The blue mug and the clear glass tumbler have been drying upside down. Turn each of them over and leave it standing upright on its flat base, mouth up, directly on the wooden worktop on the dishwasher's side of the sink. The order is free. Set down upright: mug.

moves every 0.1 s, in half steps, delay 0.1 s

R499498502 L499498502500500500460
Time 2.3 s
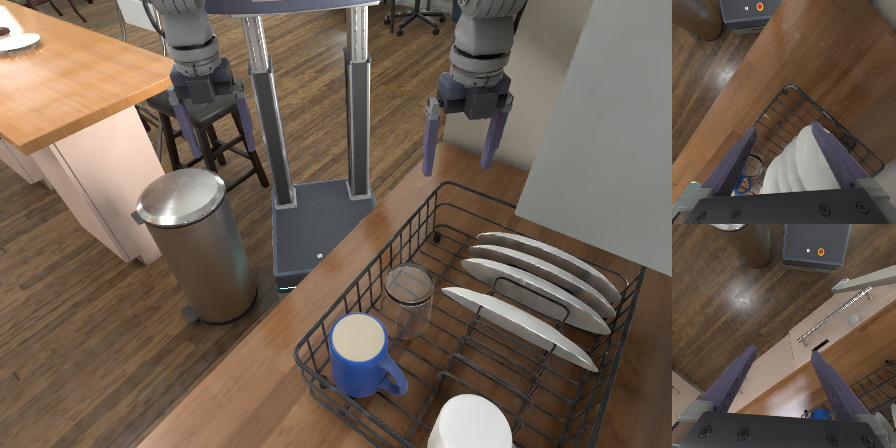C545 R448595390500600500599500513080e446533415 L542595372500600500599500513080e538533397

R509498492496498499500 L492498506501496504460
R521498475491492495500 L481498515501490509460
R538496454484486491500 L465496524503484516500
R551494439479482487500 L454494531503478522462
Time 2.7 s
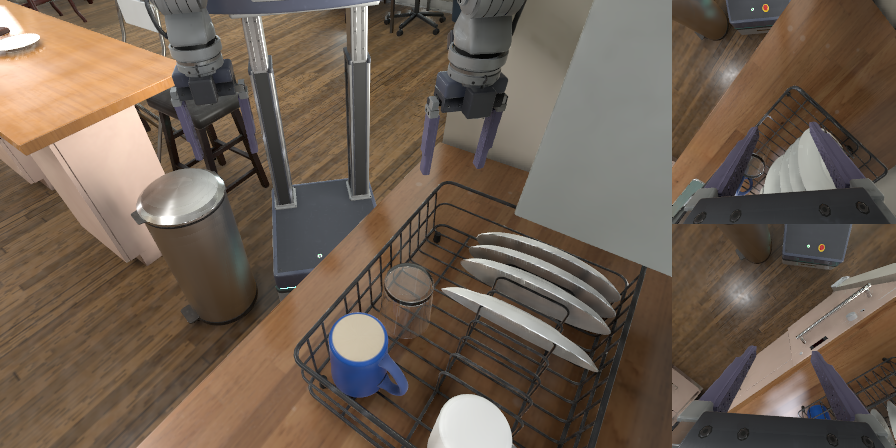C545 R450595387502600497599499516080e446533415 L539595373497600501599503517070e538533397

R561490429473480485500 L445490535504474527500
R568486425471478484500 L442488536505472529500
R573480425470478484500 L439484533507470532500
R577478426470478482500 L438480528507470532500
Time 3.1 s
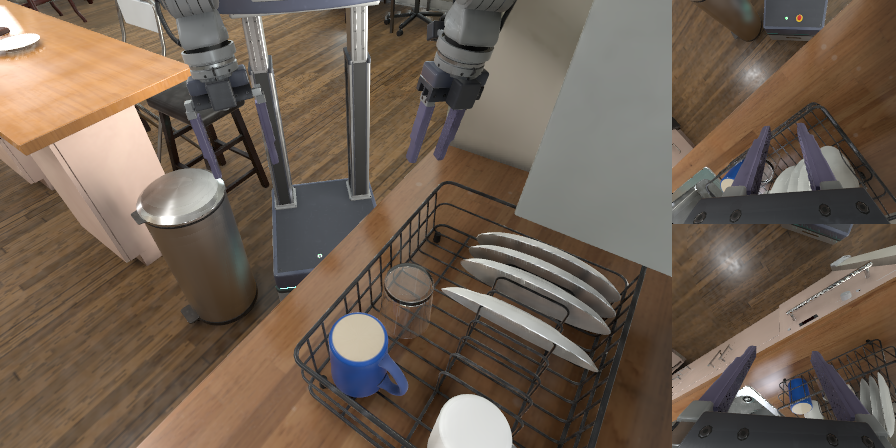C545 R462594374512598482595493530080e450532411 L529594379480598502592519533036e538532403

R576474428470478482500 L439478524505470531500
R577470430470476482500 L442476523505470531500
R579464433468476481500 L443472521505470531500
R579462439468476481500 L446468518507470532500
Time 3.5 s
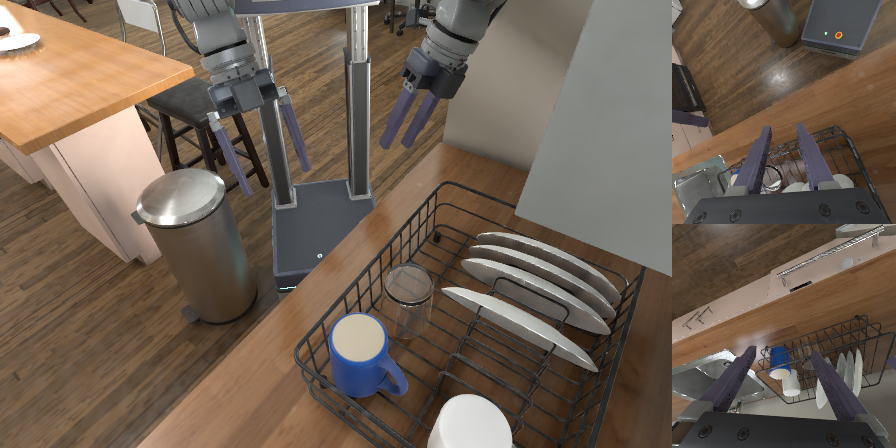C545 R477589360527590467589490545080e455533407 L518590384461592499579534551036e539533409

R580458442470476484500 L448466512507470532500
R581454446470478484500 L451464509505470531500
R579452450470478482500 L454462506505470529500
R580448454470476482500 L456458507505470531500
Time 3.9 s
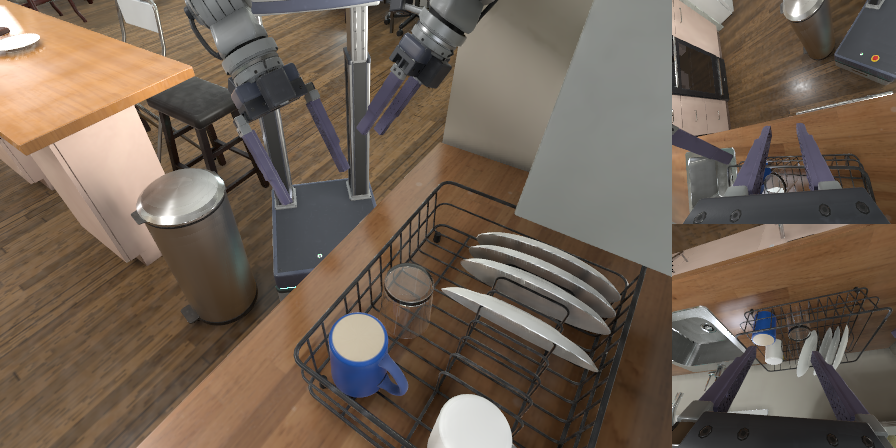C545 R492582349542579455580491560080e460533402 L508585386444583493559546566036e539533414

R577448458470476482500 L461456504505472529500
R575448463471478484500 L466456502505472529500
R567450469473480485500 L471460499504474527500
R560454477477482486500 L475462498503476524500
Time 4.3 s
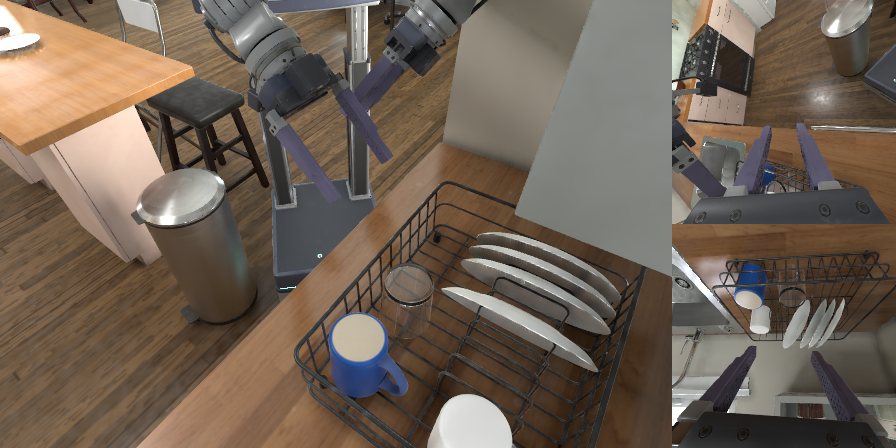C545 R505574342556567450570494571080e464533398 L502578386433573485539552576036e539533420

R550458483481486487500 L480466498502480520500
R542464488482488490500 L484472497503484518500
R528474492488492492500 L490480497503488511500
R513484498 L496488501
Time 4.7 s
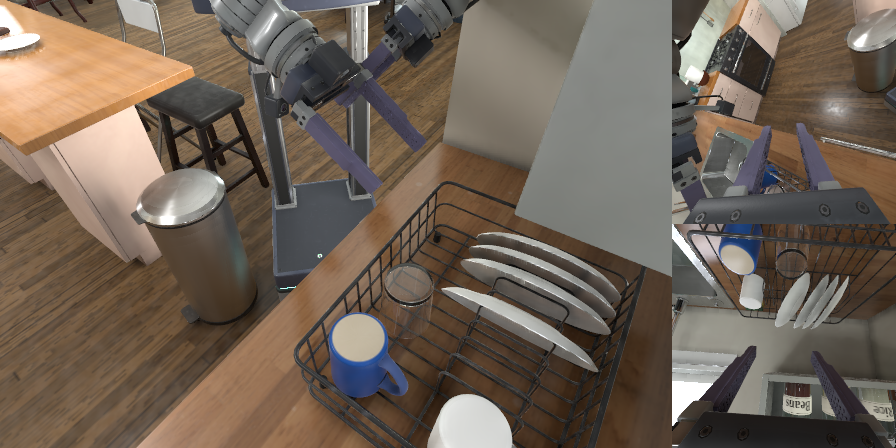C545 R516567338566554448562500579080e468533395 L498572385426563476519554582036e539533425

R502492501499498497500
hold
hold
hold
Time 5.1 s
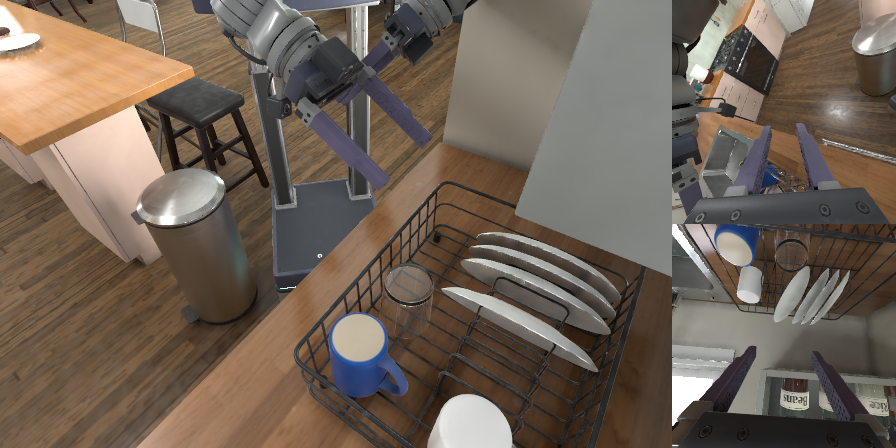C545 R517566338568552449560500580080e468533394 L497571385425562475517554582036e540533426

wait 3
L497496503
hold
L499496502500500500500
hold
hold
R499498504 L499498502
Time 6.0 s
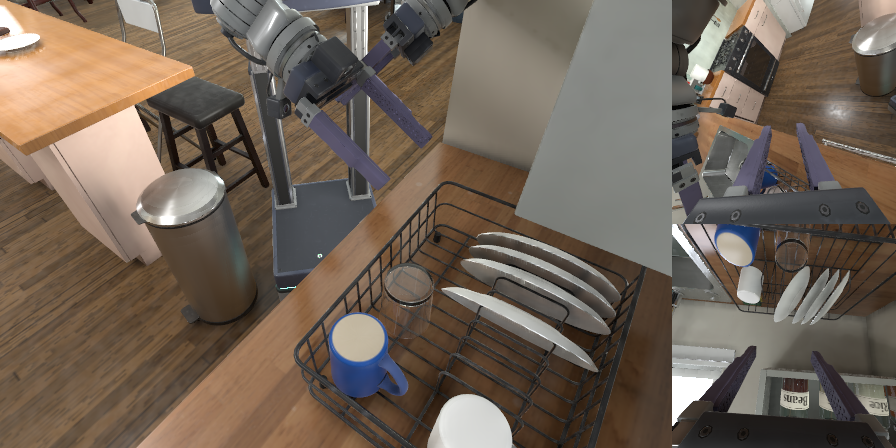C545 R516566338568552449560500580080e468533394 L497571385425561475517554582036e540533426

R499504504e501508503 L499504502e500508500
R499516502e501520503 L499516502e500520500
R499532502e502534501 L499532502e500534500
R500546500e502544501 L499546502e498544499
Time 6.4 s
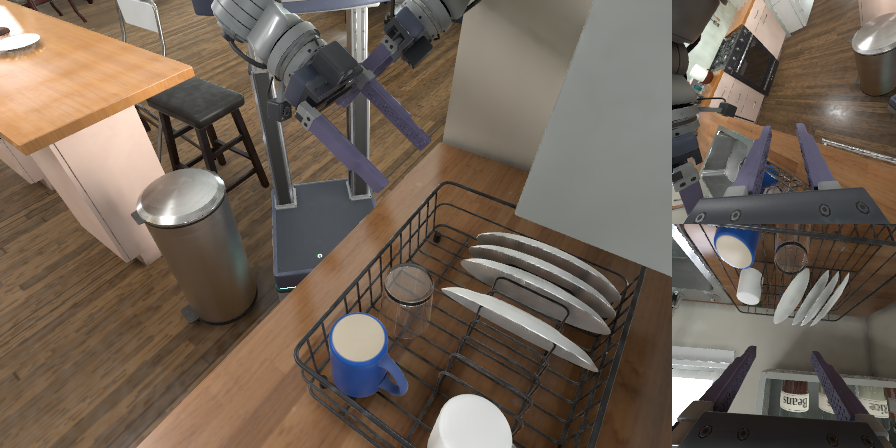C545 R516567338568553449561500580080e468534395 L497572385425562475517554582036e540534426

R499558502e503550499 L499558502e496550499
R499560502e505552497 L499560502e494552498
R499558502e504552499 L499560502e496552499
R499558502e503552499 L499558502e496552499
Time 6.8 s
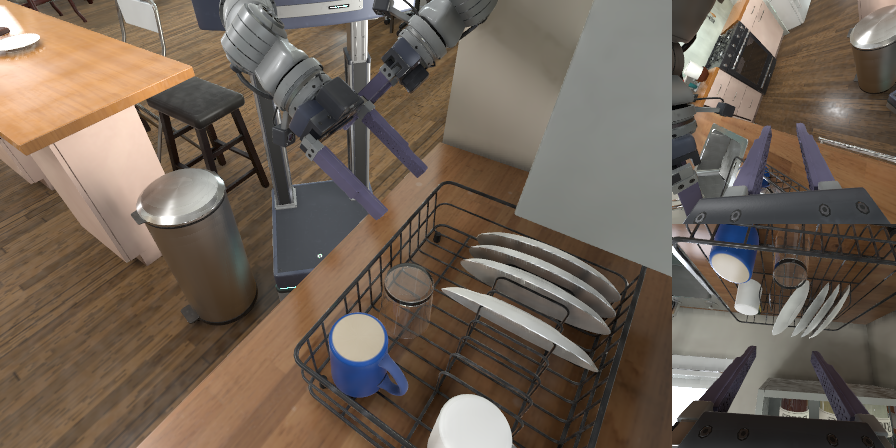C545 R516578338567554449561500580080e468543394 L497584385426563475518554582036e539543426

R499554502e502550501 L499554502e498550499
R499556502e502552501 L499556502e498552499
R499552502e502550501 L499554502e500550500
R499554502e502550501 L499554502e500550500
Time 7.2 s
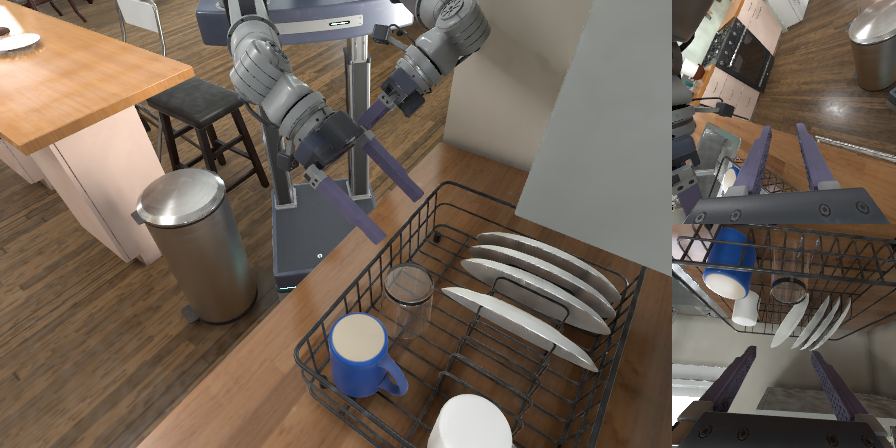C545 R516588338567554449561500580080e469553394 L497594385426563475518554583036e539553426

R499552502e502552501 L499552502e500552500
R499554502e502552501 L499554502e500552500
R499554502e502552501 L499554502e500552500
R499552502e500552500 L499552502e500552500
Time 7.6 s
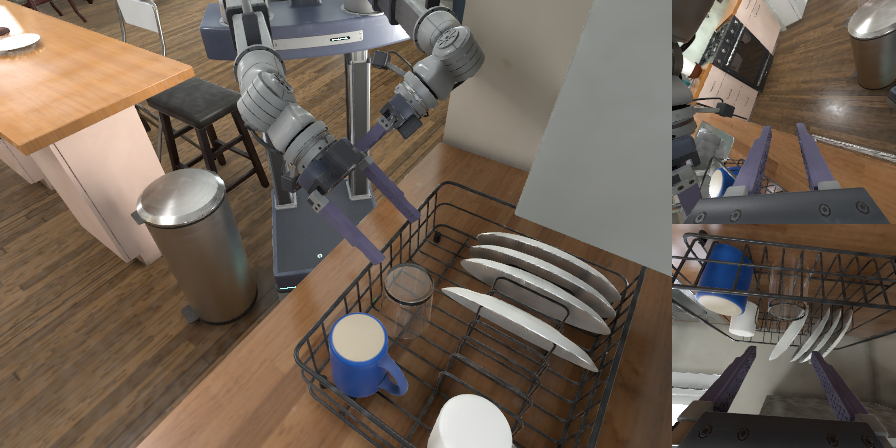C545 R516598338567554449561500580080e468563394 L497604385426563475518554582036e539563426

R499544502e499550502 L499544502e504550501
R499530502e497540503 L500532500e504540499
R499516502e499522502 L500516500e503522499
hold
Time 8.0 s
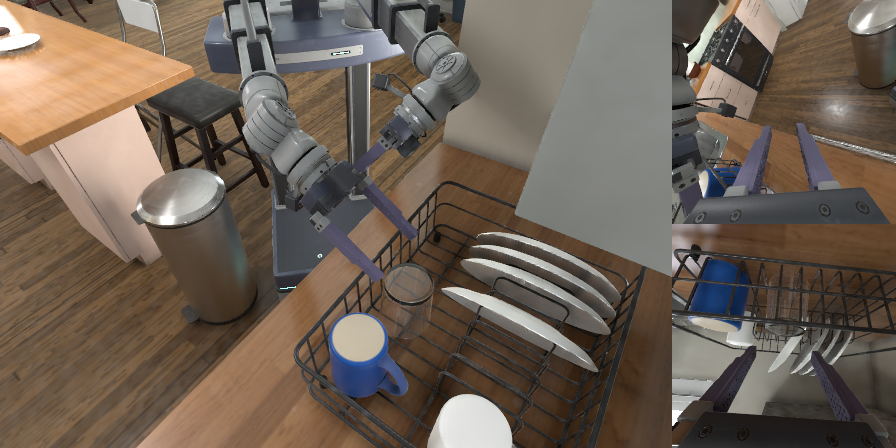C545 R516606338568552449560500580080e468572395 L497612385425562475517554582036e539572426

hold
R503514499506500508500
R506534496512500516500 L499498502
R511546493516500522500
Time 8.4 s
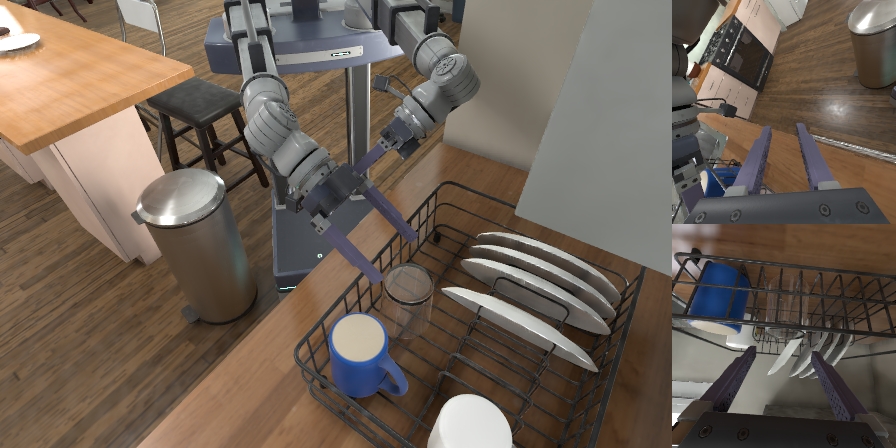C545 R517608338566555450560500580080e469573394 L497612385425561475517554582036e539573426

R511548491516500522500
R513544492516500522500
R513542492516500522500
R513538492516500522500
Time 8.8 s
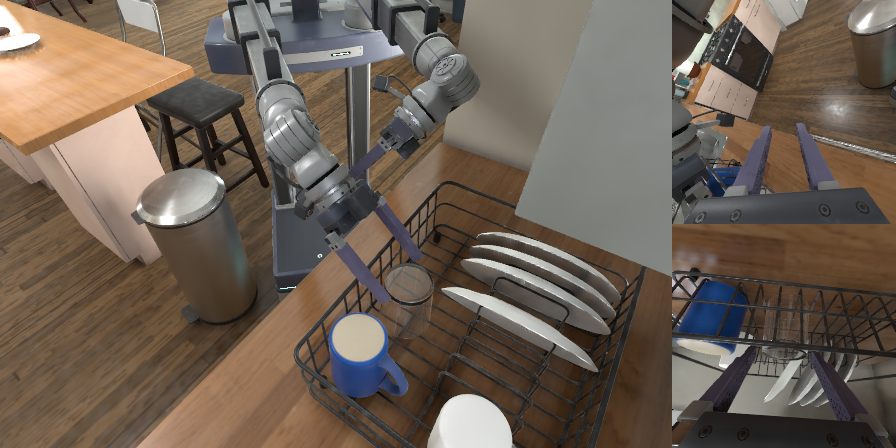C545 R519617336557569456560500580080e475573388 L497612385425562475517554582036e539573426

R511536493517500520500
R511532493515500519500
R508530494515500519500
R506526496513500519500
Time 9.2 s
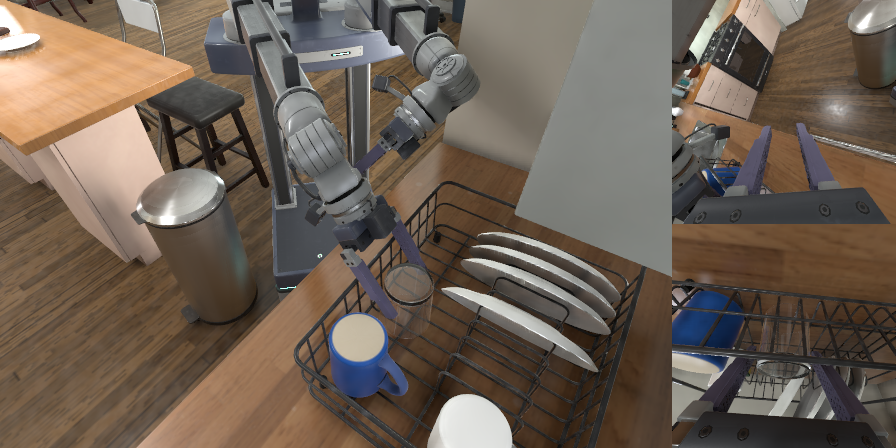C545 R521624334547580464560500580080e483573382 L497612385425562475517554582036e539573426

R505520497512500514500
R503512499
R502504501503500503500
hold
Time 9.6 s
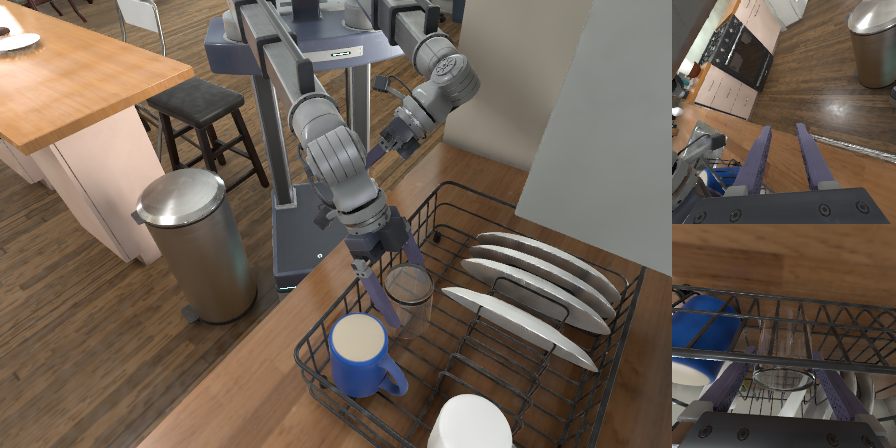C545 R522627333541586469560500580080e489573377 L497612385425562475517554582036e539573426

R499498502500500500460
R499498502498500499460
R499498502498500499460
hold
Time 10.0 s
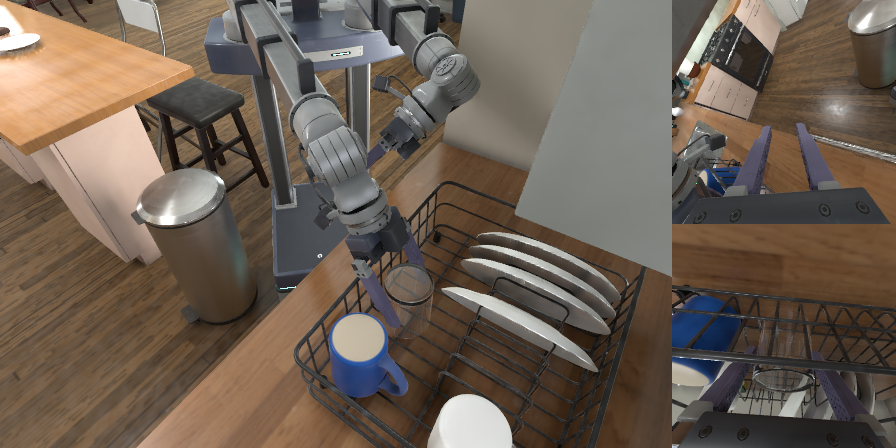C545 R522627333540586469560500580080e489573377 L497612385425562475517554582036e539573426

R500498500500500500460
R499498502500500500490
R499498502500500500490
R499498502500500500490
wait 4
R499490502496500494500
R499484502493500489500
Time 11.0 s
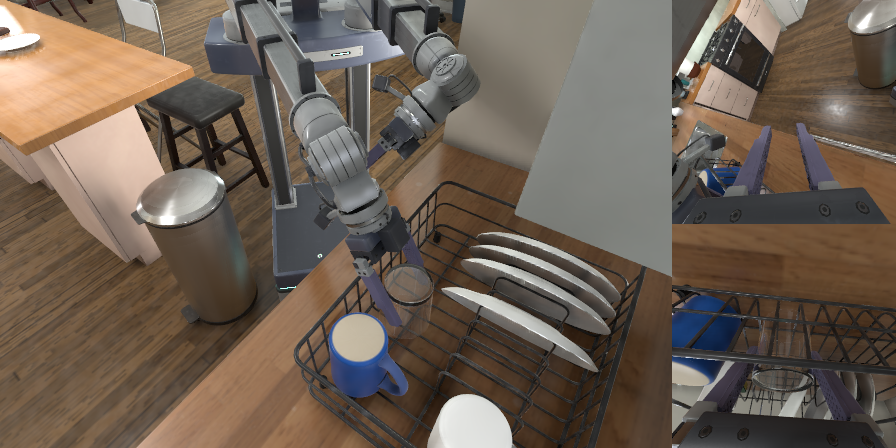C545 R522627333540586469560500580075e489573377 L497612385425562475517554582036e539573426

R497472501487500483500
R497464503483500480500
R496450505479500474500
R494440506476500469500
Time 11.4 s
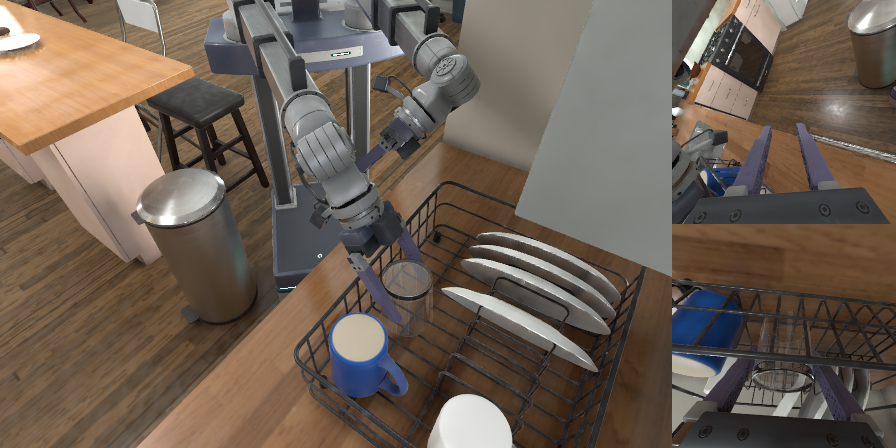C545 R522624333547580464560500580075e485573380 L497612385425562475517554582036e539573426

R488432511475500467500
R483426513473500466500
R482420515473500466500
R481418515473500466500
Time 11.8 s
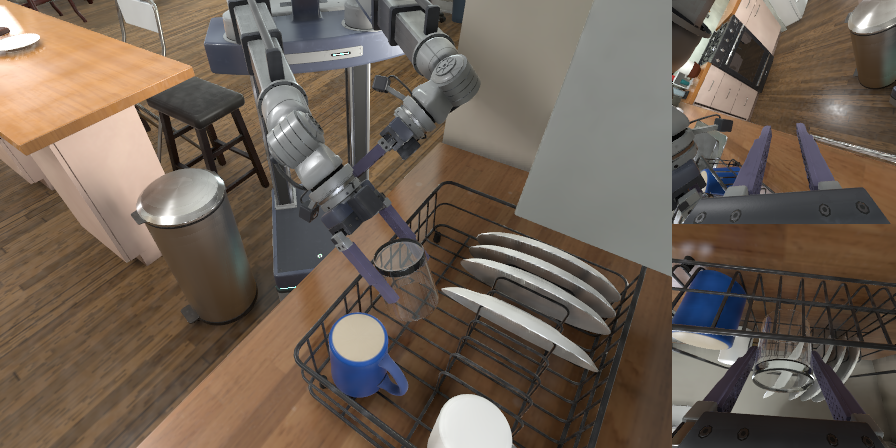C545 R521613335562563453560500580075e475573389 L497612385425562475517554582036e539573426

R480414517476500465500
R474412517478498463500
R462414515483494461500
R450420513492490460500 L498494499499500502500
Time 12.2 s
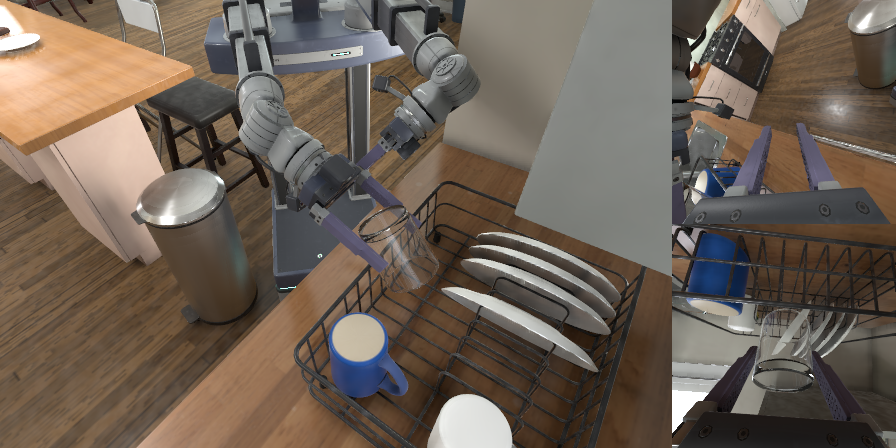C545 R517598337574539445560499580075e465573397 L497612385425562475517554582036e539573426

R436426511500486460500 L492484485499502508500
R427430510505484459500 L486470466499502516500
R421432510507482460500 L481452443498502527500
R419434509508482463500 L479438428498502533500
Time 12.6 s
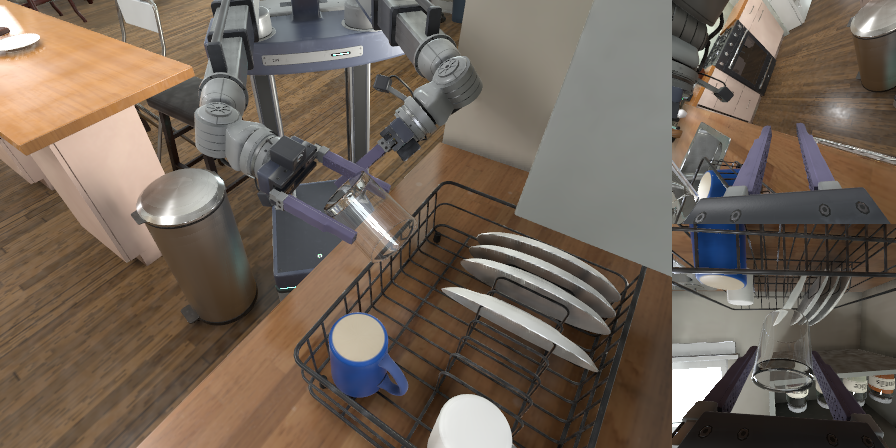C545 R506585339585518450552486584075e450573396 L496610382422558475515555582036e540573423

R419436509507482465500 L480424418496502539500
R424440509506484468500 L481418416497504541500
R430446509505486470500 L487416418497504541500
R437452507506488475500 L492418422496502539500
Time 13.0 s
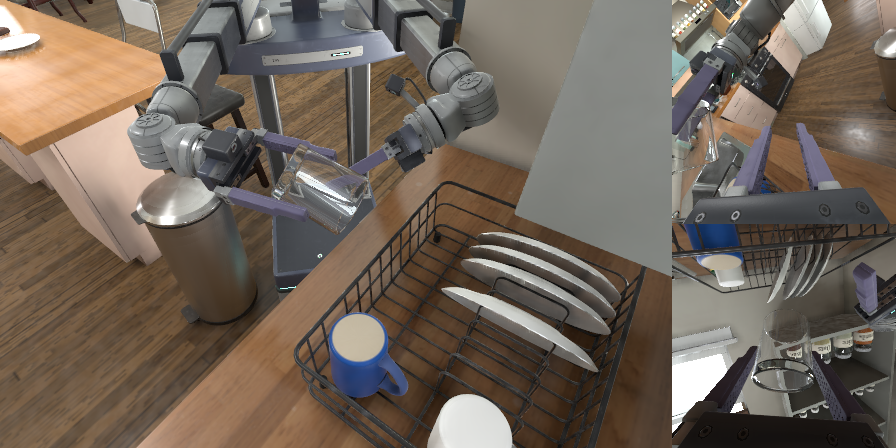C545 R491573341592500461538471588075e433573391 L492598368411539476504559581036e543573408

R444458505505490478500 L497424432495502534500
R454464506503492484500 L501430439496502530500
R471474505501494490500 L503440451498502525500
L505450459500500521500
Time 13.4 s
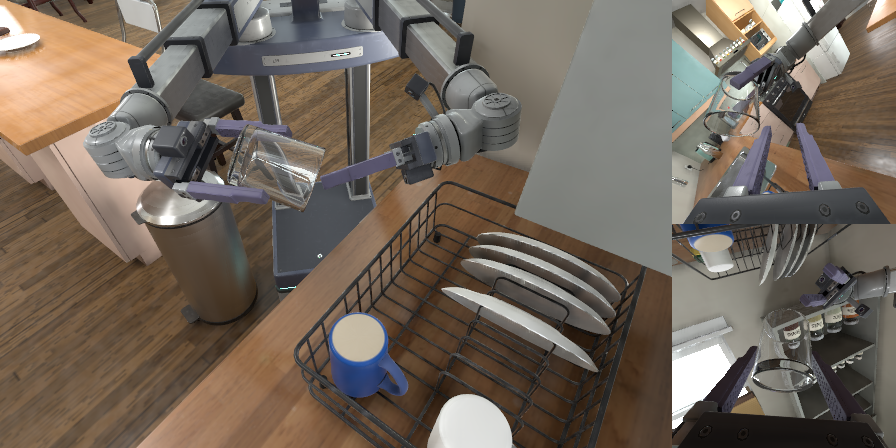C545 R479566341594488467527464589075e422573387 L491584354404517477492560580036e547573393

L503468478
L502484492498500506500
hold
hold
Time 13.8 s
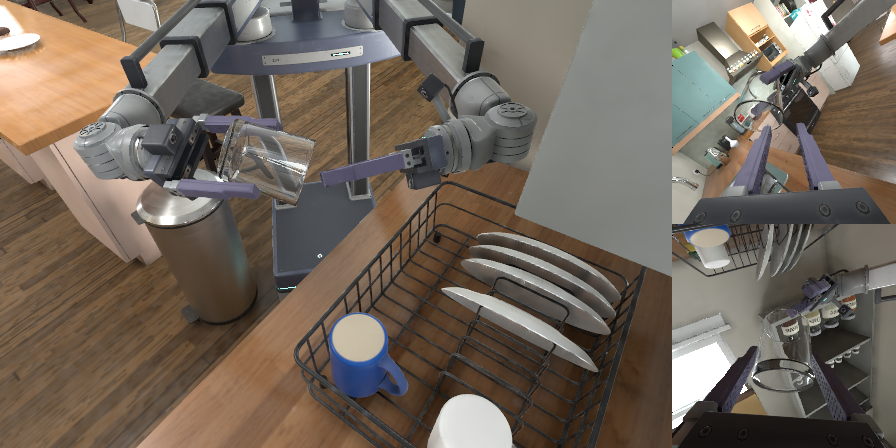C545 R478565341594486468525463589075e421573387 L492578348403508477486559579036e548573387

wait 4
L501496504
hold
hold
hold
L485492501499500502500
L468488502499500504500
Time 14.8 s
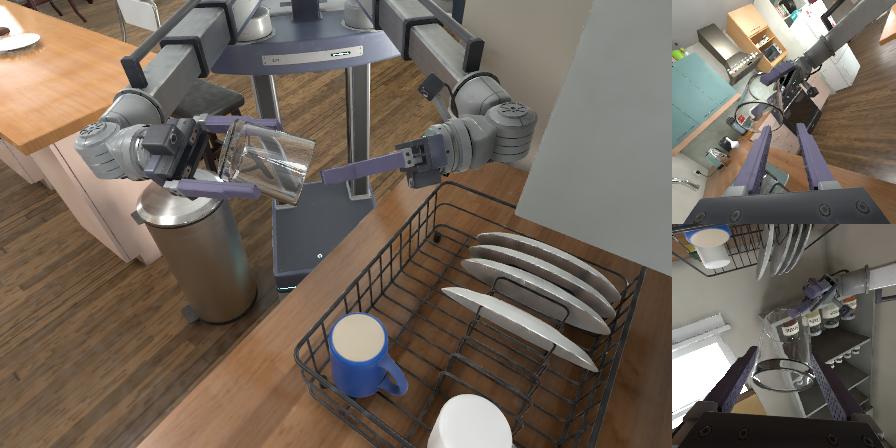C545 R478565341594486468525463589075e421573387 L492578348403508477486560579036e548573387

L455486502498500506500
L455486502
L461488502499500504500
L470490503499500504500
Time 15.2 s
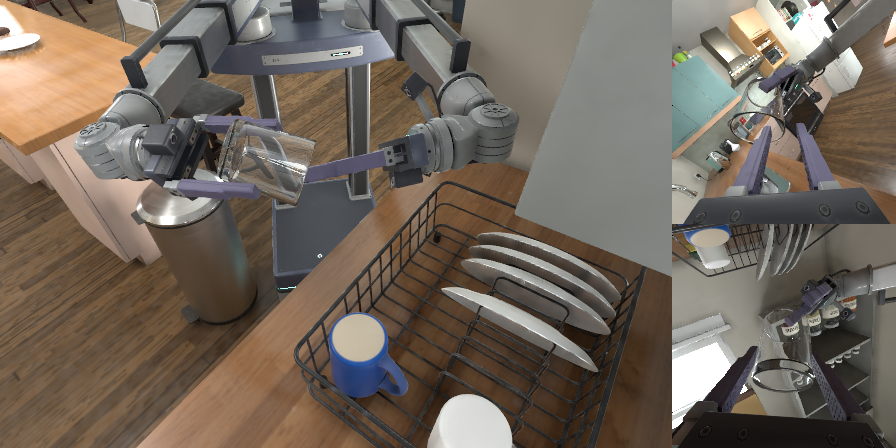C545 R478565341594486468525463589075e421573387 L485577348403505477485560579036e542573387

L482492503
hold
hold
R501496503 L501496503499500502464
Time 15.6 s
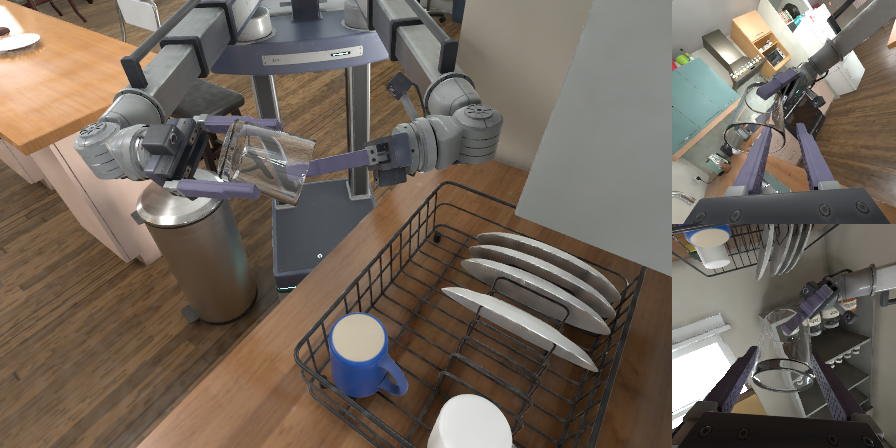C545 R478565341594486468525463589075e421573387 L481576348403504477484560578036e539573387

hold
hold
hold
hold
hold
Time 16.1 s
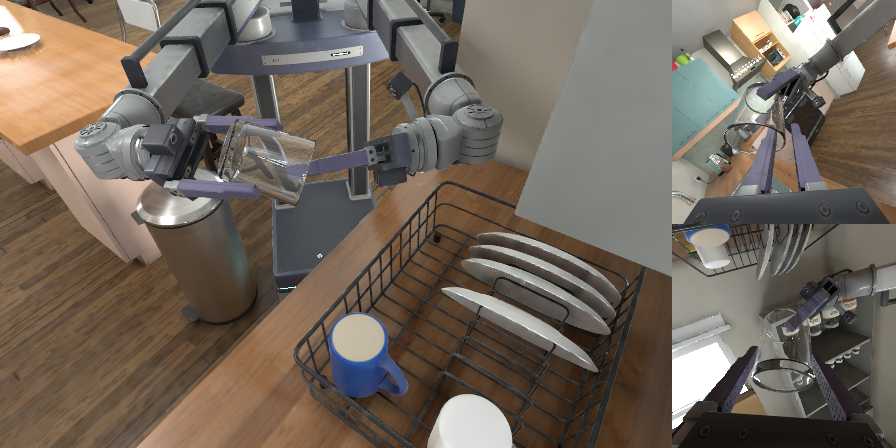C545 R478565341594486468525463589075e421573387 L481575348403503477484560578016e539573387

hold
hold
L499498504500500500500
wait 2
R501496503500502500510 L501498504
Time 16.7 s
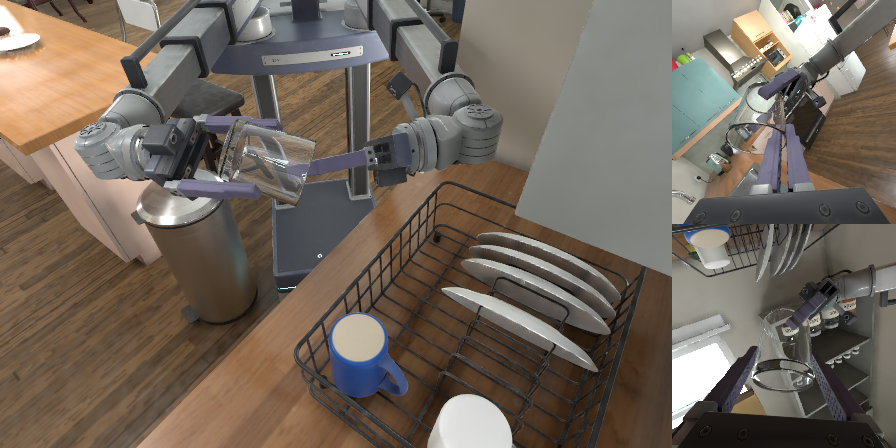C545 R478565342594487469525463590075e421573387 L481575348403503477483559579006e539573387

hold
hold
hold
R501498503500500500500
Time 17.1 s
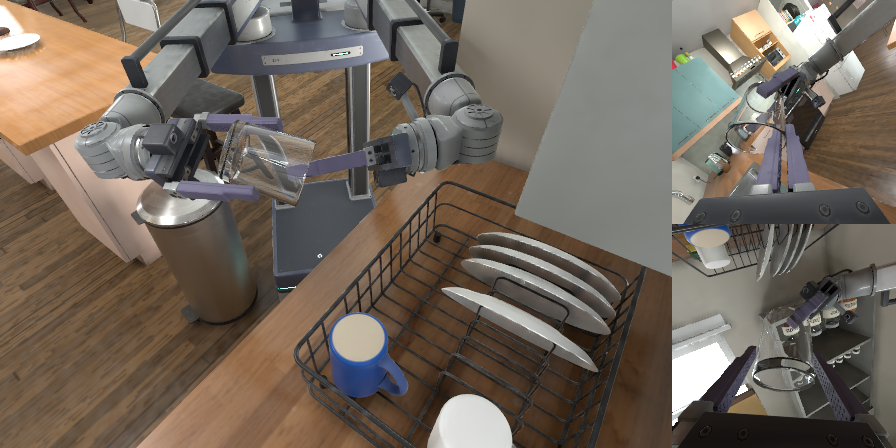C545 R478565341594486468525463589080e421573387 L481576348403504477484559579006e539573387

hold
R485496508
R460494514
R434494521499500497500
R425494524
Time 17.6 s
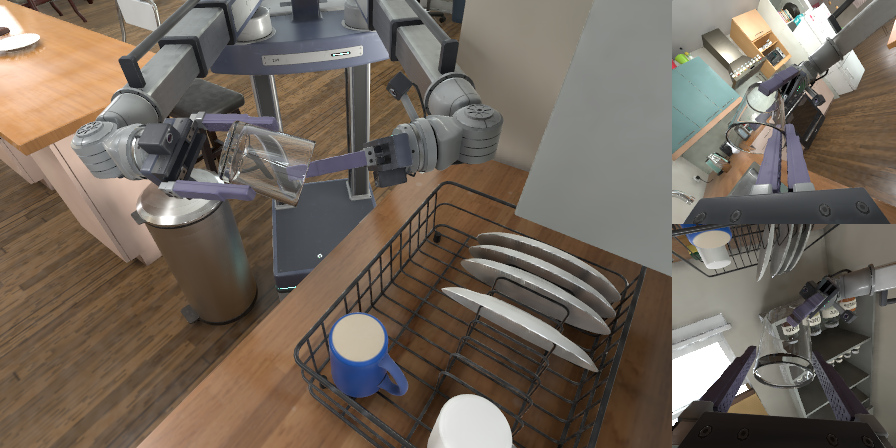C545 R475565342594486468525463589080e419573388 L481576348403504477484560579006e539573387

R427494523
R437494519
R453496514 L499504508499500497500
R476496509 L497520516497498489500
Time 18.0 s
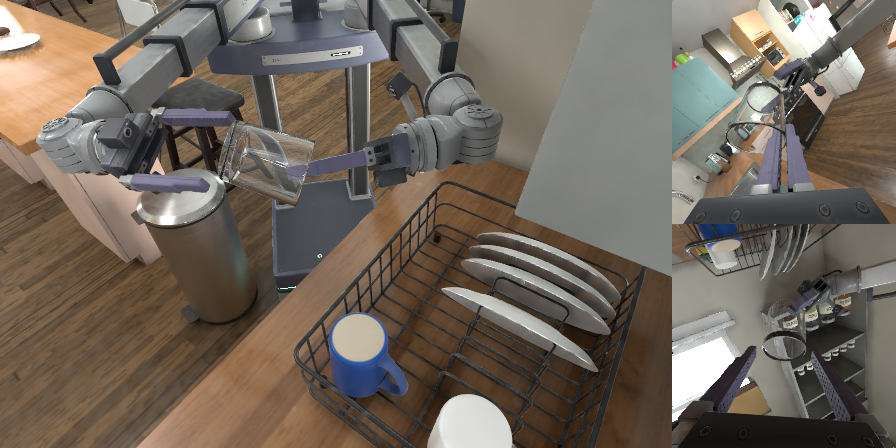C545 R462564346594486468525463589080e407573391 L481576348403504477484560579006e539573387

L494542525497496478500
L495560534497494470500
L499572542497492463500
L504578546497492459500
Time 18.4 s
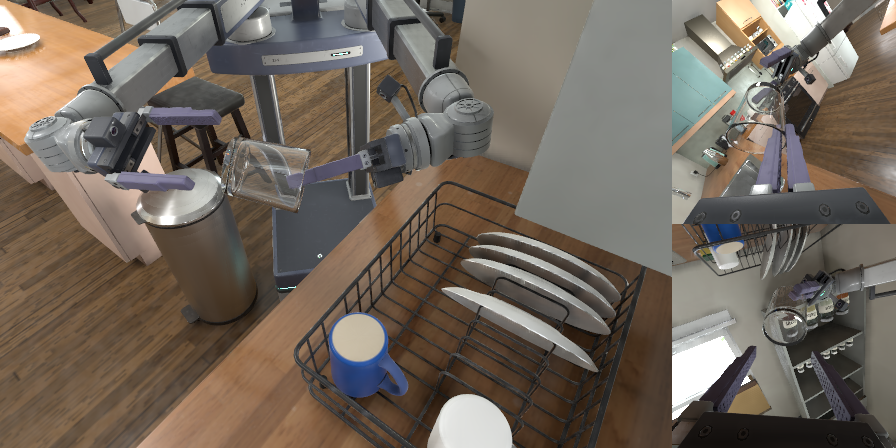C545 R459564346594486468525463589080e405573391 L480583351404516475490562578006e537573392

L510580545497492459500
L517578545497492457500
L523574545497492459500
L527570547495492458500
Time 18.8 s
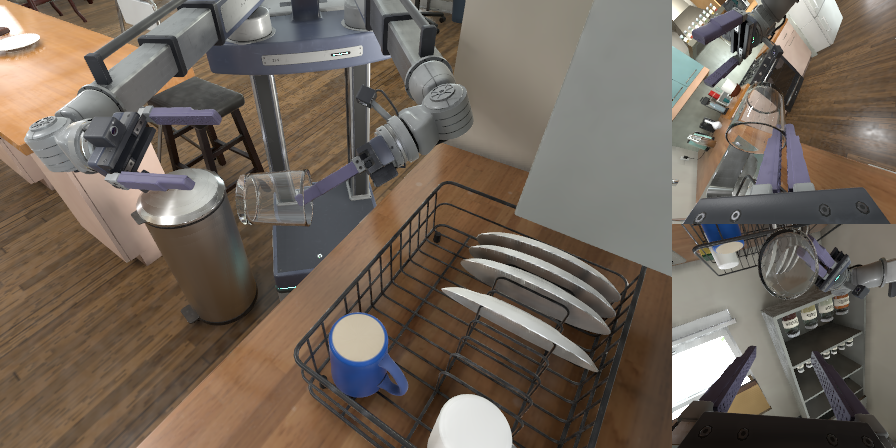C545 R459564346594485468525463589080e405573391 L482599359414541470503564577006e533573404

L533566547495492458500
L540564547495492456500
L544558546497492459500
L548554547497494459500
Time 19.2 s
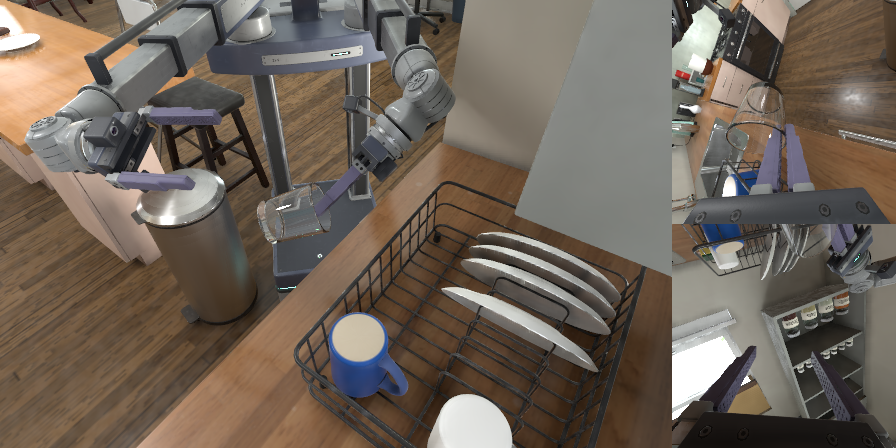C545 R459564346594485468525463589080e405573391 L488612368431562464517563576006e529573415

L552548548497492459500
L555544550497492459500
L559538551497492459500
L564532550497492459500
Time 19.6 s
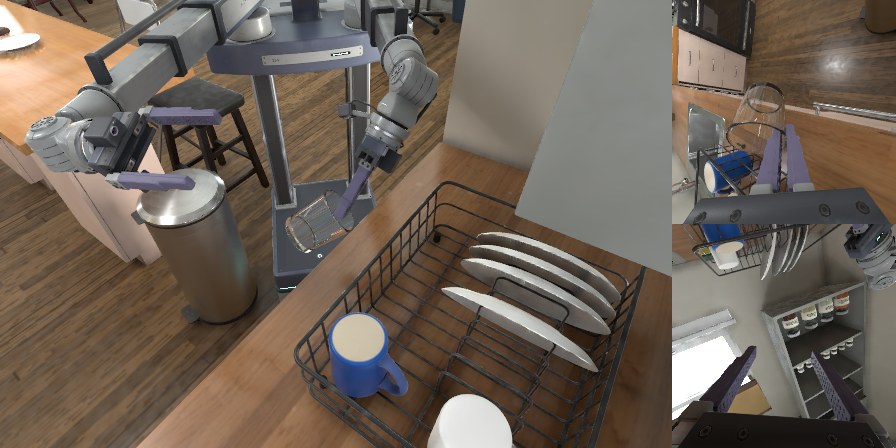C545 R459564346594485468525463589080e405573391 L497622376453579460531557576006e525573427

L565526553495492456500
L565520553495492456500
L564514555497492459500
L569506554497492459500
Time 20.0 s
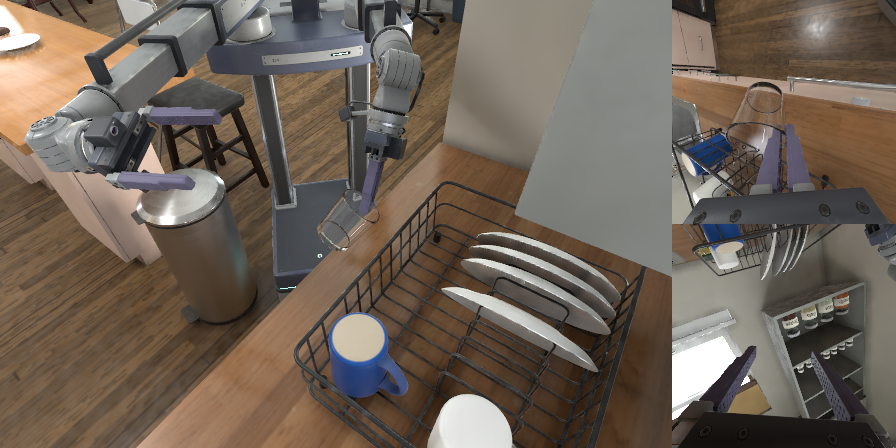C545 R459564346594485468525463589080e405573391 L507628385476587457541549577006e521573438

R509504499499502504500 L570500556495492458500
R521518492499504510500 L569494558495494456500
R539536483500508519500 L569490558498492455500
R552550475500510525500 L569486558500492456500
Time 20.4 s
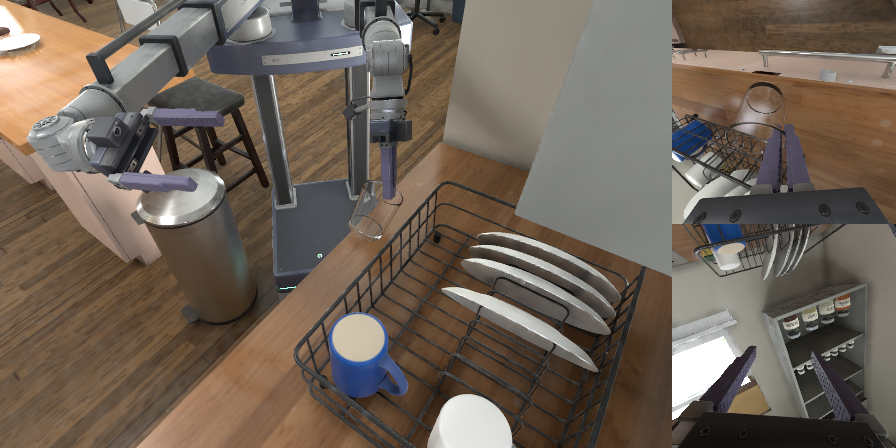C545 R460566346594487467527464589080e406573391 L521629396505588454550538578006e518573450

R558560470500514532500 L567478560500492456500
R561566467500514534500 L564468563497492457500
R557570468501516536500 L561462564497492457500
R555570467500516538500 L562456567497492457500
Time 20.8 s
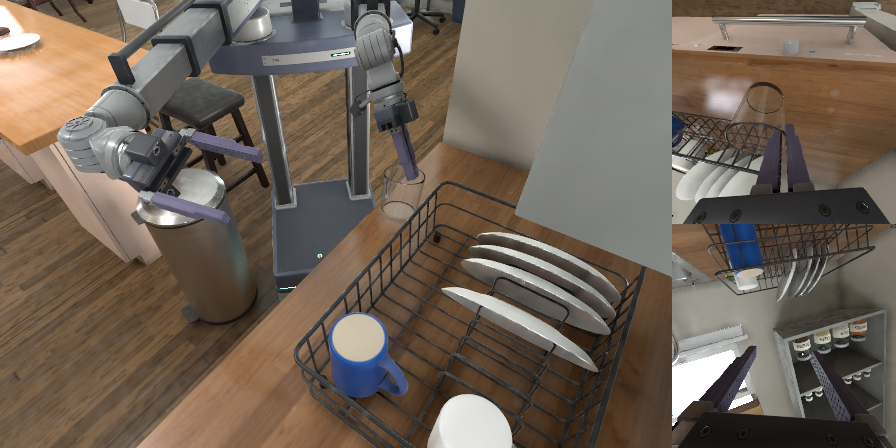C545 R470576340592504460539470587080e416573391 L534625407533583455554523581006e514573461

R548570467500516538500 L564468561503492465500
R545568466500516538500 L564490550512494483500
R540564469501516536500 L557516533521496500500
R535558471500516534500 L540532513520498515500
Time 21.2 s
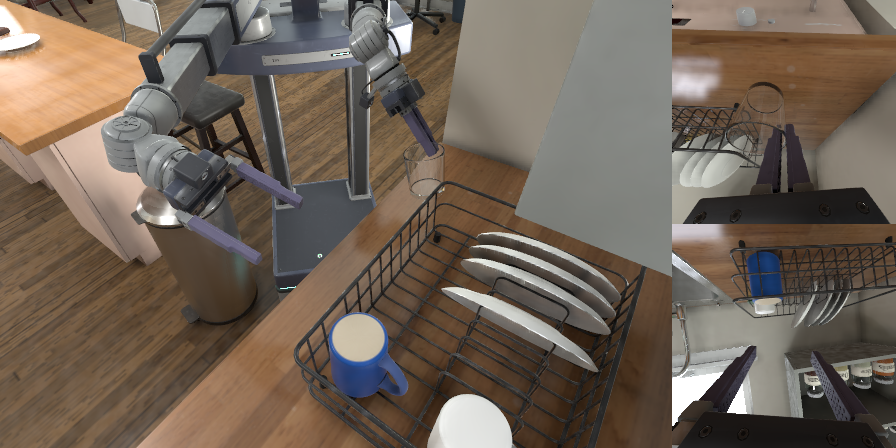C545 R479588335585523452552480583080e428573390 L544620417552574457554510583006e514573469

R527550475500514532500 L523534499518500521500
R521544480499512529500 L513528494514500521500
R514536482500510525500 L508520494512500516500
R511528487500508521500 L505514497508500513500
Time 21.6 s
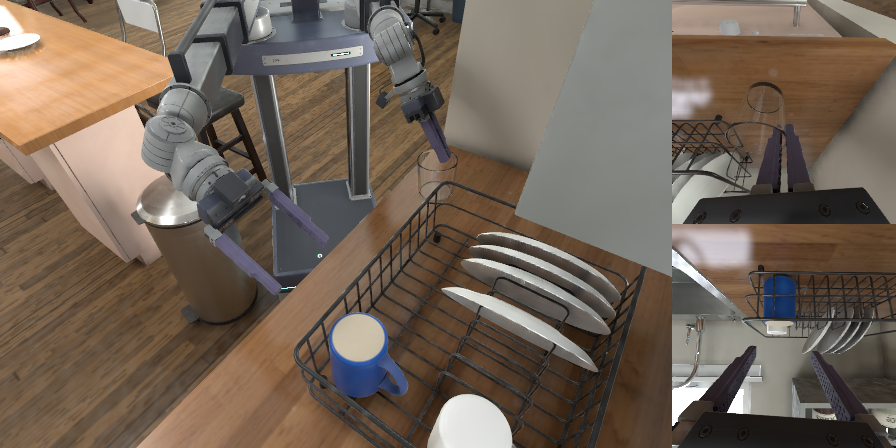C545 R486599329572541444564494577080e440573389 L552626419544584469553503585006e523573464

R508522488499506515500 L501510498
L500510500505498504500
R504508495501502503500
R501500498500500500500 L501500498500500500500
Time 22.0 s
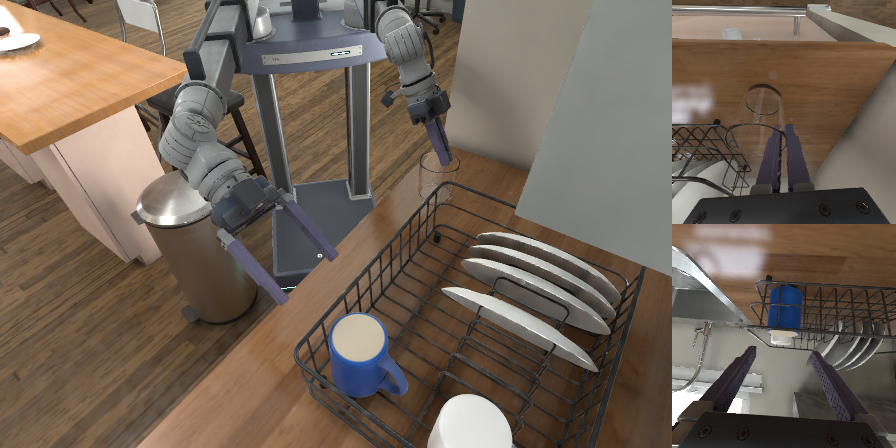C545 R487603327565548441567501574080e445573388 L553628419539588471553504585007e526573462

hold
hold
hold
hold
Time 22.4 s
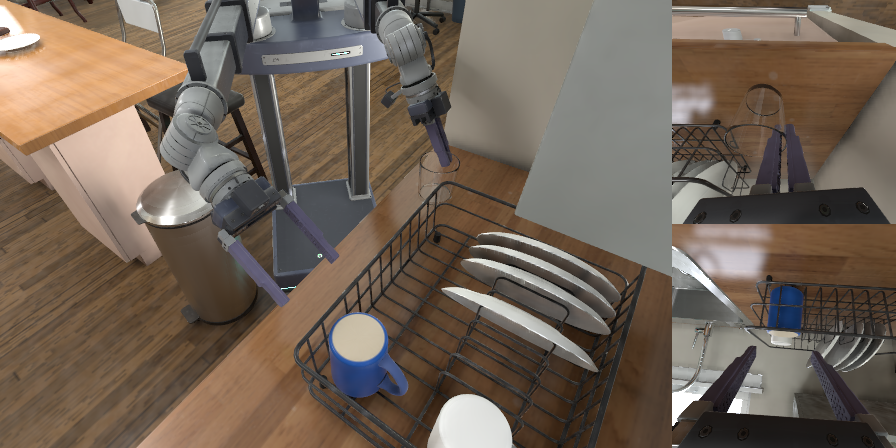C545 R487603327565548441567501574080e445573389 L552628419539588471553504585006e526573462

L503498499501500498524
hold
hold
hold
hold
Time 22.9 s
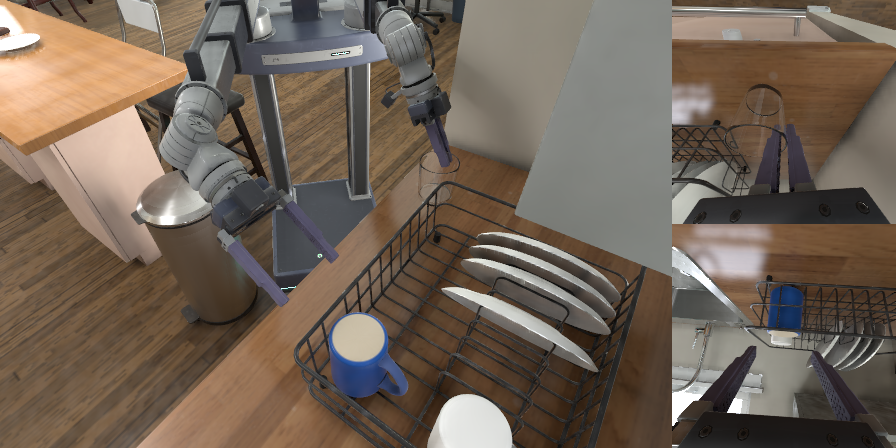C545 R487603327565548441567501574080e445573389 L553628419539588472553504585012e526573462

hold
hold
hold
R503500499502500501500 L499496502499500497500
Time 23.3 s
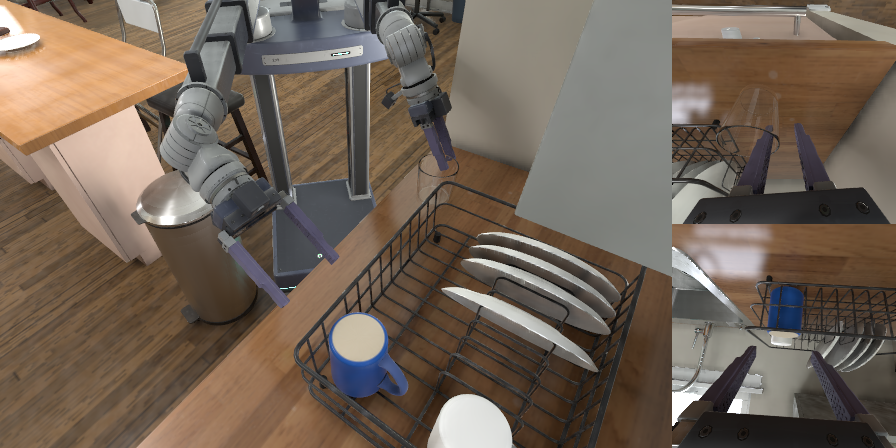C545 R487603327565548441567501574080e445573389 L553628419539588472553504585030e526573462

R513508487505500504500 L497488501494500494500
R525518475508500507500 L497476503488500486500
R537524464511500510500 L495462503482500477500
R542526461511502512500 L486456498478502476500
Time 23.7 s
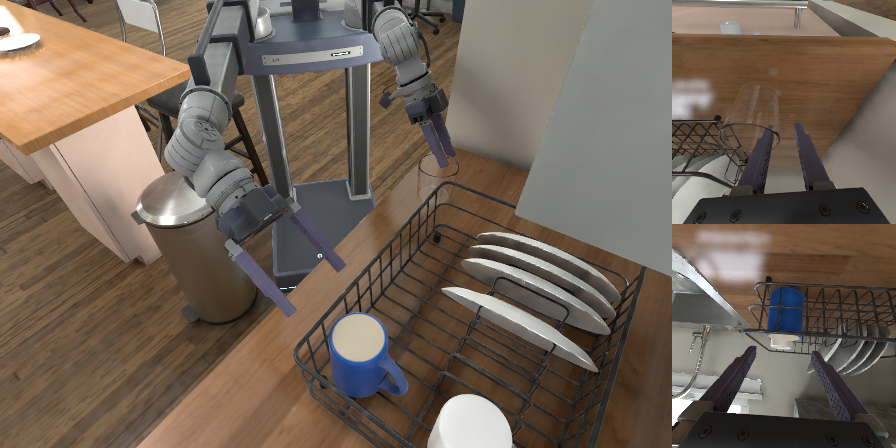C545 R490606324564552443567500574080e447573386 L553626419544584468553505585030e524573464

R539524464509502511500 L468468475478506489500
R532518473508500509500 L447488449482510505500
R518510485 L434510430491514522500
R508504494 L424524423495516534505
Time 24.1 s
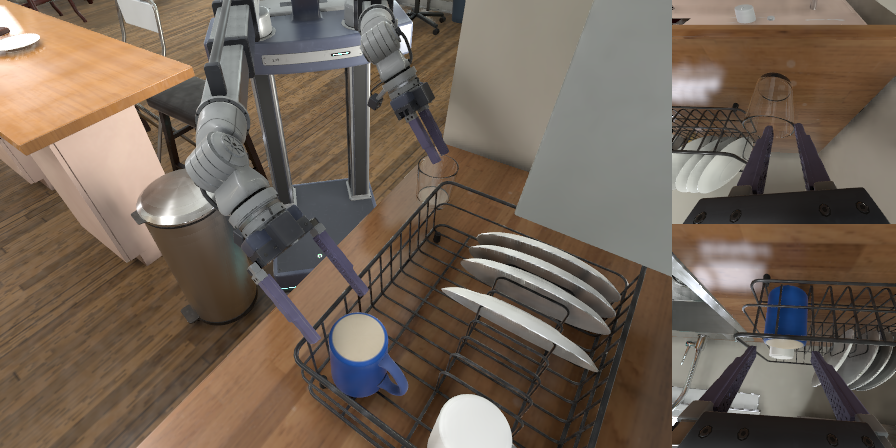C545 R497610317560559446567500574080e456573377 L546621413547577456557512581030e517573467

L424528425500516540500
L422524428500516540500
L422518430502518540500
L420512434499518542500
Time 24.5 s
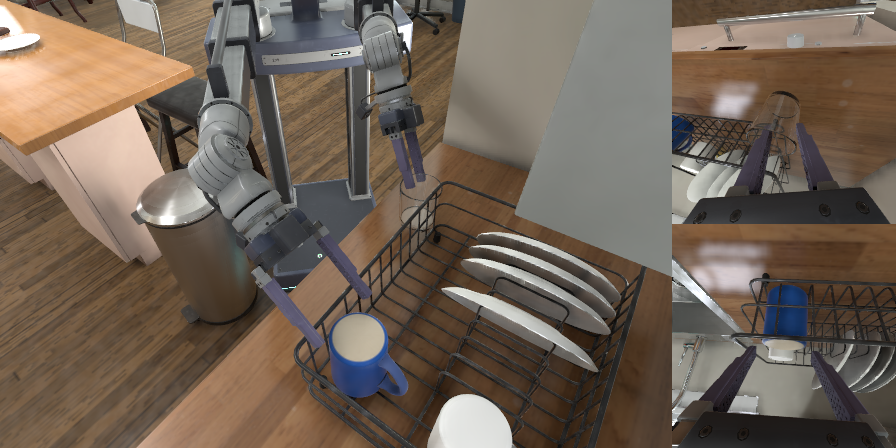C545 R498610317560560446567500574080e457573375 L532626399522585452560527575036e517573456

L420506436501516542500
L423500439501514542500
L433492442499512542500
L444484446498510544500
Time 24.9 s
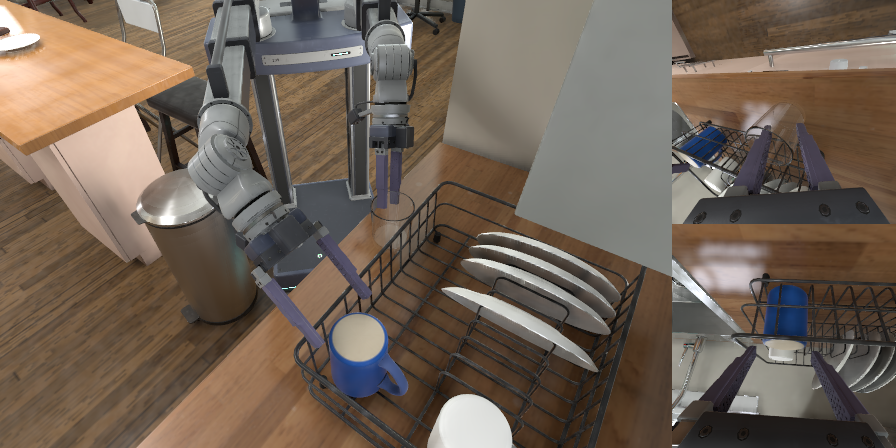C545 R498611317560560446567500574080e457573375 L517628387494587451558543570036e520573444

L455478450498506544500
L461474452500504544500
L465468453500504544500
L469462452500504544500
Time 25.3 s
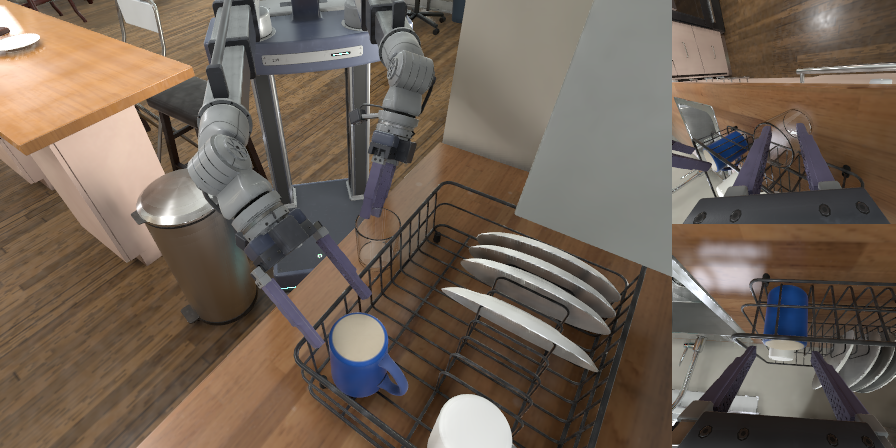C545 R498611317560560446567500574080e457573375 L508624377468582452546558568036e525573434

L473456453498504544500
L477450455499502542500
L479448455499502542500
L482446458500504540500
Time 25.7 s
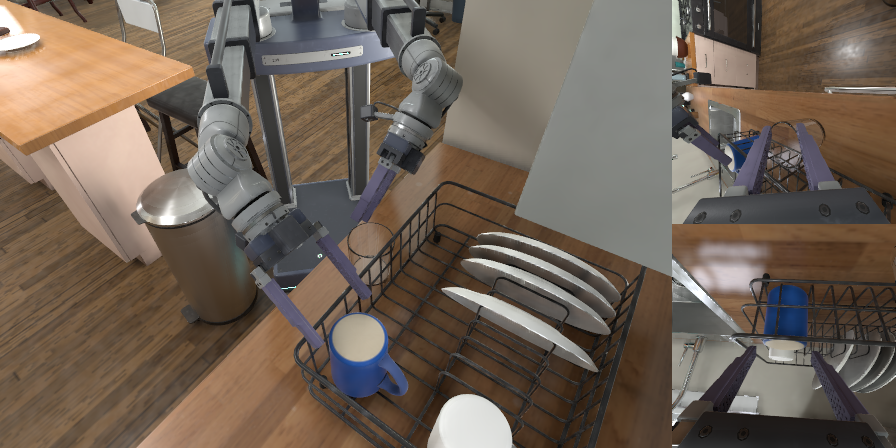C545 R498611317560560446567500574080e457573375 L503617368446569452530569567036e533573424

L487446462499504535500
L490450467500502532500
L493456475500502527500
L496464480500502521500
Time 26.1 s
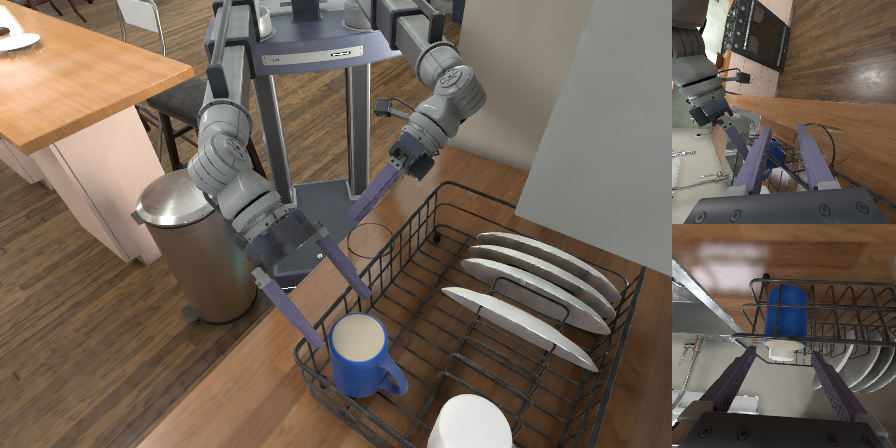C545 R498611317560560446567500574080e457573375 L501608361431555453514574566036e540573416

L497476489500500513500
hold
L499494502499500502500
hold
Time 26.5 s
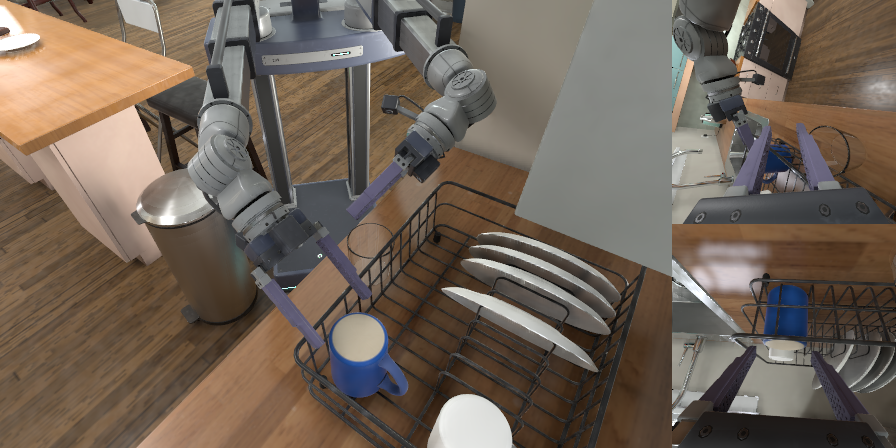C545 R498611317560560446567500574080e457573375 L501605358427550454509574566036e542573412

hold
hold
R506504496503494503500
R511514491506488508500
R517526487510490514500
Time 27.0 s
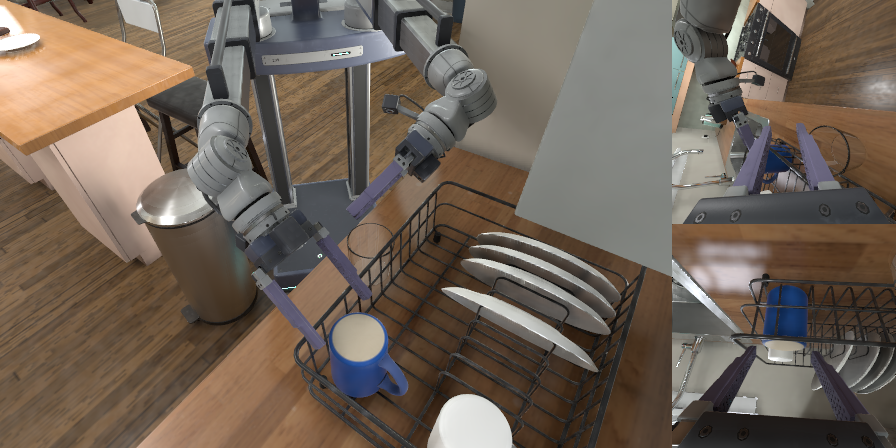C545 R498611316560561448566500576080e457573375 L501604358427550454509575566036e542573412

R516534488515494518500
R516538490517498518500
R514536490517500520500
R513536492517500520500
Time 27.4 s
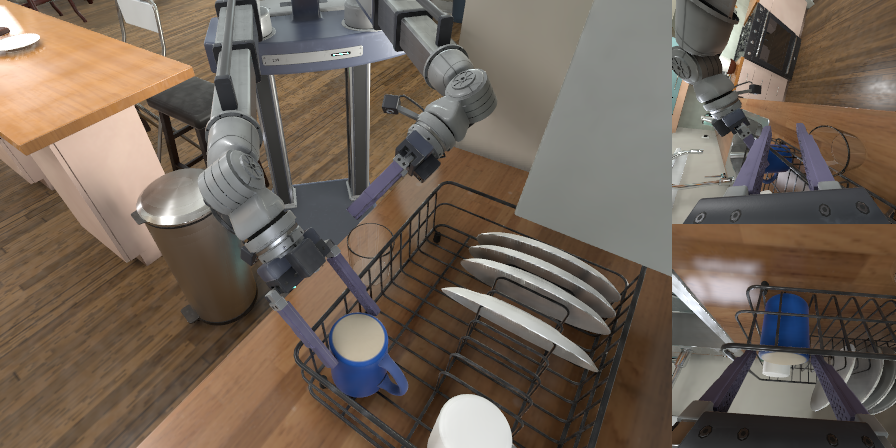C545 R501617314556570456563499578080e461573367 L501604358427550454509575566036e542573412

R511532493517500520500
R508528494515500518500
R508522496512500516500
R504512499
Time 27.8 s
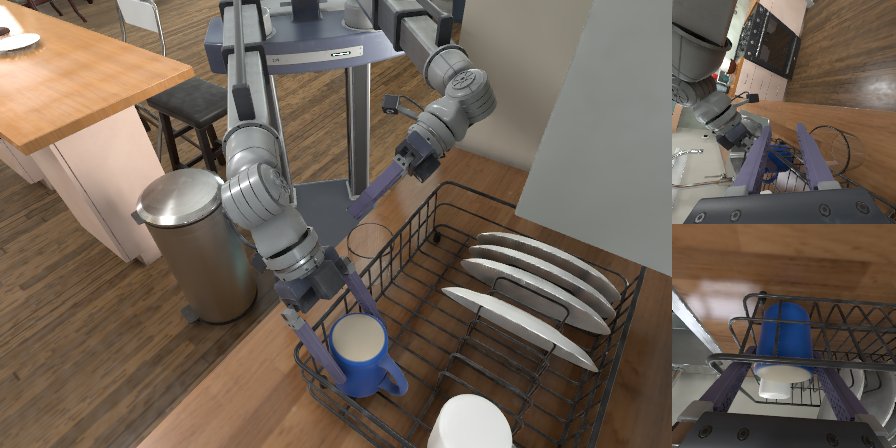C545 R503624312547580463563499578080e469573360 L501605358427550454509575566036e542573412

R501502503503500505500
R497498501
R497496501500500500460
R499496502500500500460
R499496502500500500460
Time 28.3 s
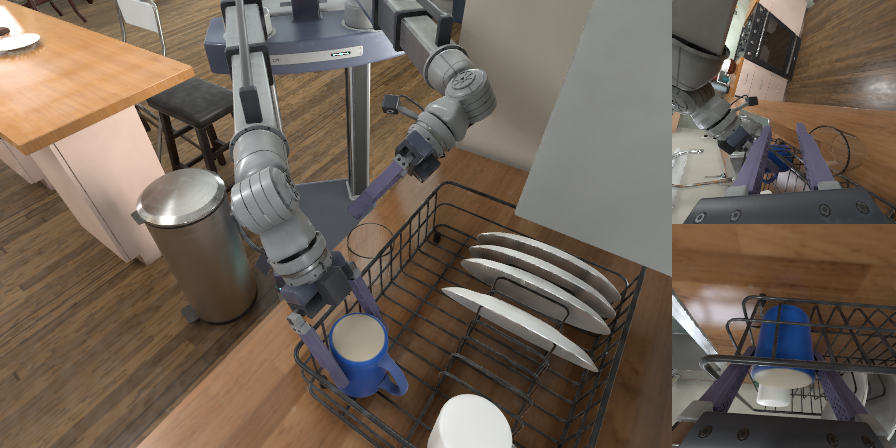C545 R504626312543584466563500578080e472573358 L501604358427550454509575566036e542573412

hold
R499496502500500500490
R499496502500500500490
R499496502500500500490
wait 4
R500490500497500495500
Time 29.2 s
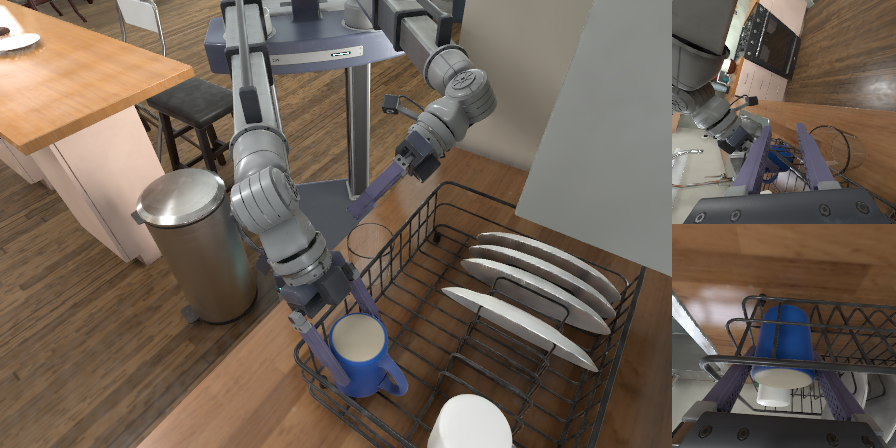C545 R504626312543584466563500578076e471573358 L501605358427550454509575566036e542573412

R502480501492500491500
R503470499486500485500
R504460499483500480500
R508448496479500474500
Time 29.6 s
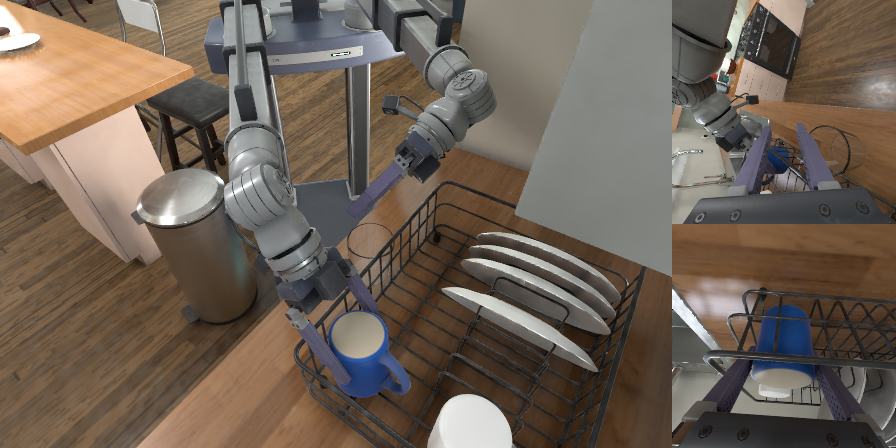C545 R504623311548579461563500578076e470573360 L501605358427550454509575566036e542573412

R510438495478500472500
R510430495474500469500
R506422496473500466500
R499418502473500466500
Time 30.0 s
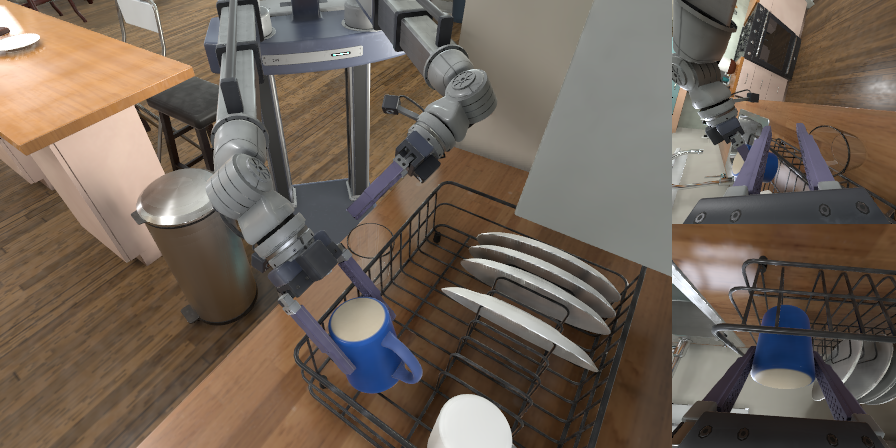C545 R506612310562562451562500578076e464573365 L501605358427550454509575566036e542573412

R494414506473500466500
R487412513475500467500
R479412514478500463500
R470418515487496462500
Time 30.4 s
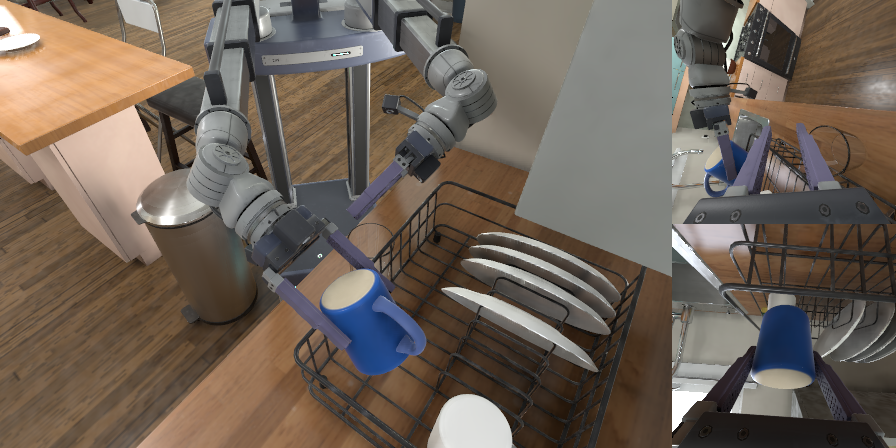C545 R505597311573538443562499578076e457573371 L501605358427550454509575566036e542573412

R462426515498492460500 L498494499
R455436515507488460500 L488486486498500506500
R450442513512488462500 L479474468498502512500
R446446512516486463500 L467460447496504520500
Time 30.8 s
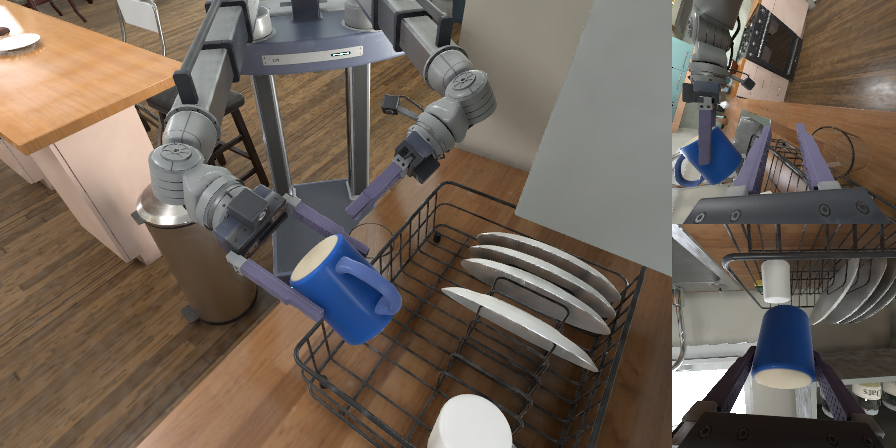C545 R497585313583518447556484581076e446573372 L500603357426548454508575566036e542573411

R444446511518486464500 L463450433494504525500
R440444510518486464500 L458440423495506530500
R441444508516486465500 L459434419494506532500
R441446508515486467500 L461432420494506532500
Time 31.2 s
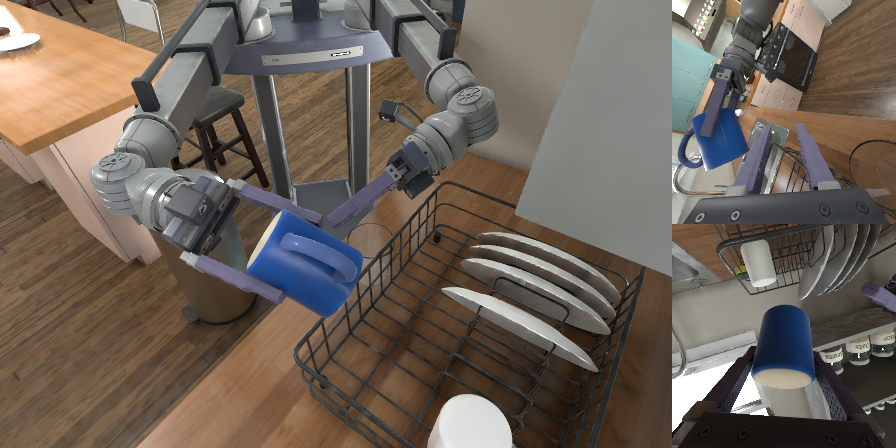C545 R487576315589504455543463582076e432573368 L493595344417534455497577563036e541573399

R443448507514488471500 L464432423492504531500
R448452506513490473500 L469438433493504527500
R450456505510492476500 L477442442494504525500
R457462503509492480500 L484450453495504522500
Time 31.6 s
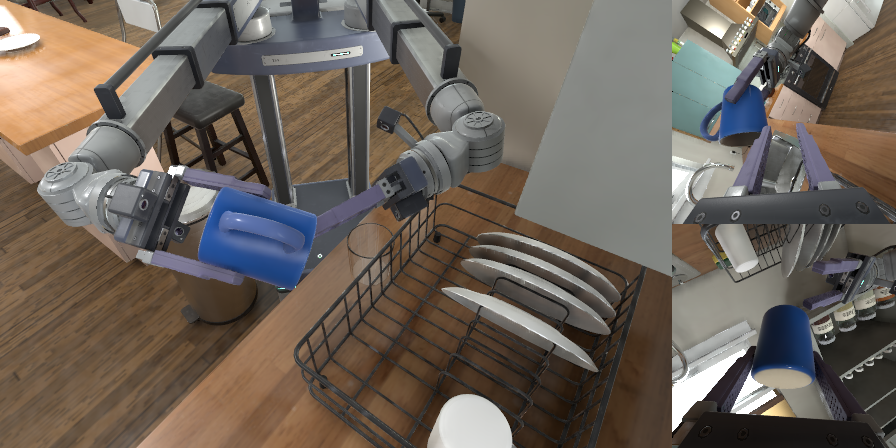C545 R476568315592491462528448581076e421573365 L486584329411516457485578561036e539573383

R463468503507494483500 L488458460496502518500
R478476503506496489500 L491472476
L497484491498500506500
hold
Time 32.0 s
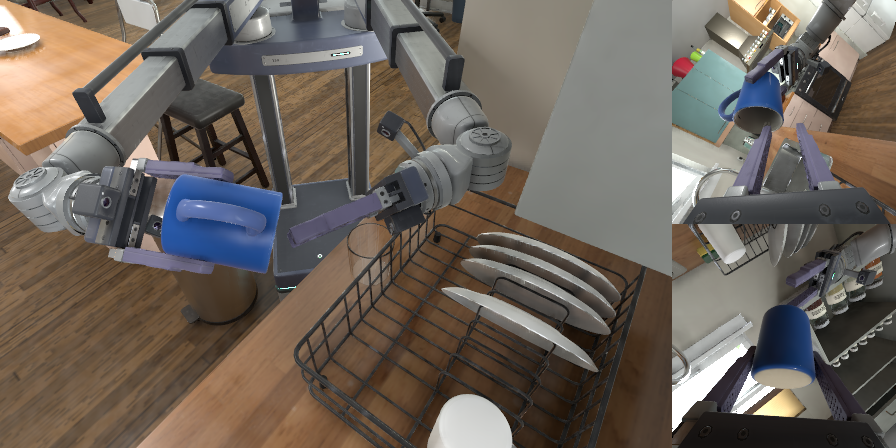C545 R470563315592483465520442579076e415573363 L484578322410507458478577559036e538573374

R501494503
L501496504500500500500
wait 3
L485494499
L470490496497500501500
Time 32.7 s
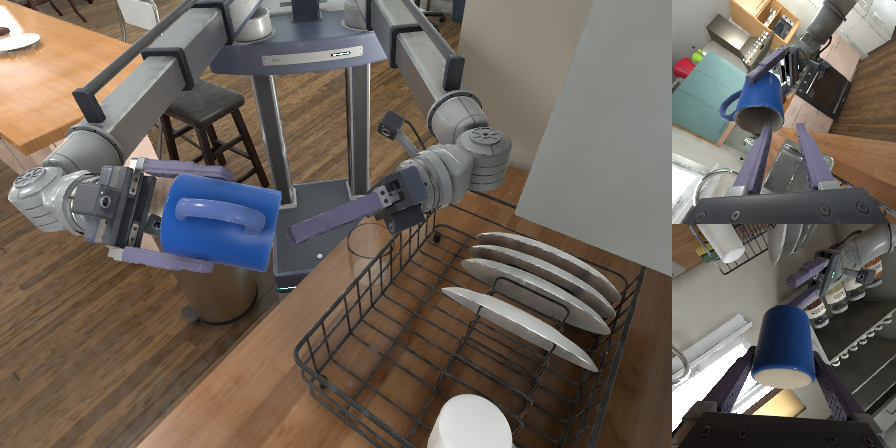C545 R470563315592483465520442579076e415573363 L484577322410506458478577559036e538573374

L458488495497498503500
L458486495497498503500
L464488495497498503500
L470490496
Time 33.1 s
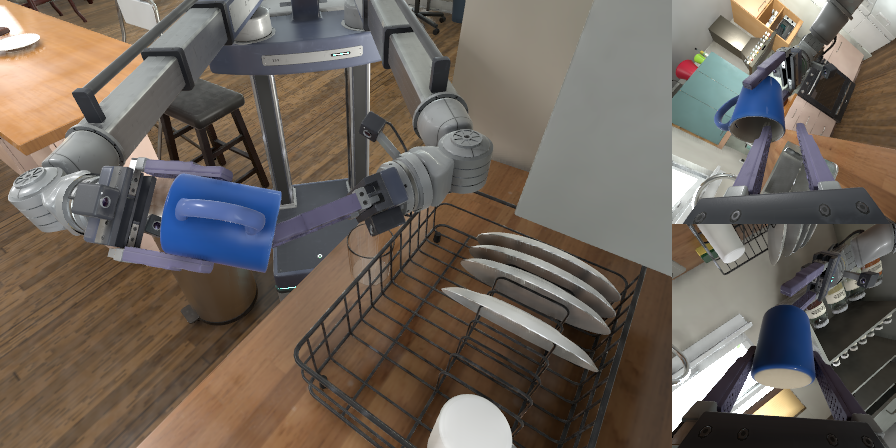C545 R470563315592483465520442579076e415573363 L479576321410505457477578558036e532573373

hold
L493494502
hold
L501494503500500500464
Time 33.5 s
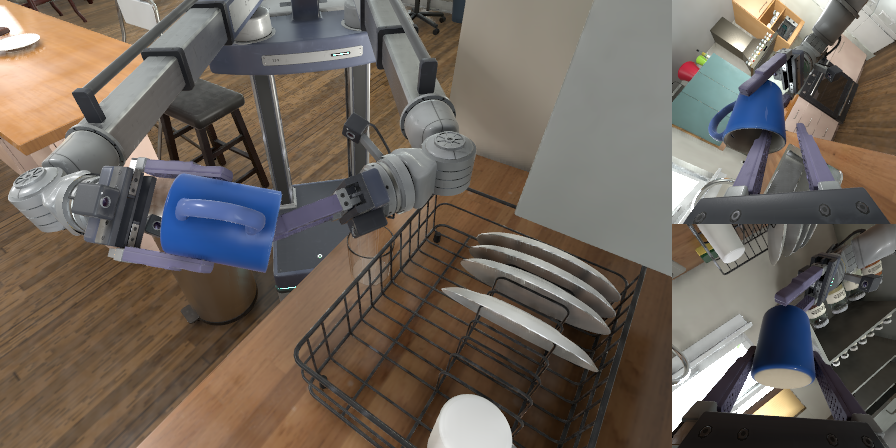C545 R470563315592483465520442579076e415573363 L474575320410503457475578557036e528573372

hold
hold
hold
hold
hold
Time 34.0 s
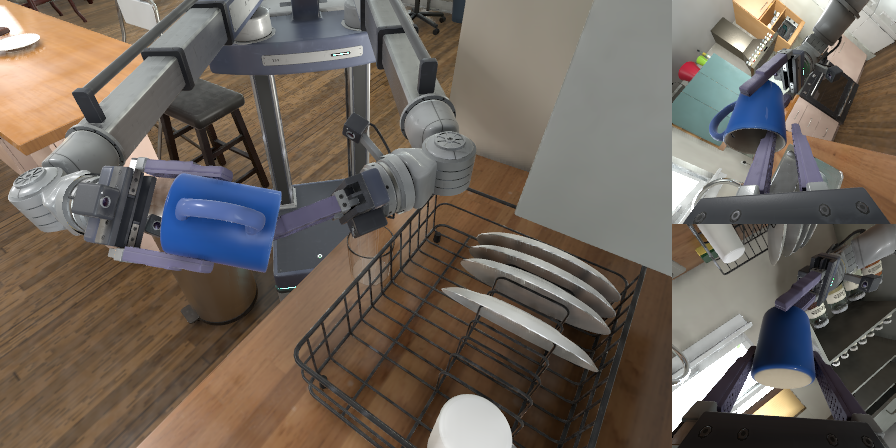C545 R470563315592483465520442579076e415573363 L474575320410503457475578557017e528573372

hold
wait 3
R501494503500500500510
hold
hold
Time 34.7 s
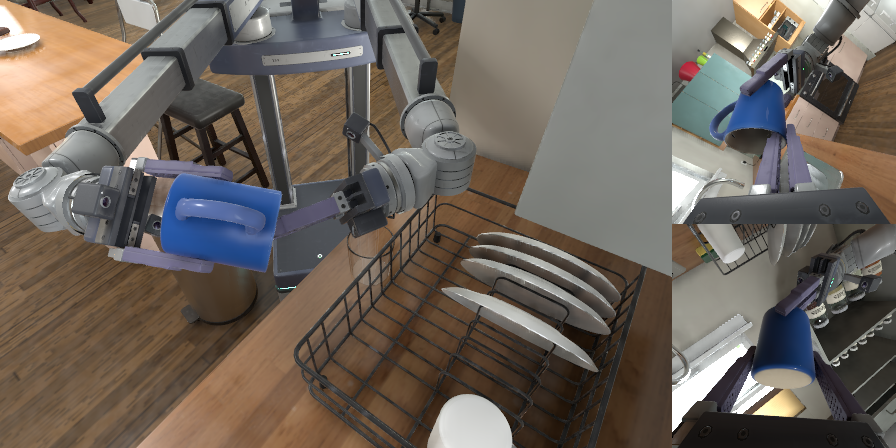C545 R470563315592483465520442579076e415573363 L474575320410503457475578557008e528573372

hold
hold
hold
R485496506
R460494512
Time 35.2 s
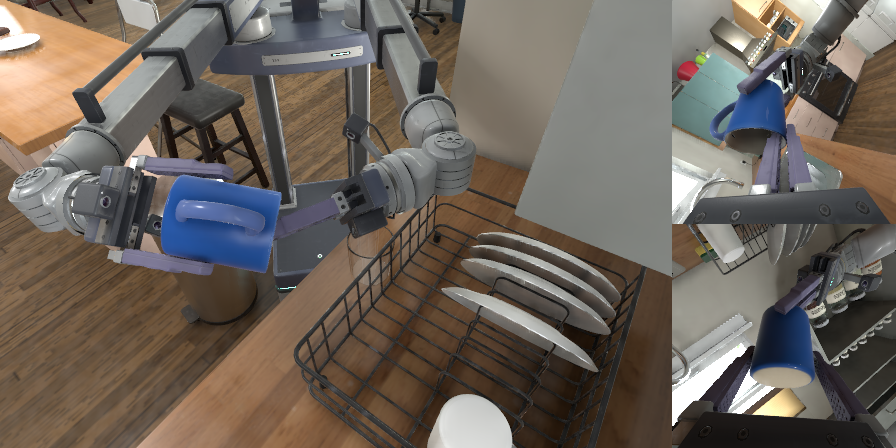C545 R470563315592483465520442579080e415573363 L474576320410504457476578557008e528573372

R435494519498500499500
R423492523
R427492523
R435494519
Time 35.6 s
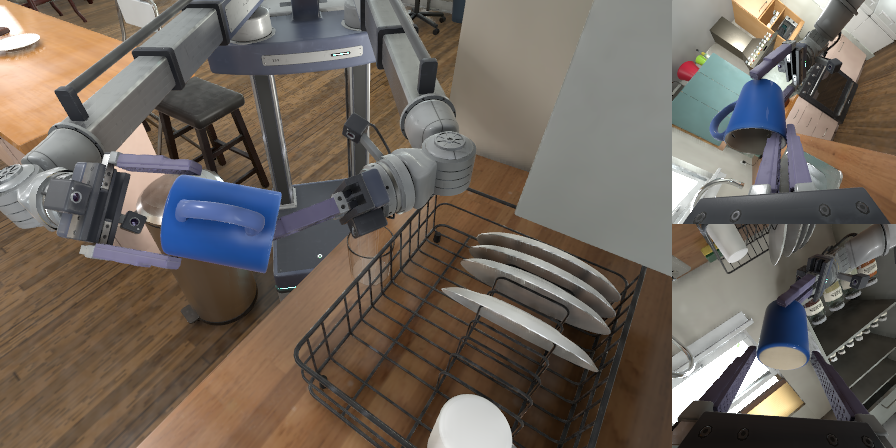C545 R462563317592483465520442579080e406573365 L474576320410503457476578557008e528573372

R455494515 L495502503499498496500
R476494509500500500500 L487518502498496487500
R494494504 L474538502497496476500
L468554502498494468500
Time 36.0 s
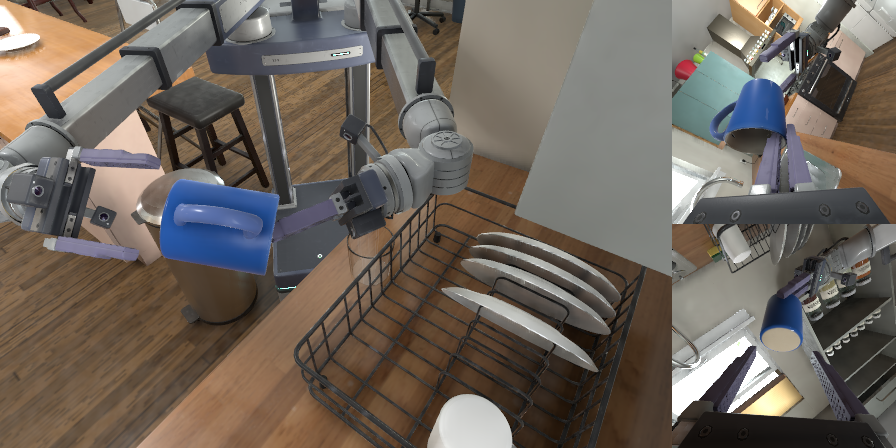C545 R451562320592482465519443580080e398573367 L473577320410505456476579557008e527573373

L465566503498494461500
L467570504498492460500
L474570502497492457500
L478568503497492457500
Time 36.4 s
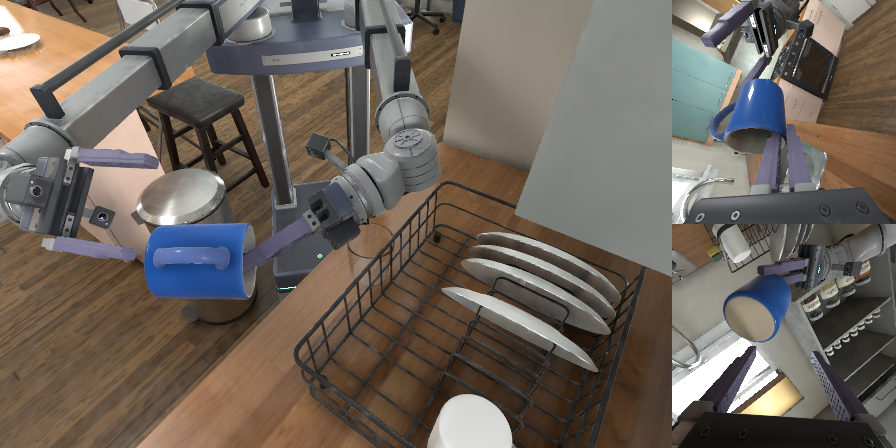C545 R450562320592482465519442580080e398573367 L466590320416526452494583556008e519573375

L484566503497492457500
L488562505499492458500
L494558504499492458500
L498554506497492457500
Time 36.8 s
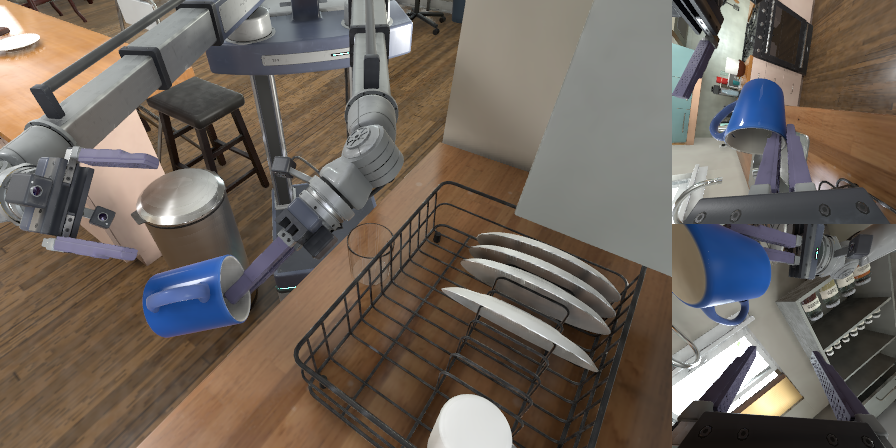C545 R450562320592482465519442580080e398573367 L463604320430548448515582555008e508573378

L503548505497492457500
L506542506497492457500
L510538508497492457500
L514534509497492457500
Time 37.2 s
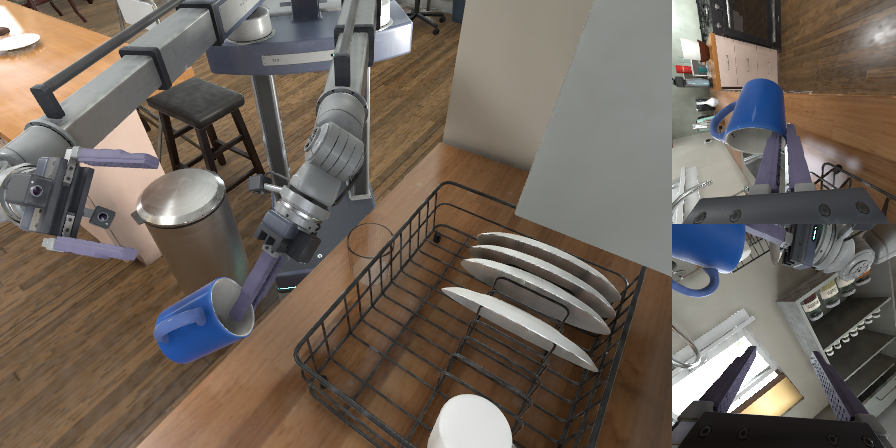C545 R450562320592482465519442580080e398573367 L463614320449565444535575556008e497573381

L516528509499492458500
L520522511498492460500
L520516511499492458500
L523510512497492457500
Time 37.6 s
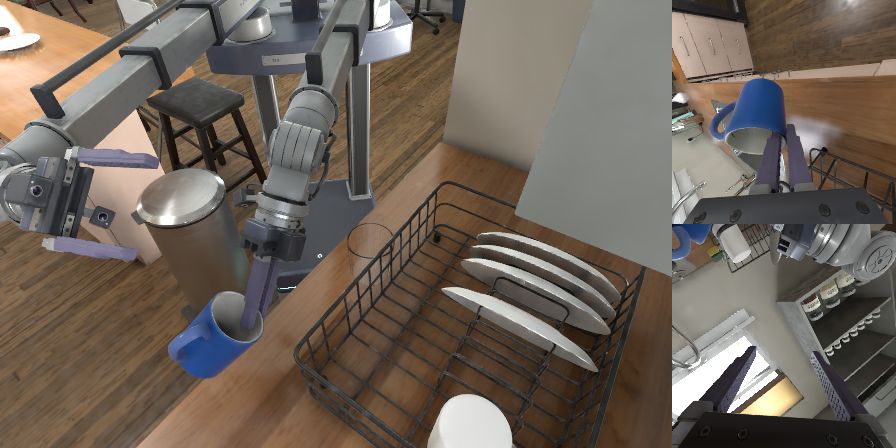C545 R450562320592482465519442580080e398573367 L465621321473576441552563558008e487573383

L521504513497492457500
L525500514497492459500
L522494516497492457500
L524488518497492457500
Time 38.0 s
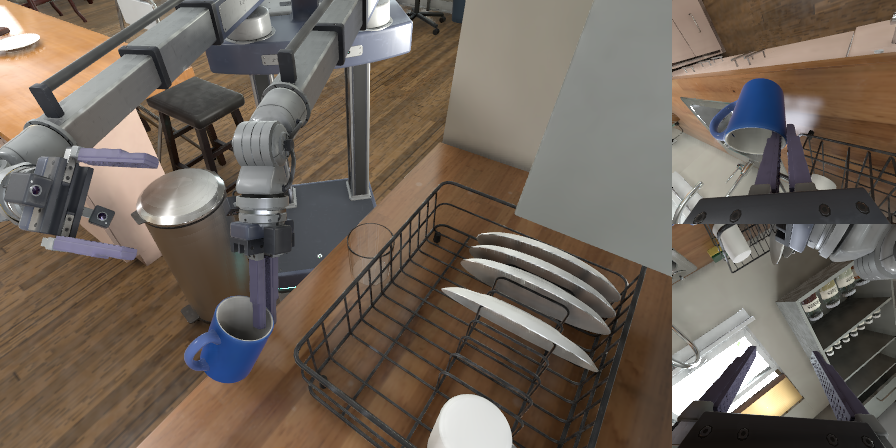C545 R450562320592482465519442579080e398573367 L470623323498580440565547560008e476573386

L521482519497492457500
L521476519497492459500
L519470519497492457500
L518466521499492458500
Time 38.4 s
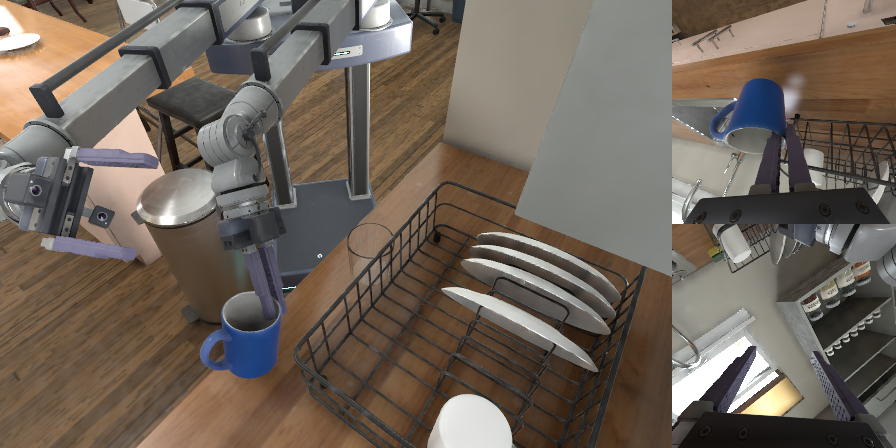C545 R450562320592482465519442579080e398573367 L474621326524576440572527564008e466573388

L520476517505494464500
L522496509516494478500
L523518499523496493500
L521532492525498506500
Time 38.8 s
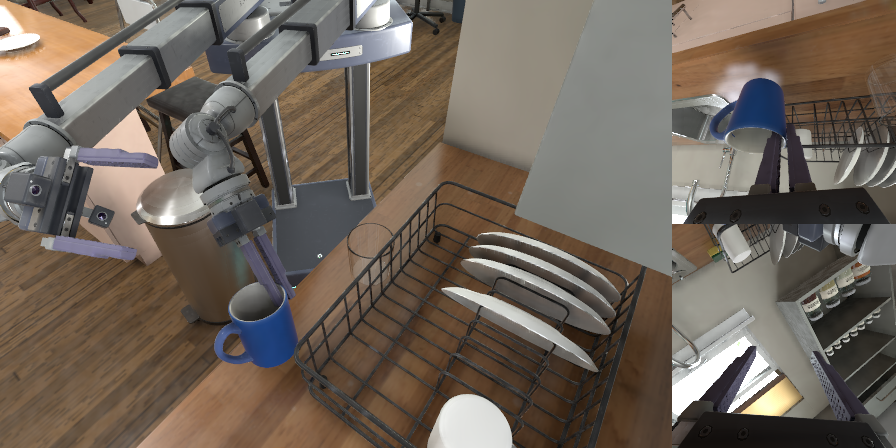C545 R450562320592482465519442579080e398573367 L477617329544571445573507568008e458573387

L518536491522500516500
L513530494518500516500
L508522494514500515500
L505516497510500509500
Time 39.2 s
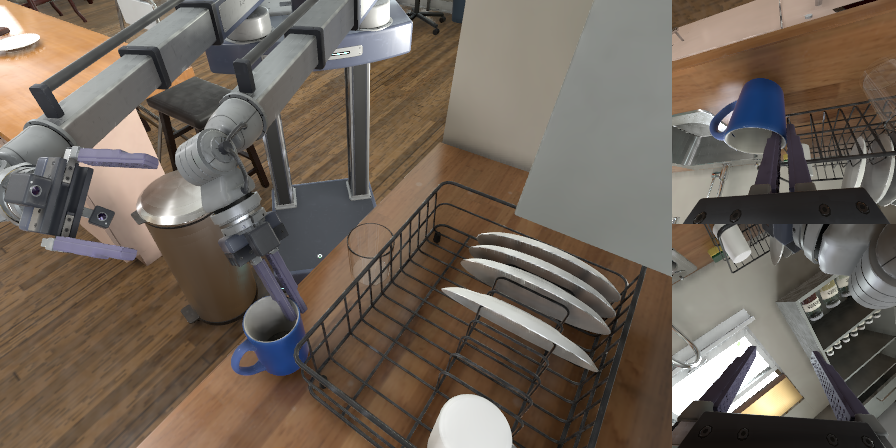C545 R450562320592482465519442579080e398573367 L480623327541580456573501569007e463573378

L504508499506500506500
L504502501
L501500503499500502500
hold
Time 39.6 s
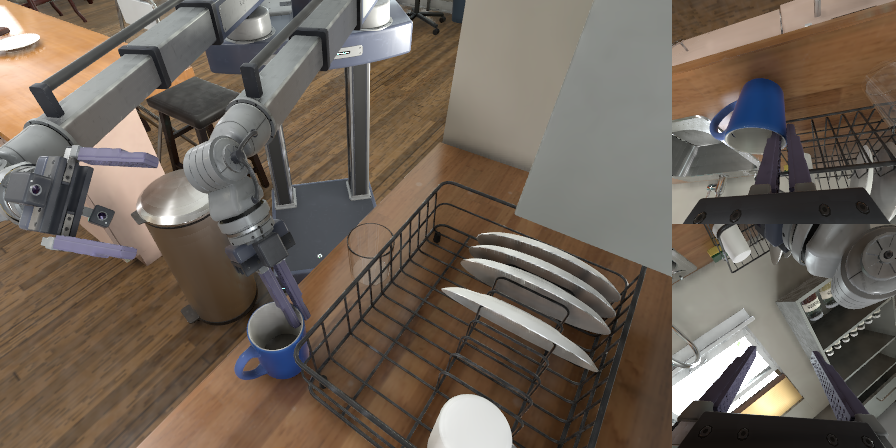C545 R450562320592482465519442579080e398573367 L481626326536585461572501569007e466573375

hold
L502502501502500501500
L503504499505500504500
L503506499
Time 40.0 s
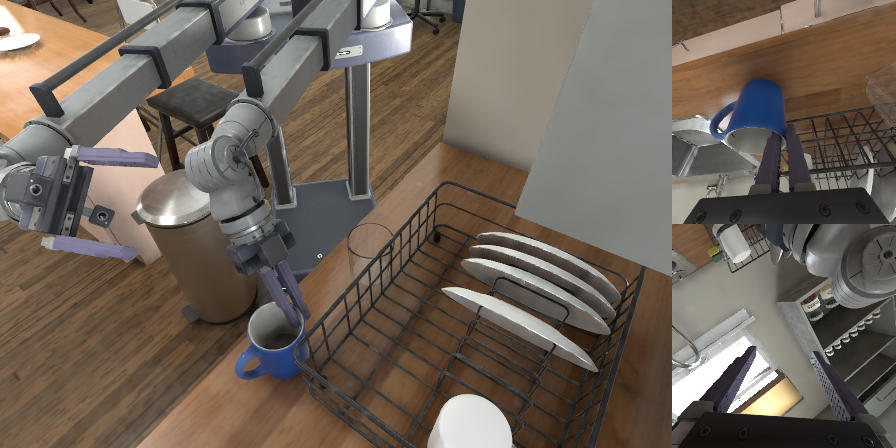C545 R450562320592482465519442579080e398573367 L481626326535585462572501569007e466573375

hold
hold
hold
hold
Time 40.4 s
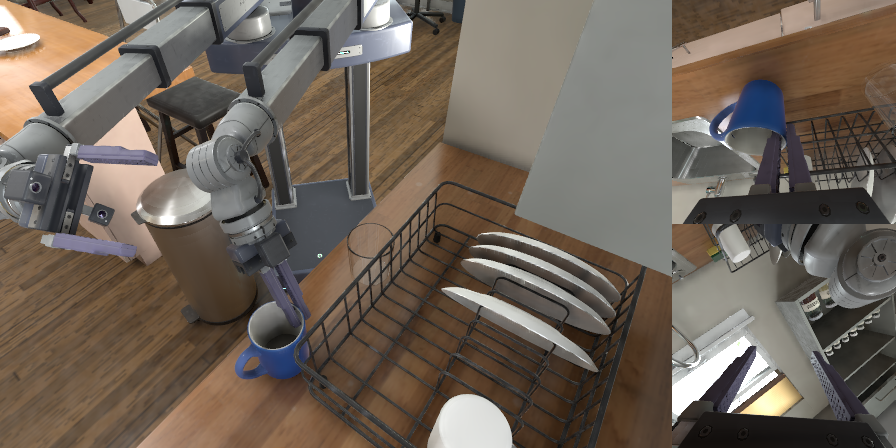C545 R450562320592482465519443580080e398573367 L481627327534586462572501569008e467573374

L504504495502500501523
hold
hold
hold
hold
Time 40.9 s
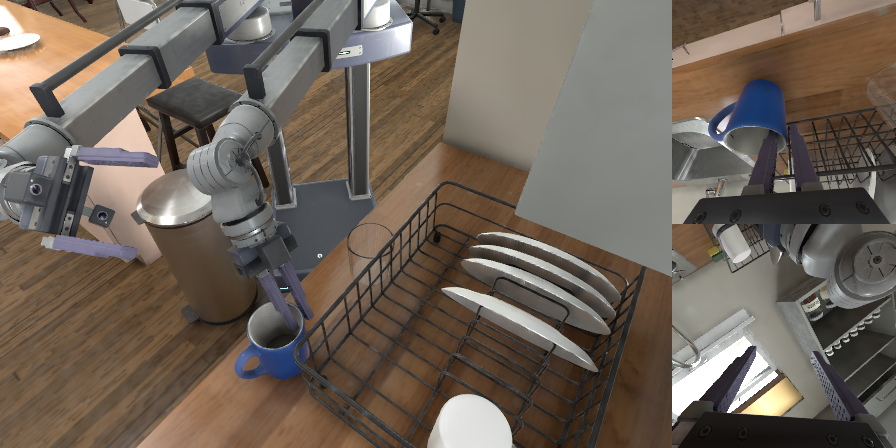C545 R450562320592482465519442579080e398573367 L481627326534587463572501569016e467573373

hold
L501492504495500496500
L499484504490500492500
L498472506483500486500
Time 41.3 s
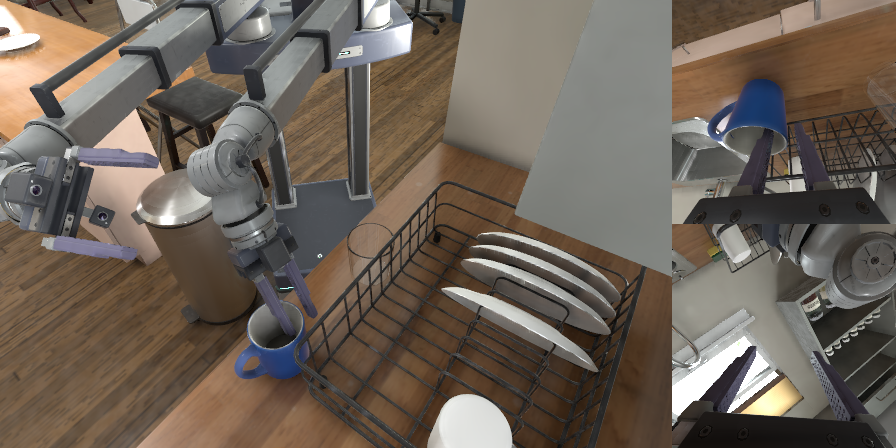C545 R450562320592482465519442579080e398573367 L482627326534587463572501569030e467573373

L498460508479500481500
L500450513474500477500
L502440520471500474500
L509436537471500474500
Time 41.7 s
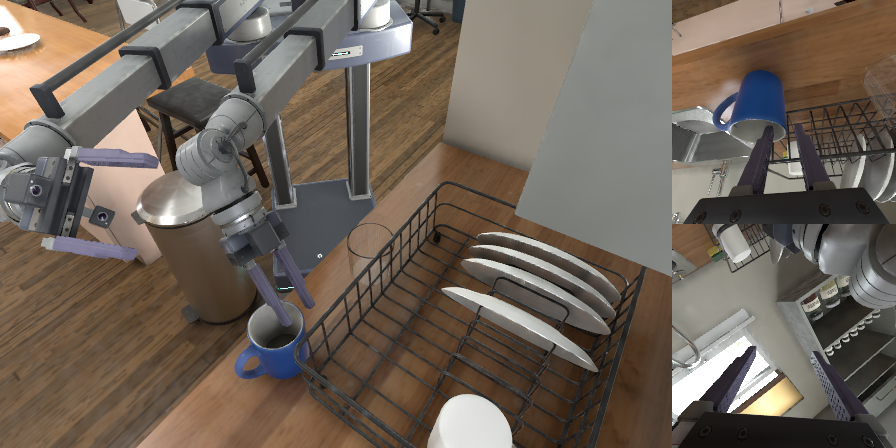C545 R450562320592482465519442580080e398573367 L481621327543577453573501569030e462573380

L518434556470500476500
L524438569474500477540
L522444568477500480540
L521450559482500484540
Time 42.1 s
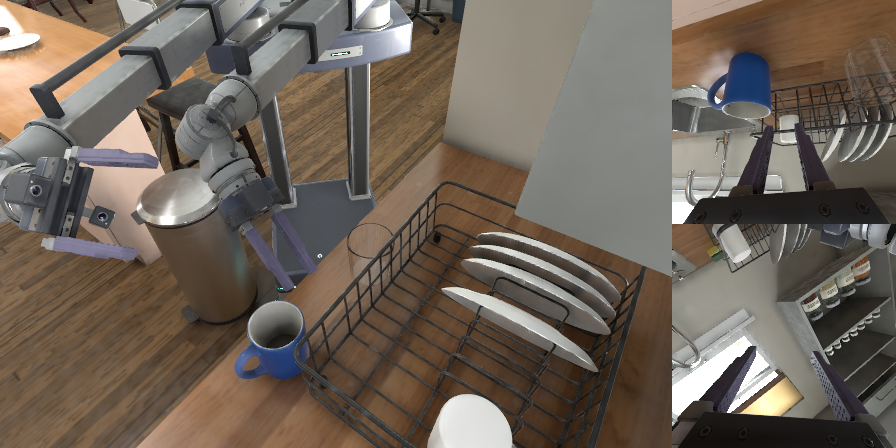C545 R450562320592482465519442580080e398573367 L483610335554559440573502568030e458573397

L516458549483500486540
L512468535489500490536
L506482519
hold
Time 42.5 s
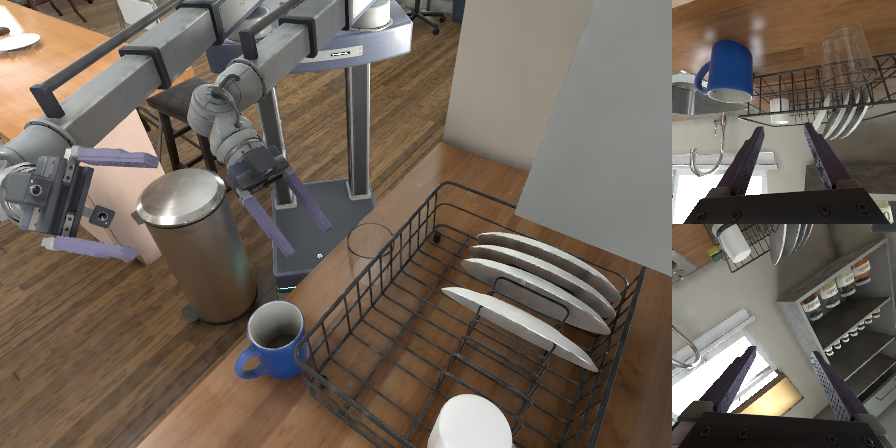C545 R450562320592482465519442580080e398573367 L486603345559547435573503568063e459573409

hold
hold
hold
hold
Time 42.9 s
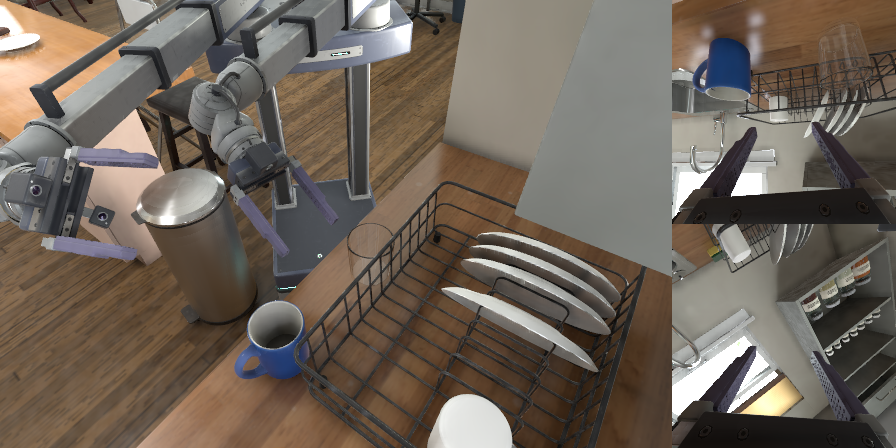C545 R450562320592482465519442580080e398573367 L486602345559546434573503568080e459573410

hold
hold
hold
hold
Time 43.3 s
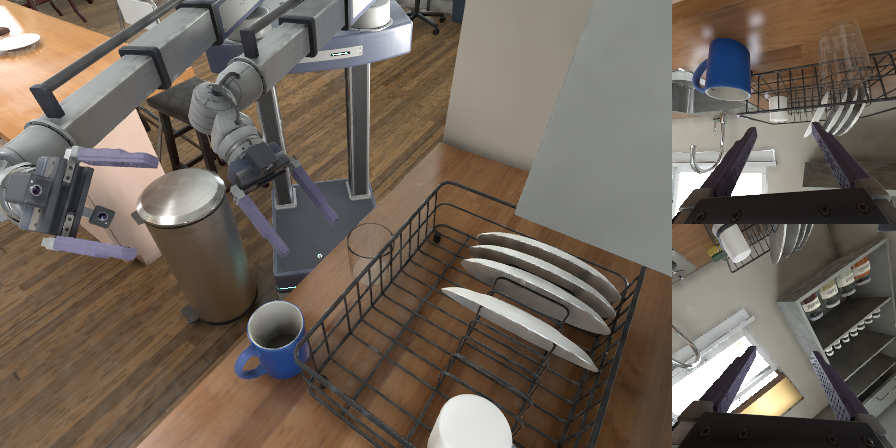C545 R450562320592482465519442580080e398573367 L487602345559546434573502568080e459573410

hold
hold
hold
hold
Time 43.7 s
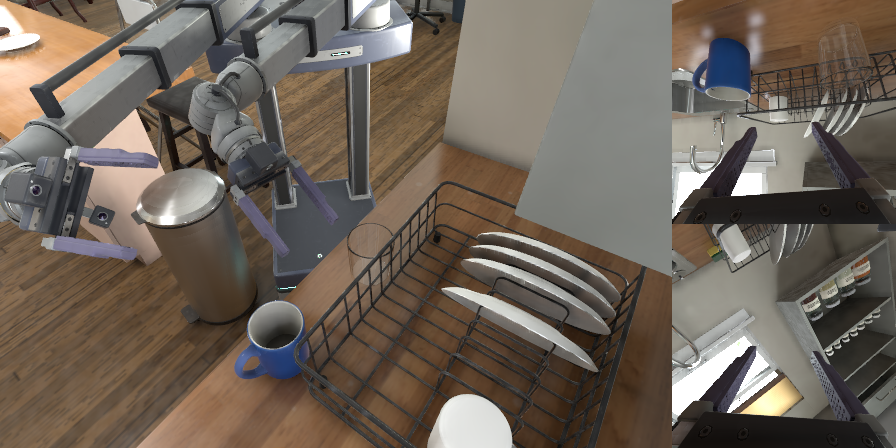C545 R450562320592482465519442580080e398573367 L487602345559546434573502568080e459573410

done
